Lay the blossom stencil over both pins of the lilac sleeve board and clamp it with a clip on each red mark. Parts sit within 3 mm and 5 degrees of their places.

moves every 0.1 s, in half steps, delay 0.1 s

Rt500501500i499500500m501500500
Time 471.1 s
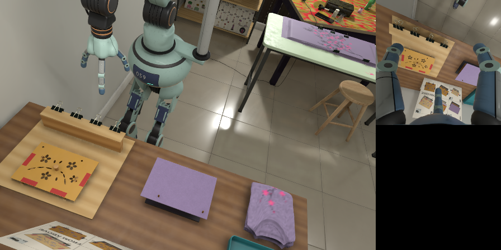C549 R459653432500600500591500459142t500418647i571541647m429541647e484559509

R494510491500498500500t500512500i490494500m510494500
R482526476500494500500
R469544458500492500500t500510499i491495499m509495499
R458558447500488500500t500507499i491495499m509495499
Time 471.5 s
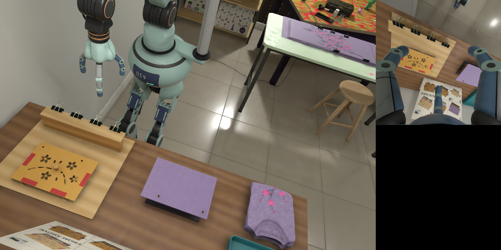C549 R455658427501600501593500463123t500430647i560535647m440535647e481562502

R452566440500486500500t500506500i490495500m510495500
R451570438498486500500t500505500i490494500m510494500
R451570436499486502500t500506500i489494500m511494500
R451568436499486502500t500507500i490494500m510494500
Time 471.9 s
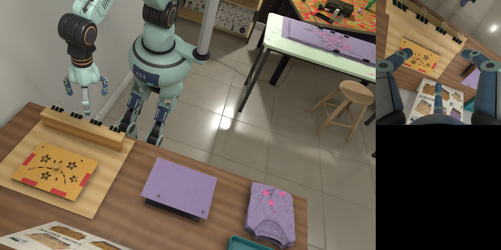C549 R444673413501600501596500473100t500438646i548528647m452528647e473573486

R451570436498486500500t500508500i490494500m510494500
R451570436498486500500t500509500i490494500m510494500
R451570436498486500500t500509500i490494500m510494500
R451570436498486500500t500509500i490494500m510494500
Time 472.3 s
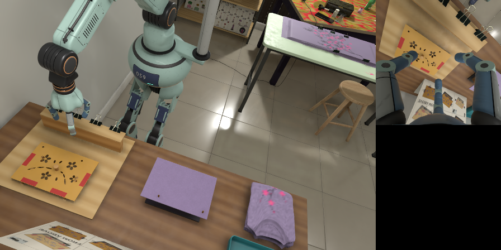C549 R434689399501600501599499484074t500449646i536521647m464521647e465590471

R451568438497486503500t500511500i490494500m510494500
R454564439497488503500t500512500i490494500m511494500
R463554450498490500500t500512500i490494500m510494500
R472540464498492500500t500512500i495497500m505497500
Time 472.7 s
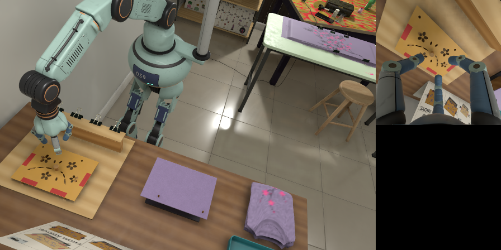C549 R425701388500600501600500492049t500461647i526515647m475515647e460606463

R482522478t500512500i496498500m504498500
R494508491t500501500i497499499m503498499
Rt500506498i489494496m511494496
Rt500505500i499499500m501500500
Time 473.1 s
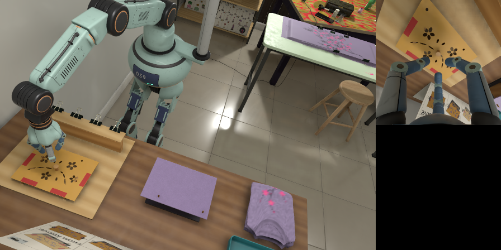C549 R422705384500600500600500495031t500471646i518511646m482510646e457616459

R500500500t500509498i492495497m508495497
R500502500500498500500t500499501i505502502m495503502
R500514498t500500501
R501534496m494503502
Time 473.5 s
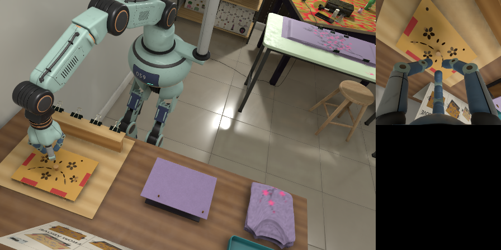C549 R422706384500600500600500495027t500476646i518510646m482510646e457617459

R503556495
R502570493
R500570494
R501560496
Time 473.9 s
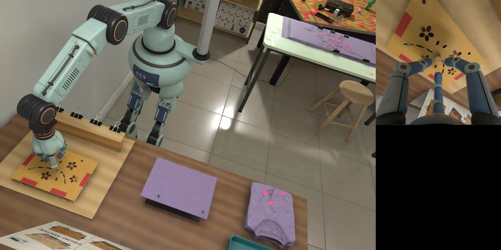C549 R423720383500600501600500496030t500477647i520511647m480511647e457626456

R500548498
R500536500
R500524500
hold
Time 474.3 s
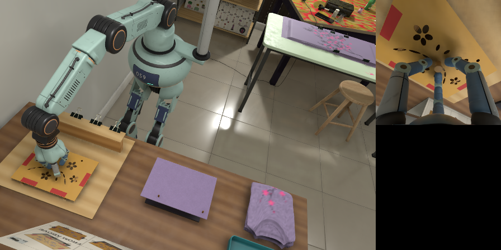C549 R423728383500600500600500496030t500477647i520511647m480511647e456631456

hold
hold
Rt500505500i495498500m504498500
hold
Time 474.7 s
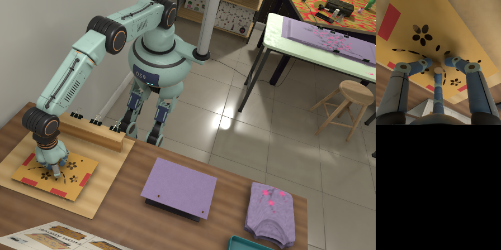C549 R423728383500600500600500495029t500478647i520511647m480511647e456632455

Rt500505500i495498500m504498500
Rt500505500i495497500m504498500
Rt500505500i495497500m504498500
Rt500505500i495497500m504497500
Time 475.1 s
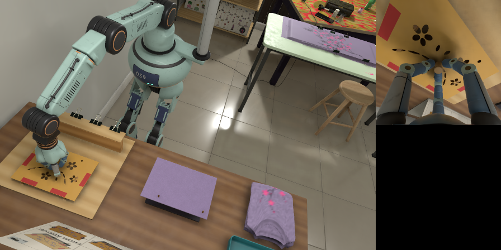C549 R423728383500600500600500495016t500485647i513508647m485509647e456632455

Rt500505500i495497500m505497500
Rt500500499i499499500m505497500
R500502500m505497500
Rt500507497i493495496m505497497
Rt500514494i485491491m512494492
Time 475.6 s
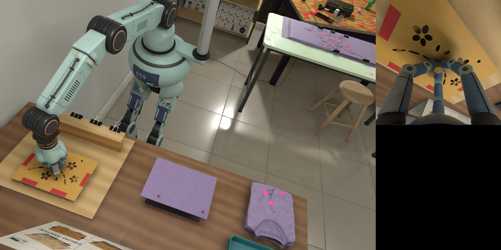C549 R423728383500600500600500495011t500485647i512507648m489506648e456632455

Rt500517492i480489487m517491488
Rt500513494i484490490m514492491
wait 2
R500482500
R500460500
R500438500
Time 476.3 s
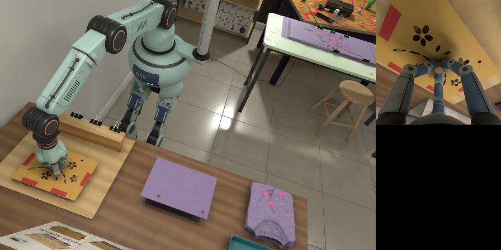C549 R423727383500600500600500495008t500488647i511507647m490506646e456631456

R500430500
R500426500t500514493i483488489m515490490
R500430500t500516492i481487487m517489488
R500444500t500517491i479486486m519488487
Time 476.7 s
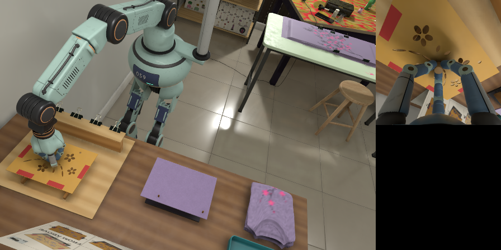C549 R423711383500600500600500495008t500488647i511507647m490506646e457620458

R500464500
R500482500
R500494500
hold
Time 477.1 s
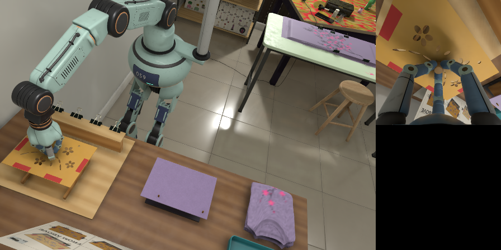C549 R423704383500600500600500496008t500488647i511507647m490506646e458617459

hold
B500501500
B500505500
B500510500
B500516500
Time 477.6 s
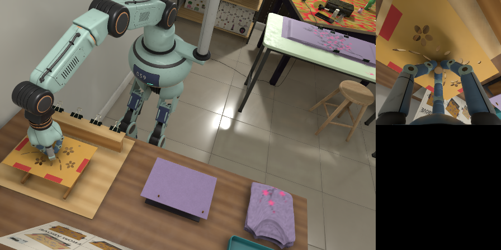C549 R424704382500600500600500496008t500488647i511507647m490506646e460617458

B501521500
B501525500
B501529500
B501532500
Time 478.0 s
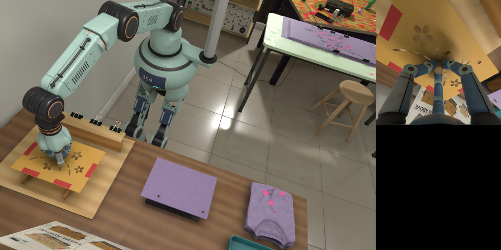C549 R434704377500600500600500496008t500488647i511507647m490506646e469617453

B500534501
B500536501
B501536500
Ri480485485m519488486 B501536500
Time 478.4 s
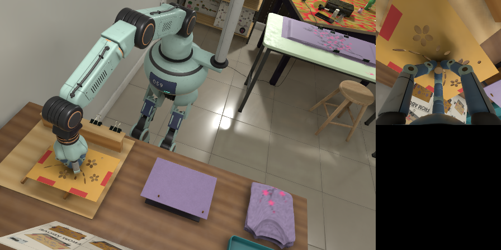C549 R448704371500600500600500496008t500488647i511507647m490506646e483617447

B501535500
B501533500
B501531500
B500528500
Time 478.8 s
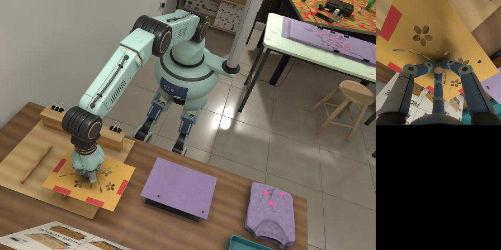C549 R462704364500600500600500496008t500488647i511507647m490506646e496617440

B500524500
B501519500
B501514501
B500508501
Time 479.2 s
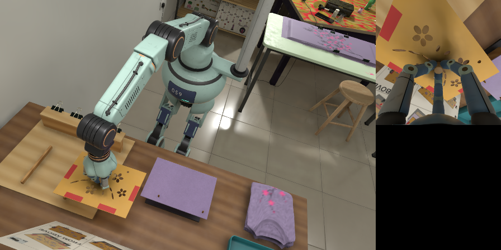C549 R470704360500600500600500496008t500488647i511507647m490506646e504617436

hold
hold
hold
hold
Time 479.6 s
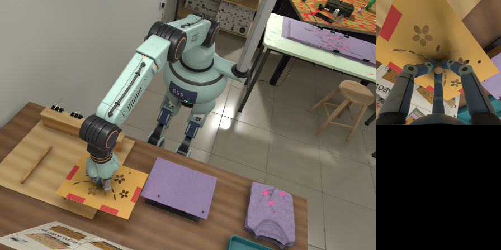C549 R470704360500600500600500496008t500488647i511507647m490506646e505617436

hold
hold
hold
R514500505500522500500
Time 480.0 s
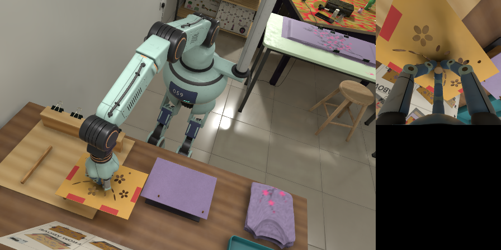C549 R470704360500600500600500496008t500488647i511507647m490506646e505617436

R532502511500548500500
R546502518500568500500
R555502521500582500500
R559502522500590500500
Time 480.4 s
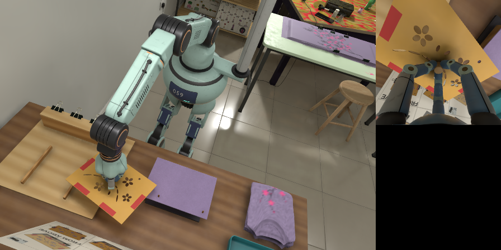C549 R479705364500600500587500450008t500488647i511507647m490506646e510608438

R562504524500594498500
R562504524500594498500
R562504524500594498500
R560504524500594500500
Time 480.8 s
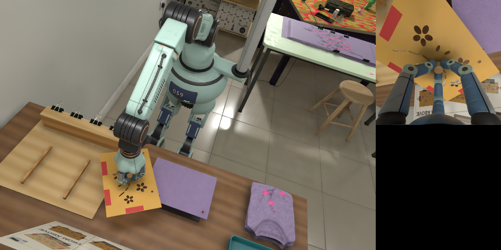C549 R491705368500600500542500409008t500488647i511507647m490506646e514601440

R560504524500594500500t501517491i480484486m518488487
R559502522500594498500
R561502522500594498500
R559504522500594498500
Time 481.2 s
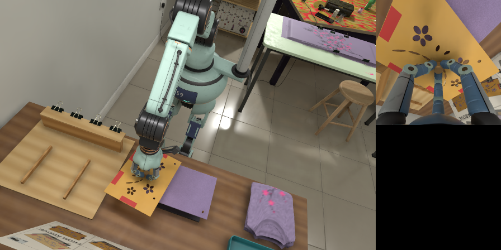C549 R506706374499600500464499407008t500488647i511506647m490505646e522593443

R561504522500594498500
R562504524501594498500
R560504524501594498500
R557504523500590498500
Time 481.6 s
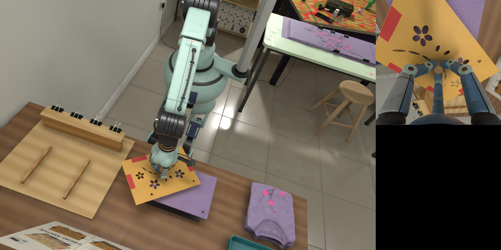C549 R517707378500600500417500445008t500488647i511506647m490505646e527589445

R555502521500586500500
R543502516500568500500
R530502511500548498500
R514500505500524498500
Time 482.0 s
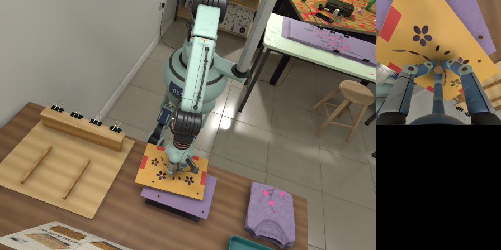C549 R528708383500600500400500502008t500488647i511506647m490505646e532586447

hold
hold
R500500500500500500500
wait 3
R509500479500500498500
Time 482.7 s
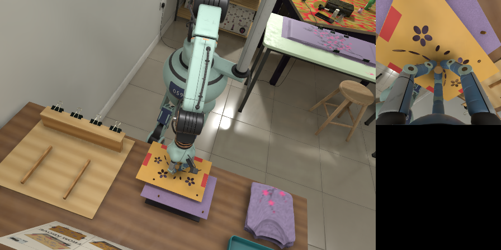C549 R529708383500600500400500505008t500488647i511506647m490505646e533586447

R520502456497502497500
R525506444497502497500
R523508445495500497500
R516516465
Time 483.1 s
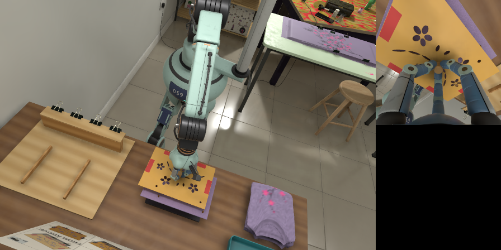C549 R533709374502600498400502506008t500488647i511506647m490505646e534592442

R507522488
R500524498t501517491
R498522500
R500512500t501517491
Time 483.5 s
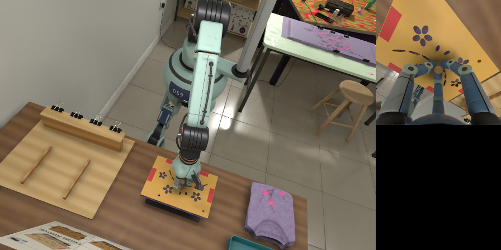C549 R534714371503600497400503506008t500488647i511506647m490505646e534595439

Rt501517491i480485485
Rt501517491
Rt501517491
Rt501517491
Rt501517491
Rt501513493i485488489m514491491
Rt500504498i495496497m505497497
Rt500499500i501500500m499500500
Rt500497500i503501500m497501500
R500504500t500495500i504502500m496502500
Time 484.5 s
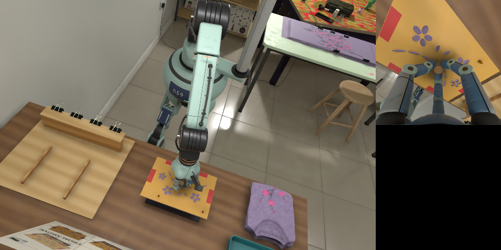C549 R534714371503600497400503506011t500486647i512507647m489506646e535595439

Rt500484499i515508499m485509499
R500502500t500480499i518510499m481511500
Rt500481499i518510499m481511500
Rt500495500i508504500m486508500
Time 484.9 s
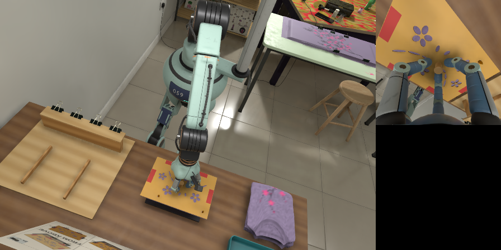C549 R534714371503600497400503506036t500472646i523513646m479512645e535595439

Rt500503501i499500501m490506501
Ri496498501
Rm496502502
Rm498501502
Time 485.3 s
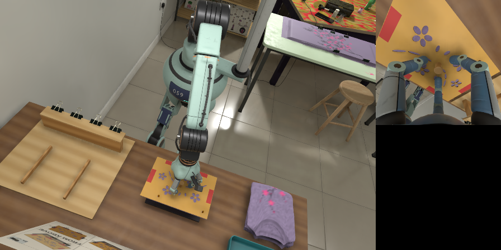C549 R535714371503600497400503506051t500469647i528516647m468518645e535595439

Ri499499500m499501503
Rm500500503
Rm500500502
Rm501500502
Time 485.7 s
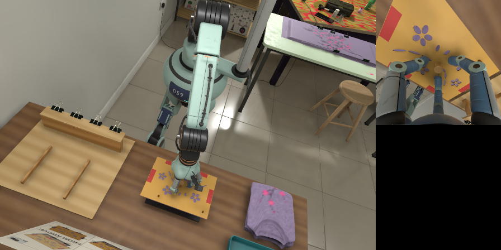C549 R534714371502600497400503506048t500469647i527515646m470517647e535595439

Rm501499501
Rm502499501
Rm502499501
Rm503498501
R501502498t500494500i505503500m497502501
R501480498t500492500i506504500m495503500
R498454500498504499500t500494500
R487432514488518495500i503502500m498501499
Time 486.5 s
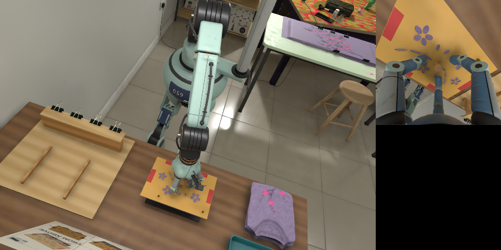C549 R534709371503600497400503507059t500462647i532518647m467519648e535592441

R474426529479534491500
R453442551477548489500
R436468567479560489500
R430486575477566491500
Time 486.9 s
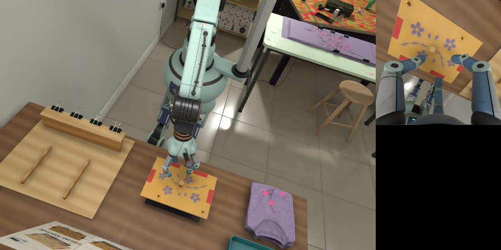C549 R525697380506598479409514539060t500462647i533519647m467519647e530577456

R427494580474566496500
R428498582472560503500
R427500580471556507500
R429502579469556508500
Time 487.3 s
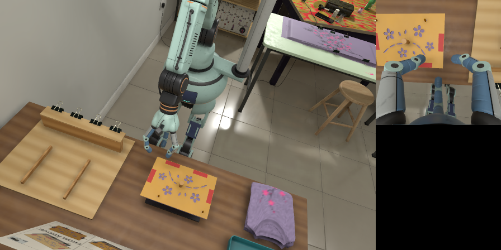C549 R509696397491591459436526572060t500462647i533519647m467519647e527567470

R427502580467556506500
R425502580468560506500
R425500578472568505500
R429500571483574506500
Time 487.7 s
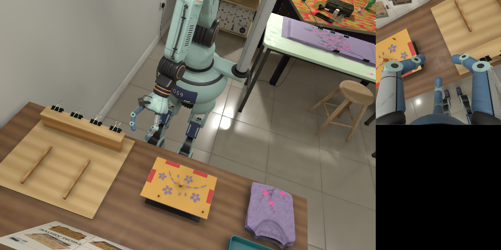C549 R492696414466579449472544586060t500462647i533519647m467520647e525565475

R432500566492582510500
R434502568491586521500
R433506570482586537500
R429512571474574552500
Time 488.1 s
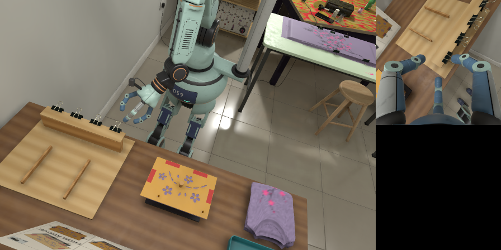C549 R478695428436570469514551585061t500462647i533519647m466519647e525566472

R428520565467554560500
R426532558466530554500
R424546552467508543500
R424562544472504538500
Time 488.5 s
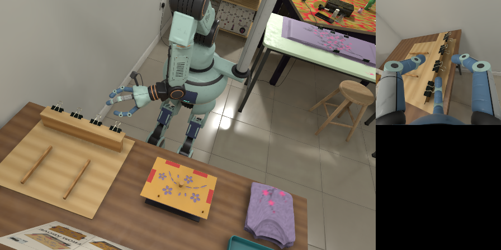C549 R461699443407534484517576563061t500462647i533519647m466519647e518587449

R428576532478510534500
R431578521486512526500
R434572514492510516500
R445554501
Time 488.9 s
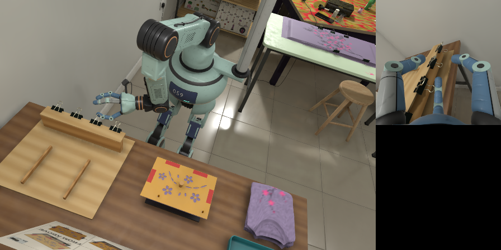C549 R443714450401509489502586551061t500462647i533519647m466519647e495623440

R459534483
R477516481
hold
hold
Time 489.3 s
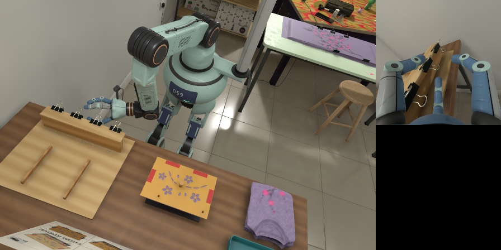C549 R437718448401509489502586550061t500462647i533519647m466519647e492627441

R500502500500500500500
hold
hold
hold
R484502496498502500500
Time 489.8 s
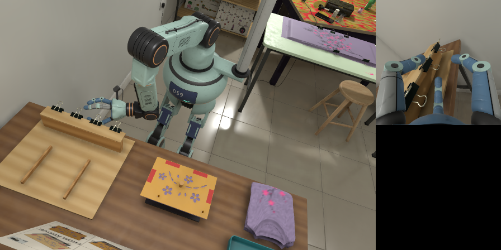C549 R437719448401509489502586551061t500462647i533519647m466520647e491627441

R468502489496502501500
R466502488496502501500
R471502491496502501500
R484502496498502500500
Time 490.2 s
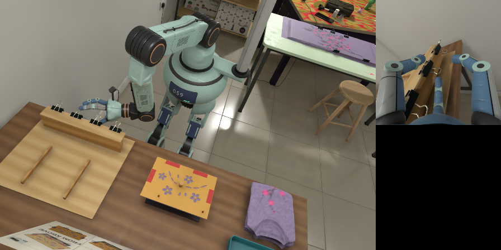C549 R431719446401508490502588548061t500462647i533519647m466519647e489628443

hold
R500500500
hold
Rt500507500i495497500m506497500
Rt500513500i490494500m511494500
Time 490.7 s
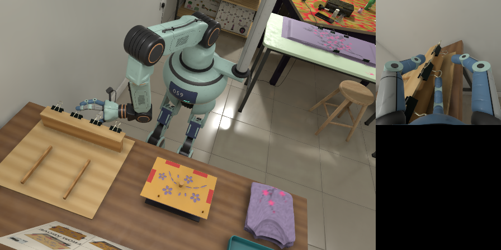C549 R430719446401508491502588548061t500462647i533519647m466520647e488628443

Rt500513500i490494500m511494500
Rt500513500i490494500m511493500
Rt500505500i489494500m511493500
Rt500502499m502498499
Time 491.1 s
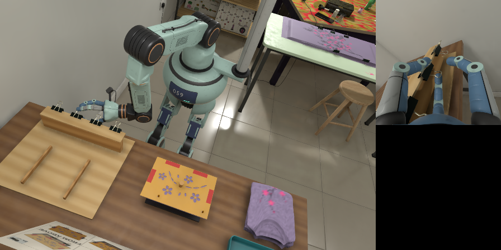C549 R430719445401507491502588548034t500476648i521512647m477514648e488628443

Rt500511495i491495495m512492493
Rt500521490i484491488m522486486
Rt500526486i479488483m529482480
Rt500522489i485491489
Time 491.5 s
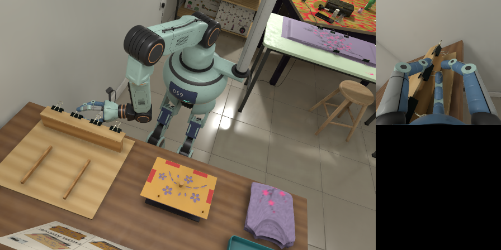C549 R429719445401507491502588548017t500480645i506504639m482514646e488628443

R502502500t500520490i493496496m523479483
R500502498t500518492i500500502m520477484
R499502496
hold
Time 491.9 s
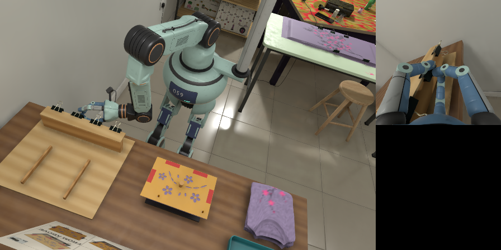C549 R430719445401507491502588547011t500484644i496498633m487515644e488628443

R500500498m519476484
Ri499499500m519475484
hold
hold
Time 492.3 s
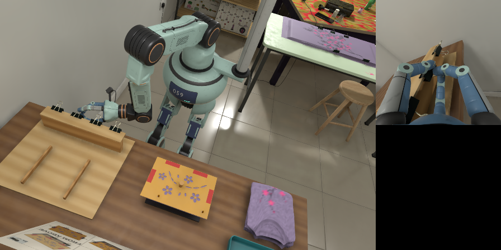C549 R430719445401508491502588548011t500484644i497498634m487515645e489628443

Rm519474483
R500502502
R503502512
R508500525
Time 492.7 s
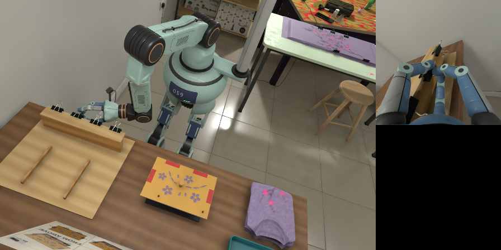C549 R430719446401508491502588548011t500484645i496497634m487515645e488628443

R512500538
R521500544m518473483
R547500538506502500500
R572500525510504500500
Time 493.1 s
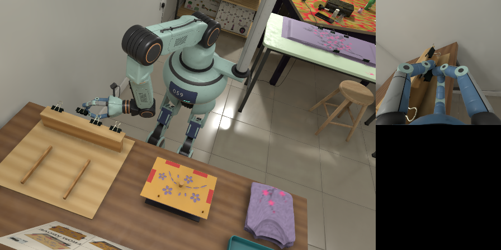C549 R436719455401508491503587549011t500484645i496497634m487515645e488629443

R590500498512504499500
R599500475510506500500m517472483
R603500466506506499500
R604500464504506499500
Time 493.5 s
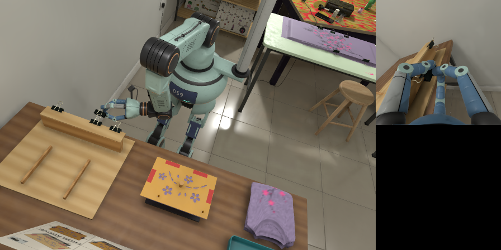C549 R456719452401509495505583555011t500484645i496497634m487515645e508630431

R604500464
R602502464498504500500t501518491m516471483
R602502462494500501500t501518491
R601500458492498502500t501518491
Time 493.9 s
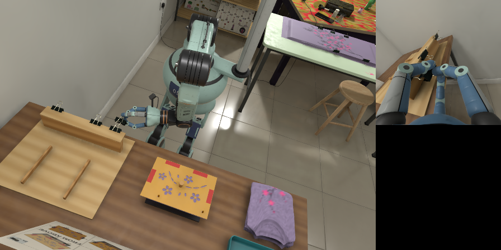C549 R476719445400509496506584555011t500484645i496497634m487515645e529629426

R597500451490498500500t501518491
R593500444490498500500t501518491m516471483
R592502440t501518491
R590502439498504500500t501518490
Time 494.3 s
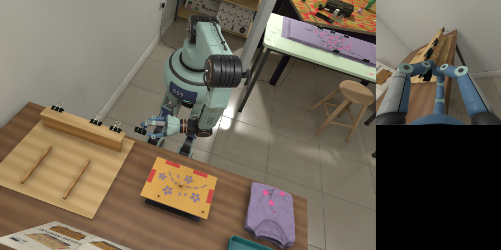C549 R499719433401508494504587549011t500484645i496497634m486514645e557628426

R587500437502506500500t501518490
R585500438501504498500t501518490
R580500441501504498500t501517491
R573500445502504500500t501517491m517471482
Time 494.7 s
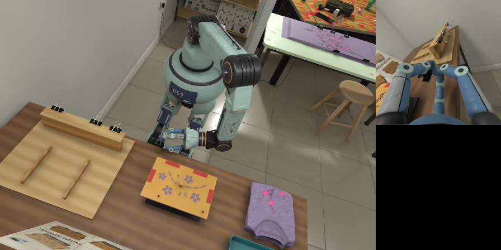C549 R518719420400509498507587550011t500484644i496497634m485513645e570628429

R559500448t501517491
R548500453t501517491
R535500460500500500500t501517491m517472482
R525500469t501517491
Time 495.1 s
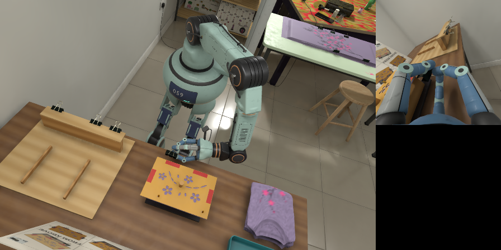C549 R530719410400509499507586550011t500484644i496497634m485512645e575631430

R512500483t501517491
Rt501517491
R500500500t501517491
Rt501517491
Rt501517491
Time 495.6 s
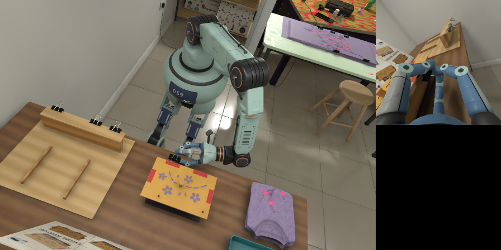C549 R531719408400509499507586550011t500484644i496497634m484512646e576631430

Rt501517491
Rt501517491
Rt501517491
Rt501517492
Rt501517491
R500500498t501517491
R499500494500498500500t501517491
R496500491t501517491
R495500489500498500500t501517491
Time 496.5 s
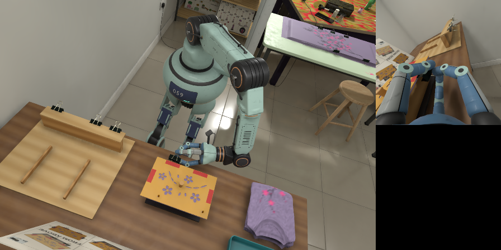C549 R531719406400509498507586550011t500484644i496497634m484512646e575631430

R497500488t501517491
R497500486t501517491
R494500485t501517491
R495500487t501517491
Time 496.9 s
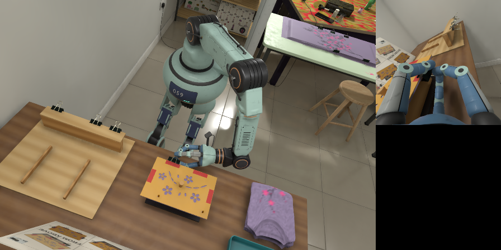C549 R530719404400509498507586550011t500484644i496497634m484512646e574632430

R498500490t501517491m518472481
R500500494t501517491
Rt501516491
Rt501516491
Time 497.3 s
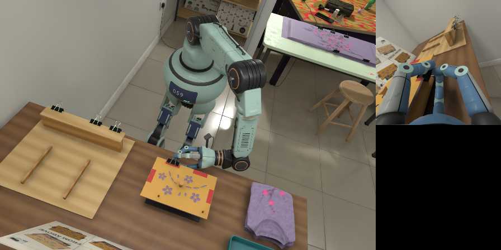C549 R530719402400509498506586550011t500484644i496497634m484512646e574632429

Rt501516492
Rt501517492
Rt501517492
Rt501512495m517482487
Rt500504499m504494498
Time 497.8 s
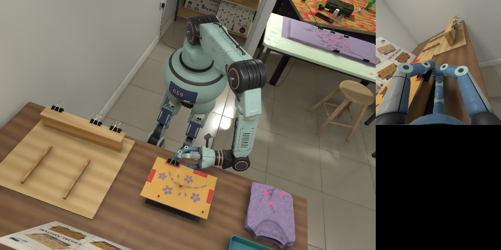C549 R530719402400509497506586550012t500484644i496497634m484512646e574632429

Rt500499500i501501500m499500500
Rt500497500i503502501m498500500
Rt500496499i507504502m501501498
Rt500485500i523513509m492505498
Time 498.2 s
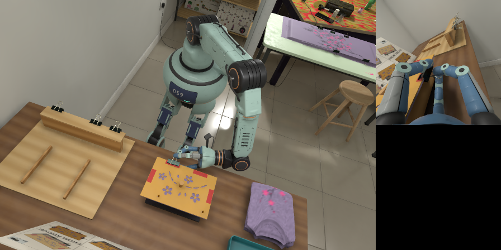C549 R530719402400509498506586550017t500478645i498499635m478515647e574632430

Rt500483500i526515510m489505498
Rt500483501i523513509
Rt500497501i514508504m498500500
Rt500503501i508504502m501498501
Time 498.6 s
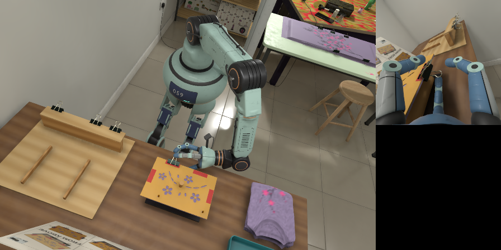C549 R530719402400509497506586550054t500461646i525514645m468519645e574633429

Ri504503501m502498501
hold
Rt500501500
Ri501500500
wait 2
R506500525t500496500i504502500m497502500
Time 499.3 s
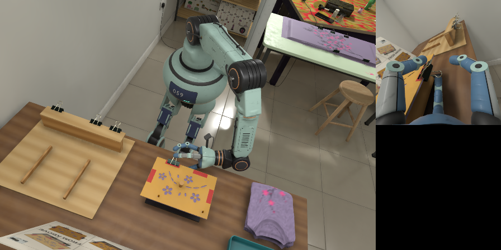C549 R530719402400509497506586550052t500466646i529517646m470517646e574632429

R509500551
R487500565
R455500569500500500500
R425500564
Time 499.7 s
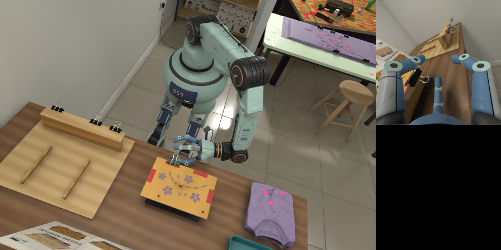C549 R528719413400509497506586550060t500462646i533519646m467519646e575630431

R408500554500500500500
R401498549
R403498549
R401500549500500500500
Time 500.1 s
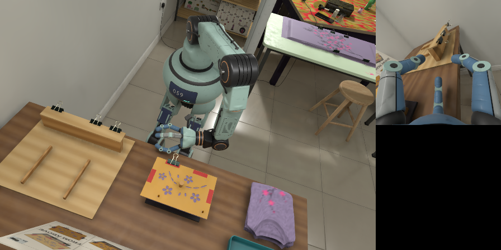C549 R505719426400509496506586550060t500462646i533519646m467519646e560627427

R402500547500498500500
R407500540
R412500528
R421500513
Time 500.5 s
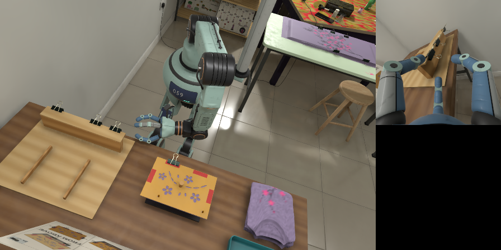C549 R487719434400509496505586550060t500462646i533519646m467519646e547627425

R429500503
R440500498
R454500497
R475498498
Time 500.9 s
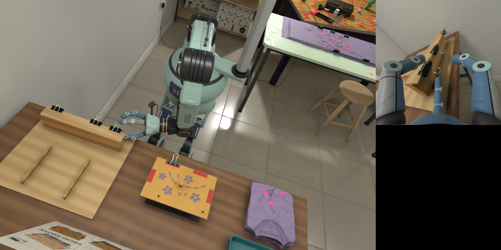C549 R471719435400509496505586550060t500462646i533519646m467519646e528627426

hold
R500500500
hold
hold
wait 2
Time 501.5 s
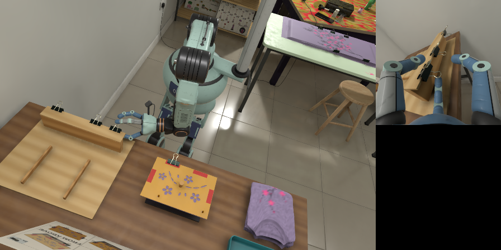C549 R470719434400509496505586550060t500462646i533519646m467519646e527627426

R501502496496504501500t500511500i490495500m510494500
R500504494494506501500t500512500
R501504496496506501500t500512500i490494500m510494500
Rt500512500i490494500m510494500
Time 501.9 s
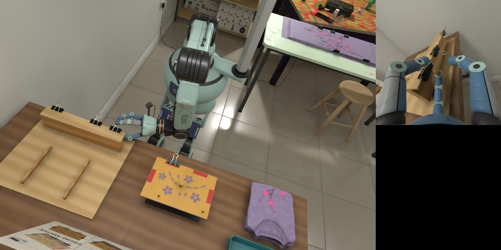C549 R470719434400508498506588548041t500472646i525515646m475514647e528628426

R500500500500500500500t500499500i490494500m510494500
Rt500502499i495497500m502499499
R498500499t500511495i492495495m511493493
Rt500522490i484491488m519488487
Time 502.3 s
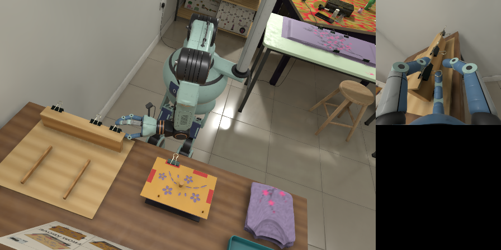C549 R470719433400508499506588547028t500475647i515509645m481512647e528628426

R500500498t500526488i478487484m526483482
Rt500522490i485491489m525482483
Ri493496496m524479483
Rt500518491i499500501m522477483
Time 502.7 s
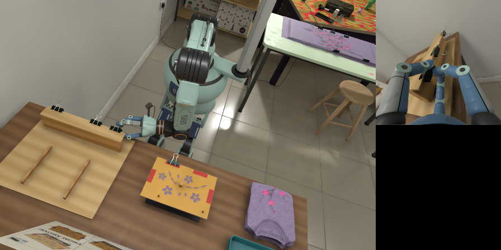C549 R470719433400507499506588547013t500482644i495497632m486515645e528628426

Rt500519491m520477484
hold
R500500502
R503500512m520476483
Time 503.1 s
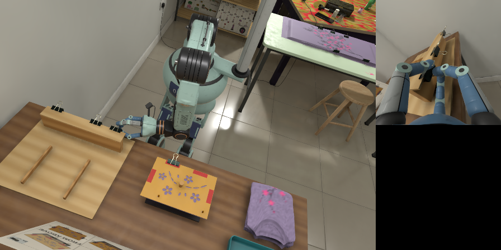C549 R470719433400508499506588547012t500482644i496498633m487514645e528628426

R508502523
R520502530i500499500m519475483
R534502529
R561500503502502500500
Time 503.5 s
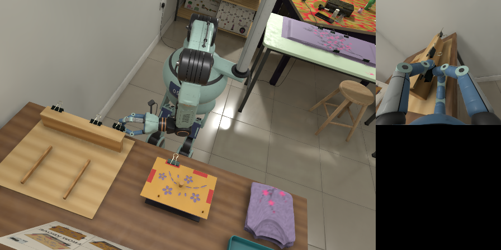C549 R474719439400508499506588547012t500483644i496497633m488516645e531629426

R587500476m517473483
R602500462
R601500460
R601500460502502500500t501518491m517472483
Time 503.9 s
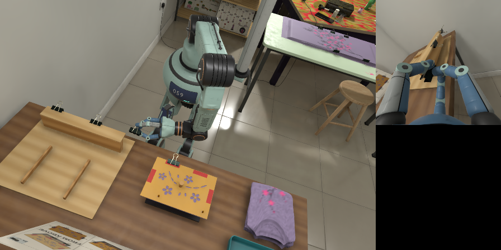C549 R495719433400508499507588548012t500483644i496497633m488515645e552628426

R603500460
R605500459502502500500
R603500460t501518490m516471483
R601500458500502500500
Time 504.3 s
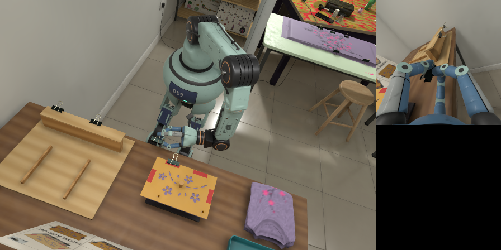C549 R518719424400508500508587549012t500482644i496497633m487515645e570628429

R601500458
R601498460502502500500
R600500461
R599500457t501518491m515471483
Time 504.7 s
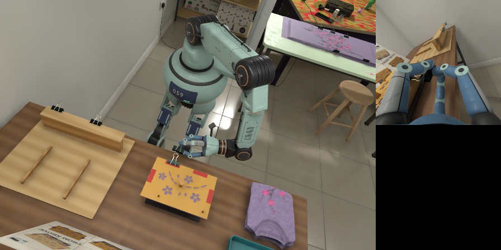C549 R540719416400509502509586549012t500483644i496497633m487515645e583631433

R590500455500502500500
R566500451
R542500446
R524500449
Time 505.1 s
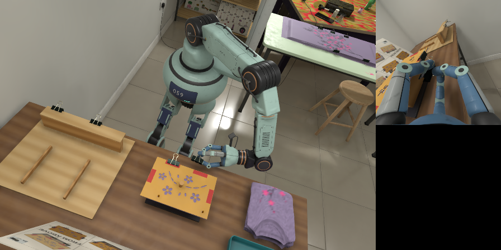C549 R556719405400509503510586550012t500483644i496497633m486514645e589638436

R512500456t501518491m515471483
R504500474t501518491
Rt501518491m515471483
Rt501518491
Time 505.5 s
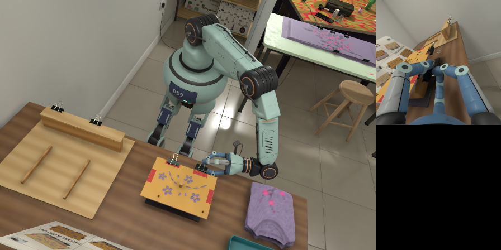C549 R557719399400509503509586549012t500483644i496497633m485513645e589642435

Rt501518491
Rt501518491
Rt501518491m518472482
Rt501518491
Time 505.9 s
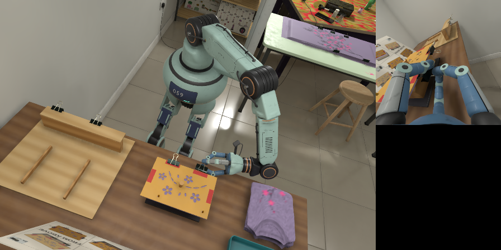C549 R557719399400509503509586549012t500483644i496497633m484512646e589641435

Rt501518491
Rt501518491
Rt501518491
R500500498t501518491
R501502496t501518491
R500504494500502500500t501517491
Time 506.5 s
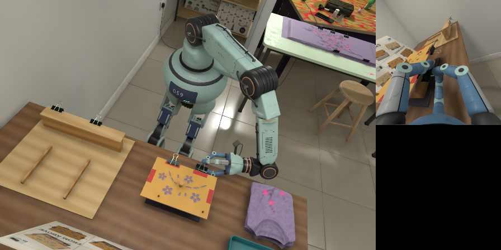C549 R557719399400509503509586549012t500483644i496497633m484512646e589642435

R500502490t501517491
R497500488t501517491
R495500487t501517491
R495500487t501517492
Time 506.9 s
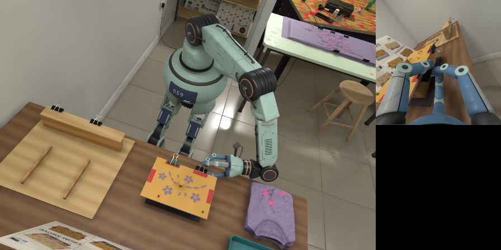C549 R557720397400509504510586549013t500483644i496497633m483512646e588644435

R497500486t501517492m519472481
R497500488t501517492
Rt501517492
Rt501517491
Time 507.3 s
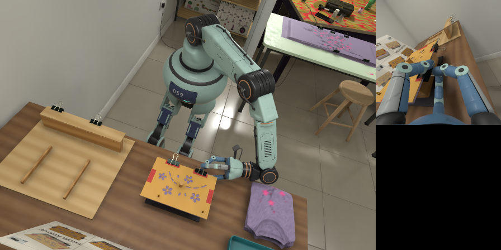C549 R556720394400509504510586549013t500482644i496497633m483512646e587645434

R500500500t501517492
Rt501517492
Rt501517492
Rt501517492
Rt501517492
R500498502t501517492
Rt501517492
R500498502500498500500t501517492
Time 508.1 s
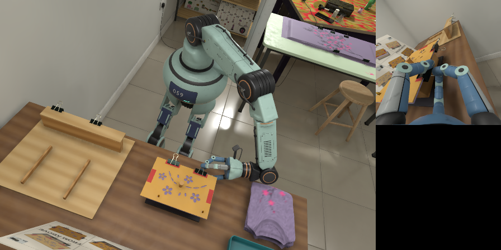C549 R556720394400509504509586549013t500482645i496497633m483512646e587644434

Rt501517492
Rt501517492
Rt501517492
Rt501513494m519480485
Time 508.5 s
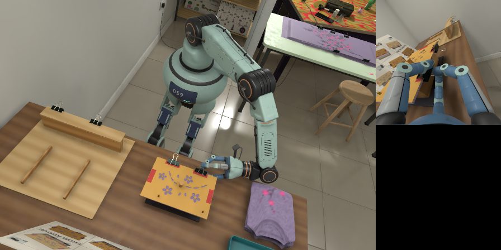C549 R556719395400509503509586550013t500482645i496497633m483511646e587644434

Rt500505498m506493496
Rt500499500i501501500m499500500
Rt500497500i503502501m498500500
Rt500496500i505503501m499501499
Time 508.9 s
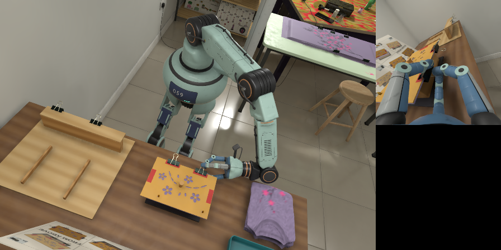C549 R556719395400509503509587549017t500480645i496497633m479514647e587644434

Rt500486501i522513509m491504499
Rt500484501i525515511m489505499
Rt500485501i523514510m492503500
Rt500498500i515509505m498501500
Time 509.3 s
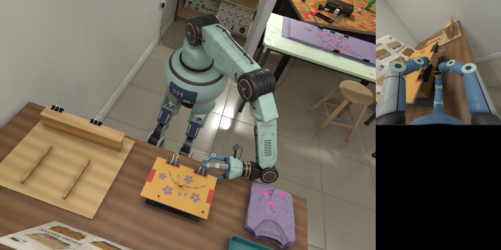C549 R556719395400509503509586549044t500464646i517510643m470518646e587644434

Rt500503500m501499500
Rt500505500i505503501
hold
hold
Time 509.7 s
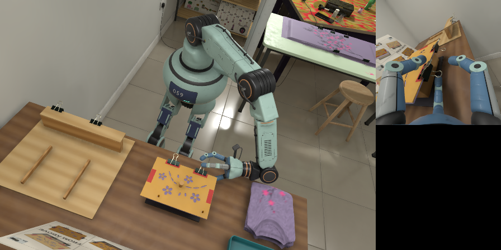C549 R556719395400509503509586549052t500466646i529517646m470517646e587644434

hold
R508500525t500496500i504502500m497502500
R510500549
R487500565
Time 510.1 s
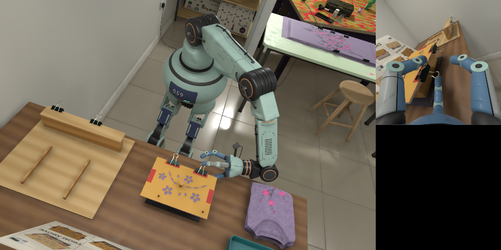C549 R557719400400509502509587549057t500463646i532518646m468518646e589641435

R457500566
R426500560502500500500
R409500549502498500500
R402500545
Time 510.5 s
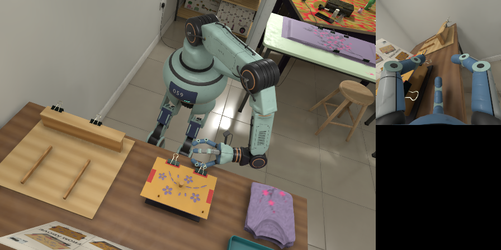C549 R546719411400509501508586550060t500462646i533519646m467519646e586634435

R402500545500500500500
R402500545500498500500
R401500543
R400500543500498500500
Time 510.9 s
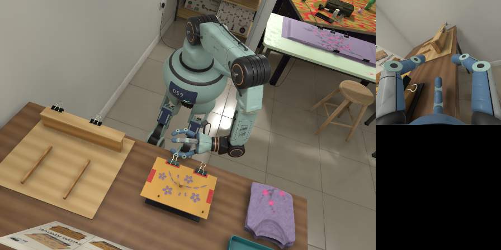C549 R522719422400509500507586550060t500462646i533519646m467519646e572628430

R400500543
R402500545500498500500
R402500545
R404500544500498498500
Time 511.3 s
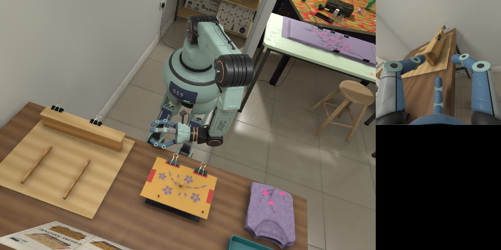C549 R502719430400508498506586550060t500462646i533519646m467519646e561627427

R404500544
R403500543502498500500
R401500541
R400500539502500501500
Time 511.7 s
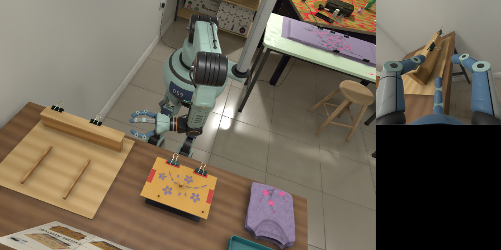C549 R478719441400509497507586551060t500462646i533519646m467519646e535628425

R400500537504500501500
R398500536502498500500
R397500532
R398500527496498501500
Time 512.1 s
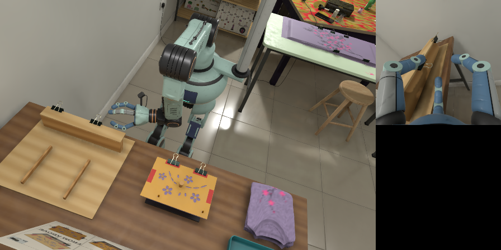C549 R456719448400509497507585552060t500462646i533519646m467519646e510629431

R397500526
R395500526498498500500
R397498526
R399498517
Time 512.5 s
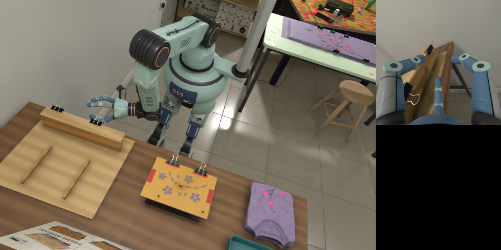C549 R433719454400509496506586550060t500462646i533519646m467519646e488628443

R406500505
R418498492
R430498484
R444498481
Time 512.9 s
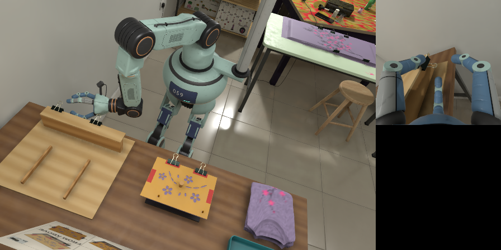C549 R415719453400509496506586550060t500462646i533519646m467519646e479627451

R457500484
R477500489
hold
R500498498
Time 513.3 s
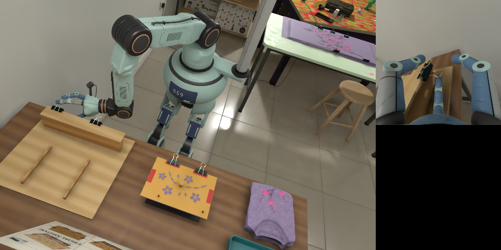C549 R409719451400509496506586551060t500462646i533519646m467519646e477627453

hold
hold
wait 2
R502500500496504501500t500511500i490494500m510494500
R502502500492506502500
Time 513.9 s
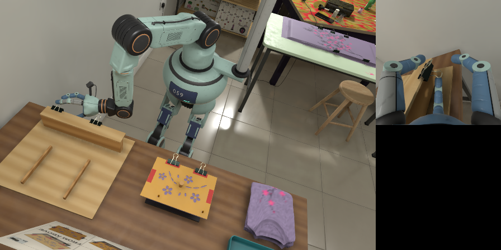C549 R409719451400509496506586550060t500462646i533519646m467519646e477627453

R502502500t500512500i490494500m510494500
Rt500512500i489494500m510494500
Rt500501500i490494500m510494500
R500500500t500503498i496498498m505497498
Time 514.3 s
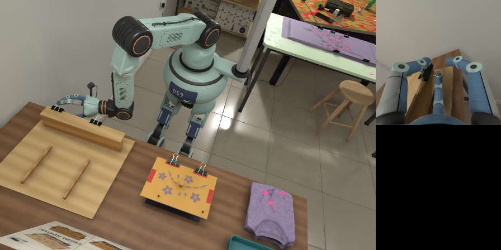C549 R410719451400508498506588547032t500476647i519511647m478513648e478627452

R498500499500502500500t500512494i488493492m515490491
Rt500523489i480489485m522485484
Rt500524489i480488486m524483483
Rt500522490i487493492m523481484
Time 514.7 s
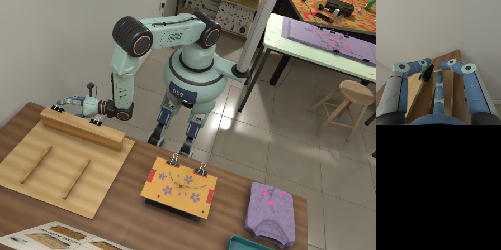C549 R409719450400507499506588547018t500478645i507504639m484513645e478627452

R502502500i496497499m521478484
Rt500519491i499500502m521477484
Rm520476484
hold
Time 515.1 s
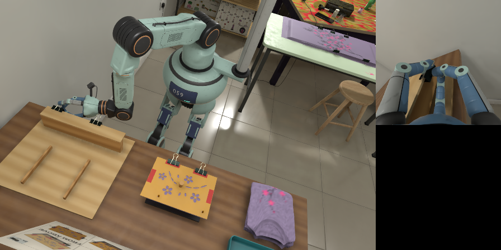C549 R409719450400508499506588547013t500481644i495497634m487515645e478627452

R500502500
R503502512t500520490i499499499m518475484
R508502525
R514502538
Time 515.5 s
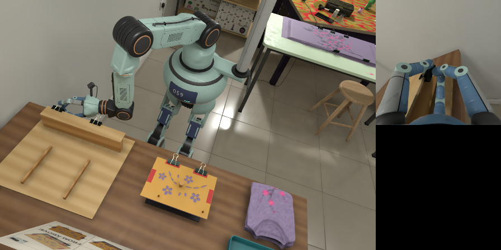C549 R410719452400508499506588547013t500481645i495497634m488514645e477627453

R523500544
R550500535m517473483
R579500518
R598500494
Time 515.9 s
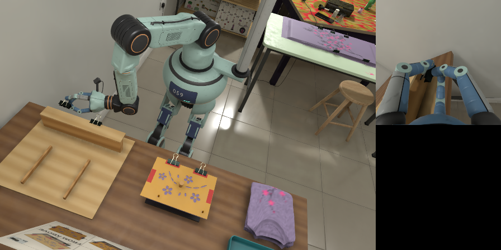C549 R418719460400508499507588547013t500482644i494497633m488515645e479628451

R603500474
R603500466504502501500t501519491m516472483
R604500464506502500500
R606500463506504499500
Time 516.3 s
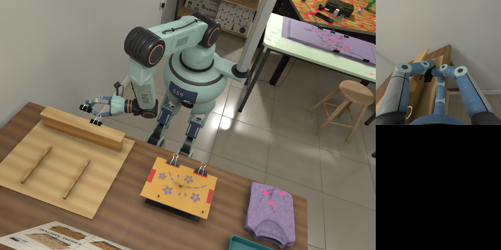C549 R438719456400508499507587548013t500482644i494497633m488515645e491629441

R606500461506504499500
R605500459504500499500t501519490i501500500m515471483
R605502457502496500500
R602502456500492500500
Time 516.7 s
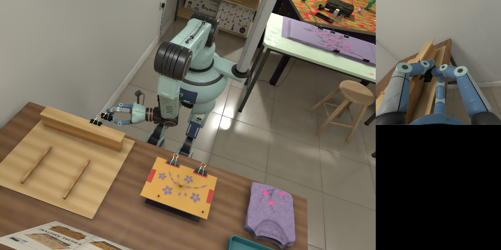C549 R464719447400509499507585552013t500482645i495497633m487514645e522629427

R600502455500488500500
R599502451500484500500t501519490m515471483
R594502446500476500500t501519490
R571500437502460500500t501519490m515471483
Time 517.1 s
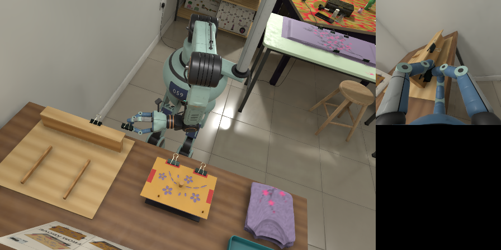C549 R485719437401509488501585552013t500482645i495497633m486514645e545629425

R544500429504444499500t501519491
R520500429504432499500t501519491
R501502430500426500500t501518491
R493502432497426495500t501518490
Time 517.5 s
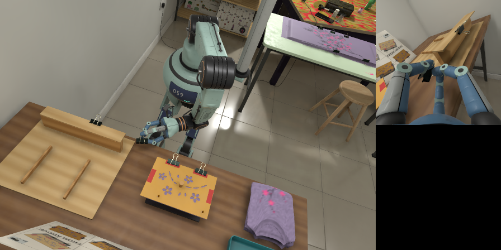C549 R494719420415510449479584550013t500482645i495497633m485512646e540632424

R494500434498428490500t501518490
R491498432497432495500t501518491
R489500433494436500500t501518491
R490498434494442501500t501517492
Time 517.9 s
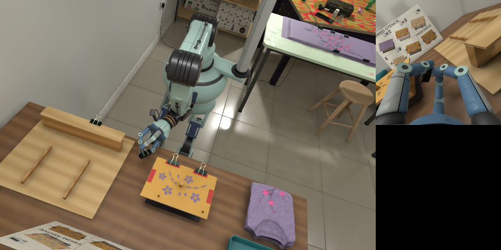C549 R494720404450511414461586534013t500483644i495497633m484511646e511631430

R489496439496450501500t501517492m518473482
R489496441498456500500t501517492
R490498443500462500500t501517492
R489500449500468500500t501517492
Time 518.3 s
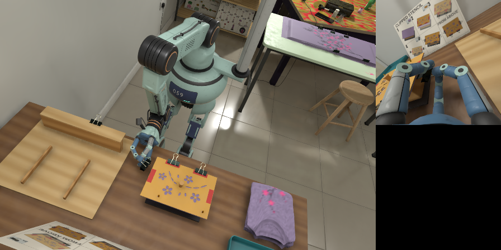C549 R494719390482508402452586516013t500483644i495497633m483511646e497628437

R491500457500472500500t501517492
R494498475500482500500t501517492
Rt501517491m519473481
Rt501517492
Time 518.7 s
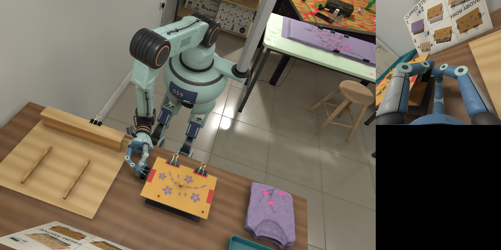C549 R493719383497508400450586509013t500483644i495497633m483511646e493627440

Rt501517492
Rt501517492
Rt501517492
Rt501517492
Rt501517492
Rt501517492
Rt501517492
Rt501517492
R504502499500506500500t501517492
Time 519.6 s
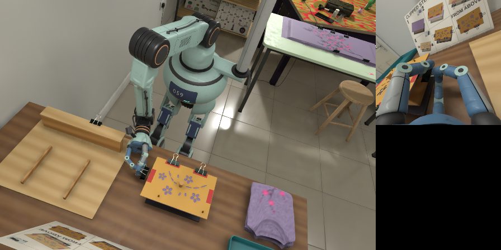C549 R493719383498508400450586508013t500483644i495497633m483511646e493627440

R506502499500510500500t501517492
R510502498500508500500t501517492m520473480
R510500498t501517492
R514500497t501517492
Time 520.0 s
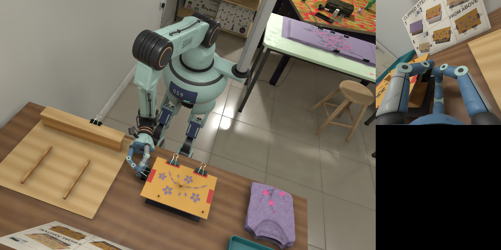C549 R494720382493508401451586511013t500483644i495497633m483511646e496628438

R513500495t501516492
R513500495t501516492
R512500497t501516492
Rt501516492
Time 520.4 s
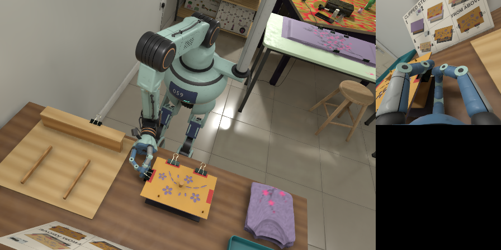C549 R497720381493508401451586511013t500483644i495497633m483511646e498628437

R502500500t501516493
Rt501516493
Rt501516493
Rt501516492
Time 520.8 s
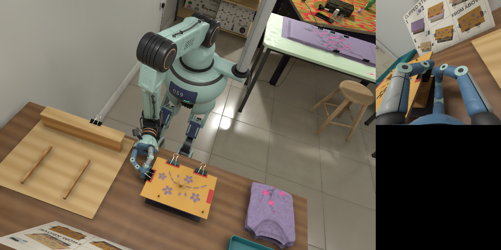C549 R497720381492508401451586511013t500482644i495497633m483511646e499628436

Rt501516492
Rt501512495m519481485
Rt500504498m506493496
Rt500499500i501501500m499500500
Rt500497500i503502501m498501500
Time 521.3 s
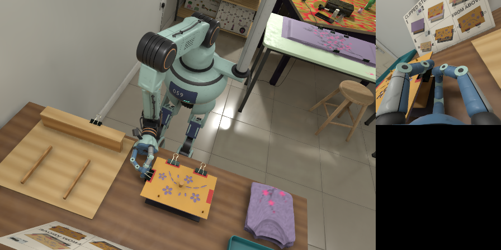C549 R497719381493508401451586511014t500482644i495497633m482512646e499628436

Rt500497500i505503501m500501499
Rt500486501i523513509m492505499
Rt500484501i526515511m490506499
Rt500484501i524514510m492505500
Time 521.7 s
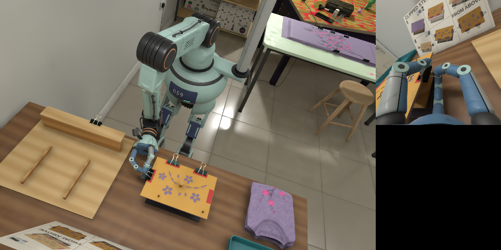C549 R497720381492508401451586511030t500470646i508504639m474515647e499628436

Rt500497500i515509505m498501500
Rt500503500i508505502
Rt500505500i504503501
Rm501499500
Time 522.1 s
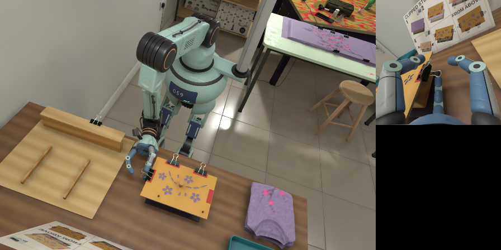C549 R497720381493508401451586511053t500464646i527516646m470518646e499628436

hold
Ri501501500
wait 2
R498496525t500496500i504502500m497502500
R493492553500500502500
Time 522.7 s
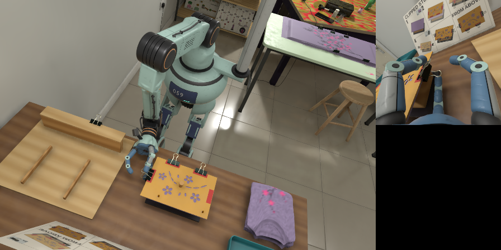C549 R497719383493508401451586511054t500465646i530518646m470517646e498627437

R488486577502500508500
R485478590505498521500
R484466586509492553500m499500500
R481456573511486584500
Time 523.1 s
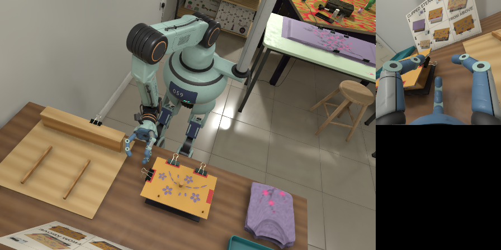C549 R494715401493511401434574513060t500462646i533519646m467519646e488623445

R480454561511484600500
R480458550507482603500
R478464545505482604500
R476470543503482604500
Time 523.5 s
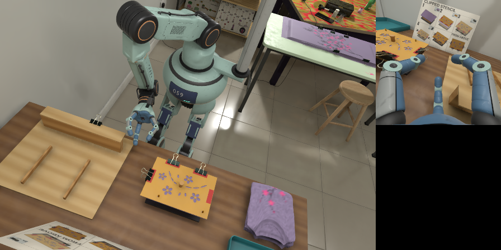C549 R490705413496513401400507505060t500462646i533519646m467519646e479613457

R475474541501482605500
R473480540499484605500
R472486538499484605500
R470490536499484603500
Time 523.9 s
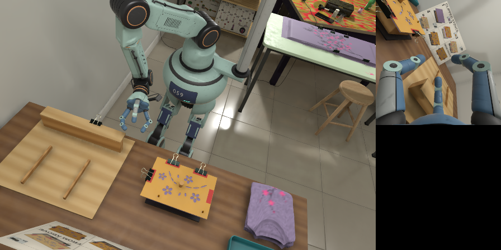C549 R484701422499511401425434494060t500462646i533519646m467519646e471610469

R470492536496484602500
R470496536497484604500
R469500534495486604500
R469500532493486603500
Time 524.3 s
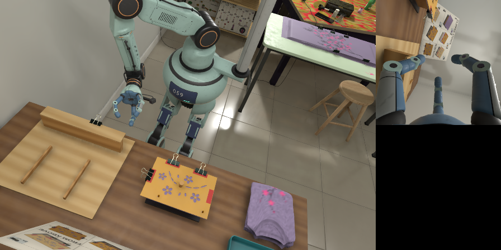C549 R478700430504508400494401492060t500462646i533519646m467519646e465609480

R468500531493486603500
R469500532493486603500
R469502534493484603500
R467502535491484603500
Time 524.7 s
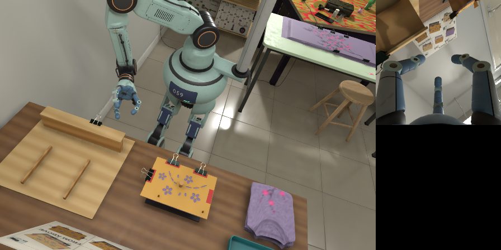C549 R471700437510507401566425502060t500462646i533519646m467519646e461609489

R467500533488484602500
R467500533488484602500
R465502531486484602500
R462506528486482602500
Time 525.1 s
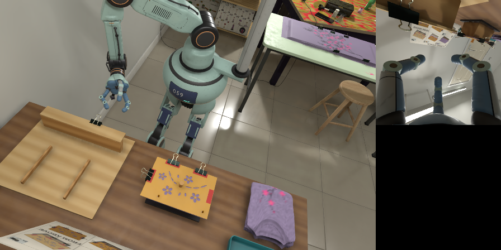C549 R464700444517507402598493517060t500462646i533519646m467519646e459609498

R456512523486480600500
R453516520483478599500
R451520512482474595500
R451524504485474588500
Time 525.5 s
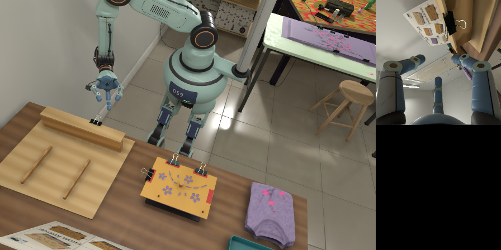C549 R454704448528511405572563528060t500462646i533519646m467519646e457612502

R456522498487482565500
R467518498491488539500
R484510500497494519500
hold
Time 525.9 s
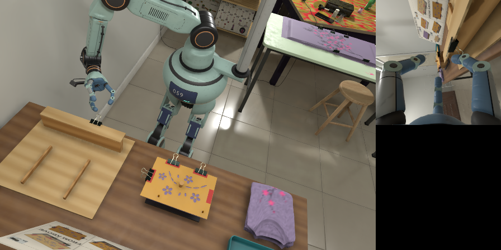C549 R447707448533515407543585529060t500462646i533519646m467519646e455616502

R500500500
hold
hold
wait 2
R501516498499486502500
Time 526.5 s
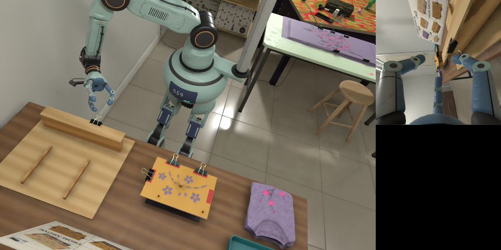C549 R447707448533515407542586529060t500462646i533519646m467519646e455616502

R505534495495468505500
R506548492493452506500
R505554488492444508500
R502542477493448506500
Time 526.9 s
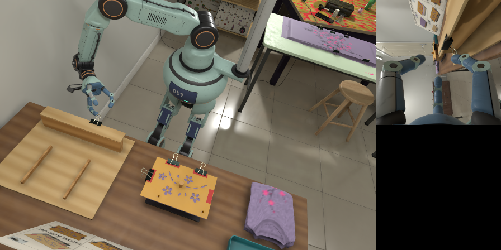C549 R449715447556514418530588536060t500462646i533519646m467519646e452631497

R498524466497456503500
R495510462498466500500
R496504468498474499500
R498502482
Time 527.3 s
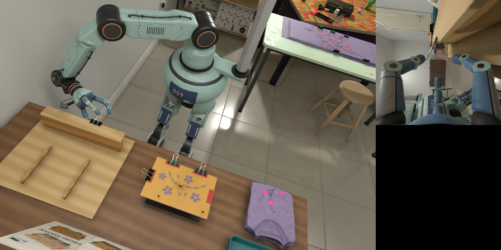C549 R449720441579513440516590540060t500462646i533519646m467519646e453645488

R499502494500496500500
R500500500
hold
Rt500505500i495497500m505497500
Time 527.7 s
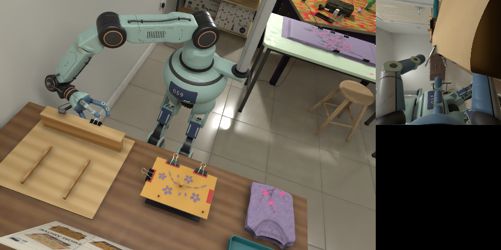C549 R449720440581513443515590541060t500462646i533519646m467519646e453646488

Rt500511500i490494500m510494500
Rt500511500i490494500m510494500
Rt500511500i490494500m510494500
Rt500498500i490494500m511494500
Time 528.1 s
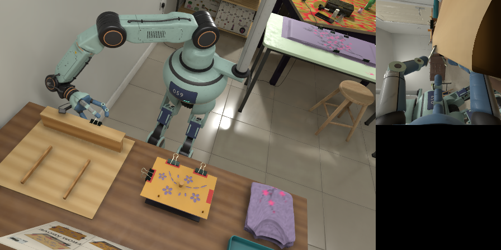C549 R449720440581512443515590541040t500471647i524514646m476513647e453646488

Ri498499500m510494500
Rt500510496i491494495m508496495
Rt500523492i483490489m515491489
Rt500522492i482489489m514492489
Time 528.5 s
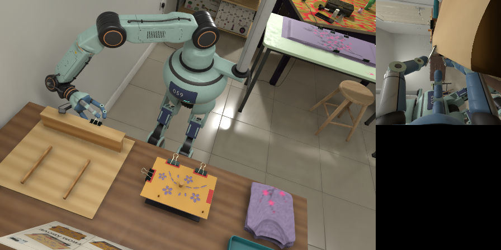C549 R449720439581512443515590541027t500472646i519511646m488507644e453646488

R498500500i481487488
Rt500516493i480484486m506497496
R498504499t500517492i478482484m505498497
Ri480482485m503498499
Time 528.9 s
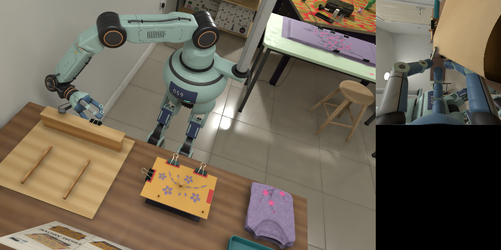C549 R449720439581512443515590540011t500479644i515512645m500500635e453647487

Rt500518493i478480484m504498499
R500502498
hold
Ri481478484
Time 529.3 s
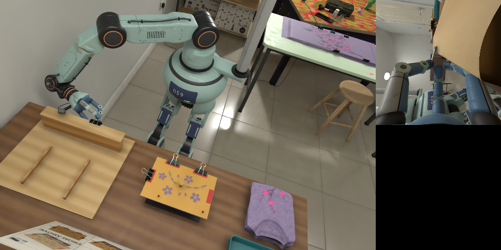C549 R448720439581512443515590540011t500482644i512513645m504498633e453647488

hold
hold
R505502511
R509502527i482477483
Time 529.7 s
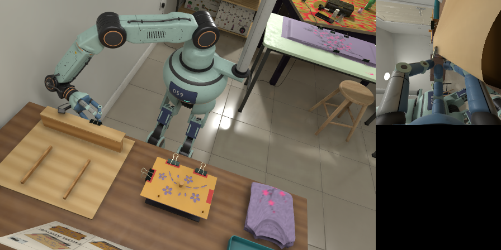C549 R448720439581512443515590540012t500482644i512513645m505497633e453646488

R512498538
R518488541502498500500
R527452526503496495500i483474483
R534422506506494492500
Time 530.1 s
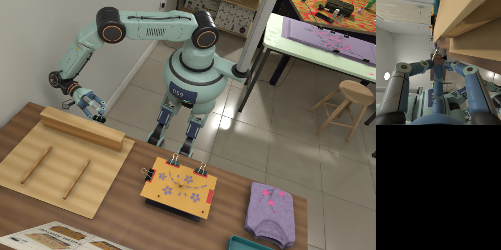C549 R452718447581512443516590541012t500482644i511514644m505497633e453638491

R544410485508494490500
R554416468506498490500
R561444446502510493500
R567470428501520498500
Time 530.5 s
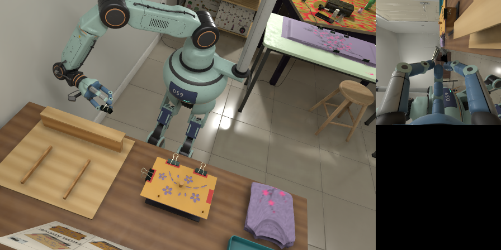C549 R462700442582509444521587545011t500483643i512514645m505497633e459620485

R570488419501526498500t499514493i484473483
R570496415500528498500
R571500412500528500500
R570500415500530500500
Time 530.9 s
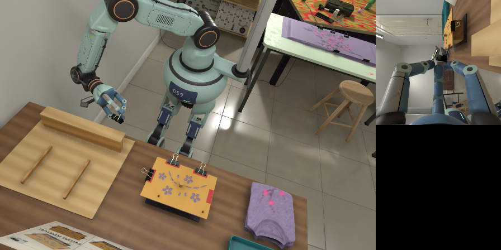C549 R475697427572508431530586541011t500483643i512513645m505497633e464612478

R571500414500530500500
R573500414500530500500
R577500419500532500500
R582500422500534500500
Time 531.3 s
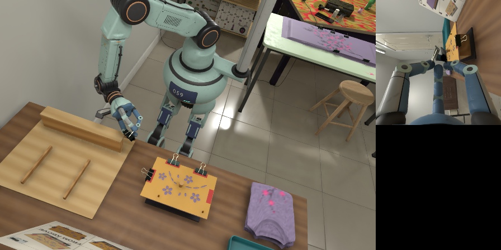C549 R492697406553508416539586533011t500484643i513513645m505497633e478606463

R587500429500534502500t499514494i484472482
R591502434500536502500
R597502441500538500500
R602502446500540500500
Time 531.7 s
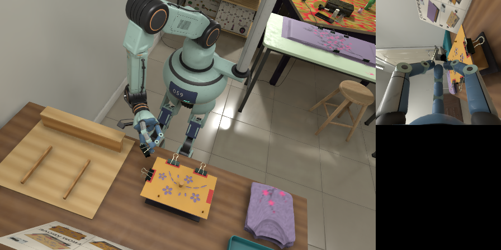C549 R511697391530509405545586522011t500483643i513512645m505497633e497605447

R606504453500540500500
R609504458500540500500
R609502465500540500500
R612502468499542502500t499513494i483473481
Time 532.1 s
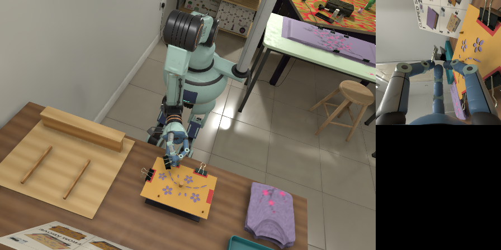C549 R530698382506509401550586511011t500483643i514512645m505497633e521606435

R614502470499542502500
R614502470500542500500
R610502471500540500500
R605502474500538500500
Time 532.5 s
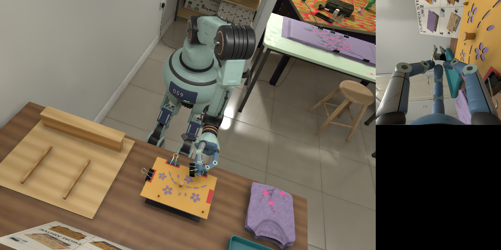C549 R555699375473509404550587494011t500484643i514512645m505497633e567607436

R583502479500530498500
R558502486500522498500
R529502493t499512495i482473480
hold
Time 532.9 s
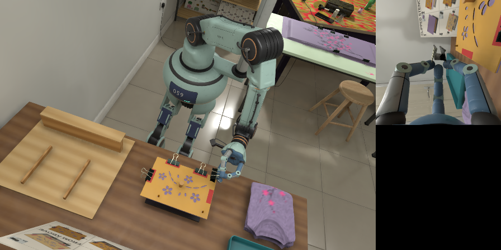C549 R571699371455508411548586484011t500484643i514512645m505497633e581610440

hold
hold
hold
hold
hold
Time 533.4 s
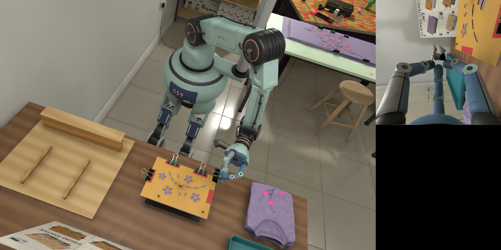C549 R571699371455509411548586484011t500484643i515511645m505497633e581610440

R513502478500498500500
R527508458500494500500
R534528444500492500500
R535548442500492500500t499512495i481473479
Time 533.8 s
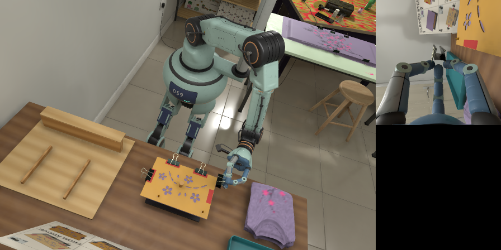C549 R576702363458508410549586485011t500484643i515511645m505497633e582614438

R521570462500494500500
R503582489t499512496
R486566503
R477538508
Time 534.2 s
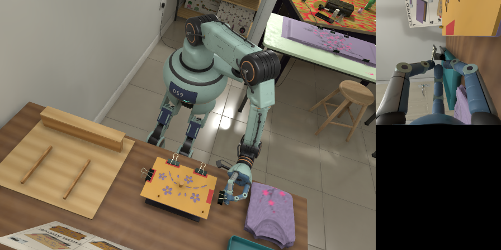C549 R578716358460508409549586486011t500484643i515511645m505497633e583626435

R479516507
R484504504
R488500503
R487500505t499511495i480474478
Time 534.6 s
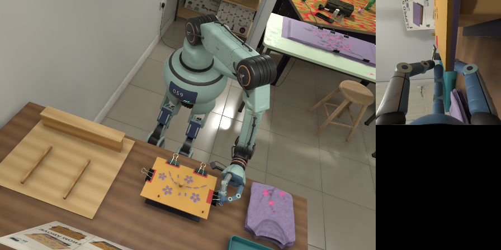C549 R574719360460508409549586487011t500484643i515511645m505497633e581630433

R487500505
R490500502
R494500501
R496500501
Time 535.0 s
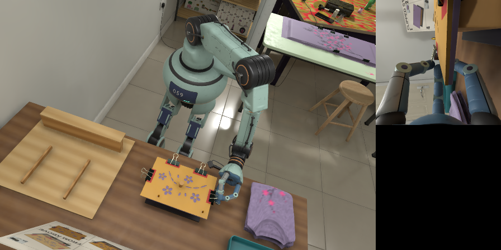C549 R572719360460508409549586487011t500483643i515511645m505497633e580629432

Rt499511496
hold
hold
Rt500506498i487487490
Rt500500499i499500500
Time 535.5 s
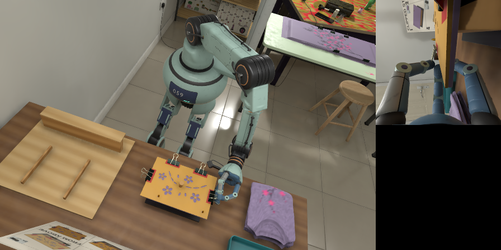C549 R571719360460508409549586487011t500483643i515511645m505497633e580629432

Rt500498500i501500500m498501500
Rt500496500i501501499m496502501
Rt500491501i505503499m482510507
Rt500485502i509505499m475514510
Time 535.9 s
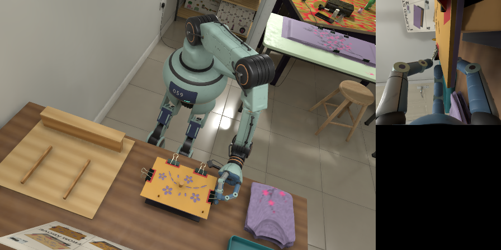C549 R571719360460509409549586487018t500478644i521514647m502499634e579629432

R500500500500500500500t500483503i510505500m475514510
Rt500491501i506502500m482510506
R500500500t500501501m489506504
Rt500504500i500499500m494504502
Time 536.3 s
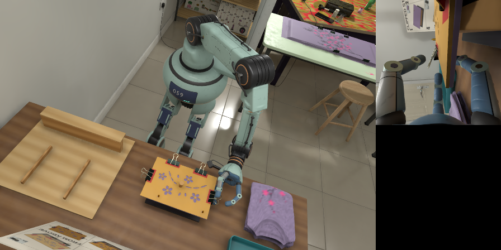C549 R571719360460509409549586487052t500462646i530518646m476514645e579629432

hold
hold
Rm499501500
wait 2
R527500500t500488500i511506500m488506500
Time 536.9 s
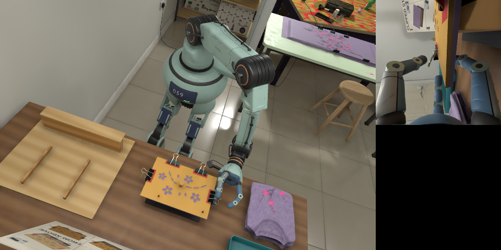C549 R571719360460509409549586487053t500465646i530517646m471517646e580629432

R552496503t500480500i518510500m481510500
R556474517500504500500
R545448530500510500500i509505500
R527424543500514500500
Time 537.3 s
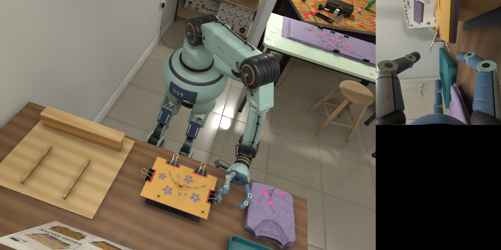C549 R580717362459509409549586486086t500448647i544525646m456525647e585628435

R511412551500516500500m499501500
R503410553500516500500t500499500
R500414549500516500500
R499430539500514502500
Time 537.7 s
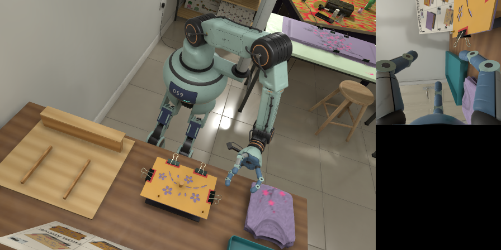C549 R583697374449509414547586481093t500445646i547527646m452527646e590607446

R500452527500510502500
R499476513500506500500
R499492504
hold
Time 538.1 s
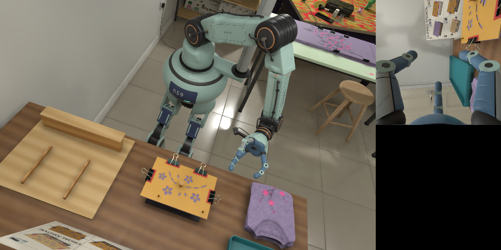C549 R583688379444509417546586479093t500445646i547527646m452527646e590602449

hold
hold
hold
hold
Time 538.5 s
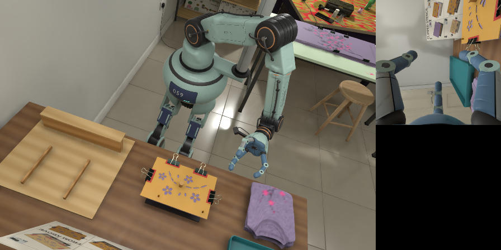C549 R583688379444509418546586478093t500445646i547527646m452527646e590602450

hold
hold
hold
hold
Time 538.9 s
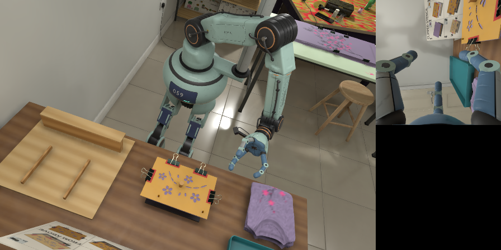C549 R583688379444509418546586478093t500445646i547527646m452527646e590602450

done
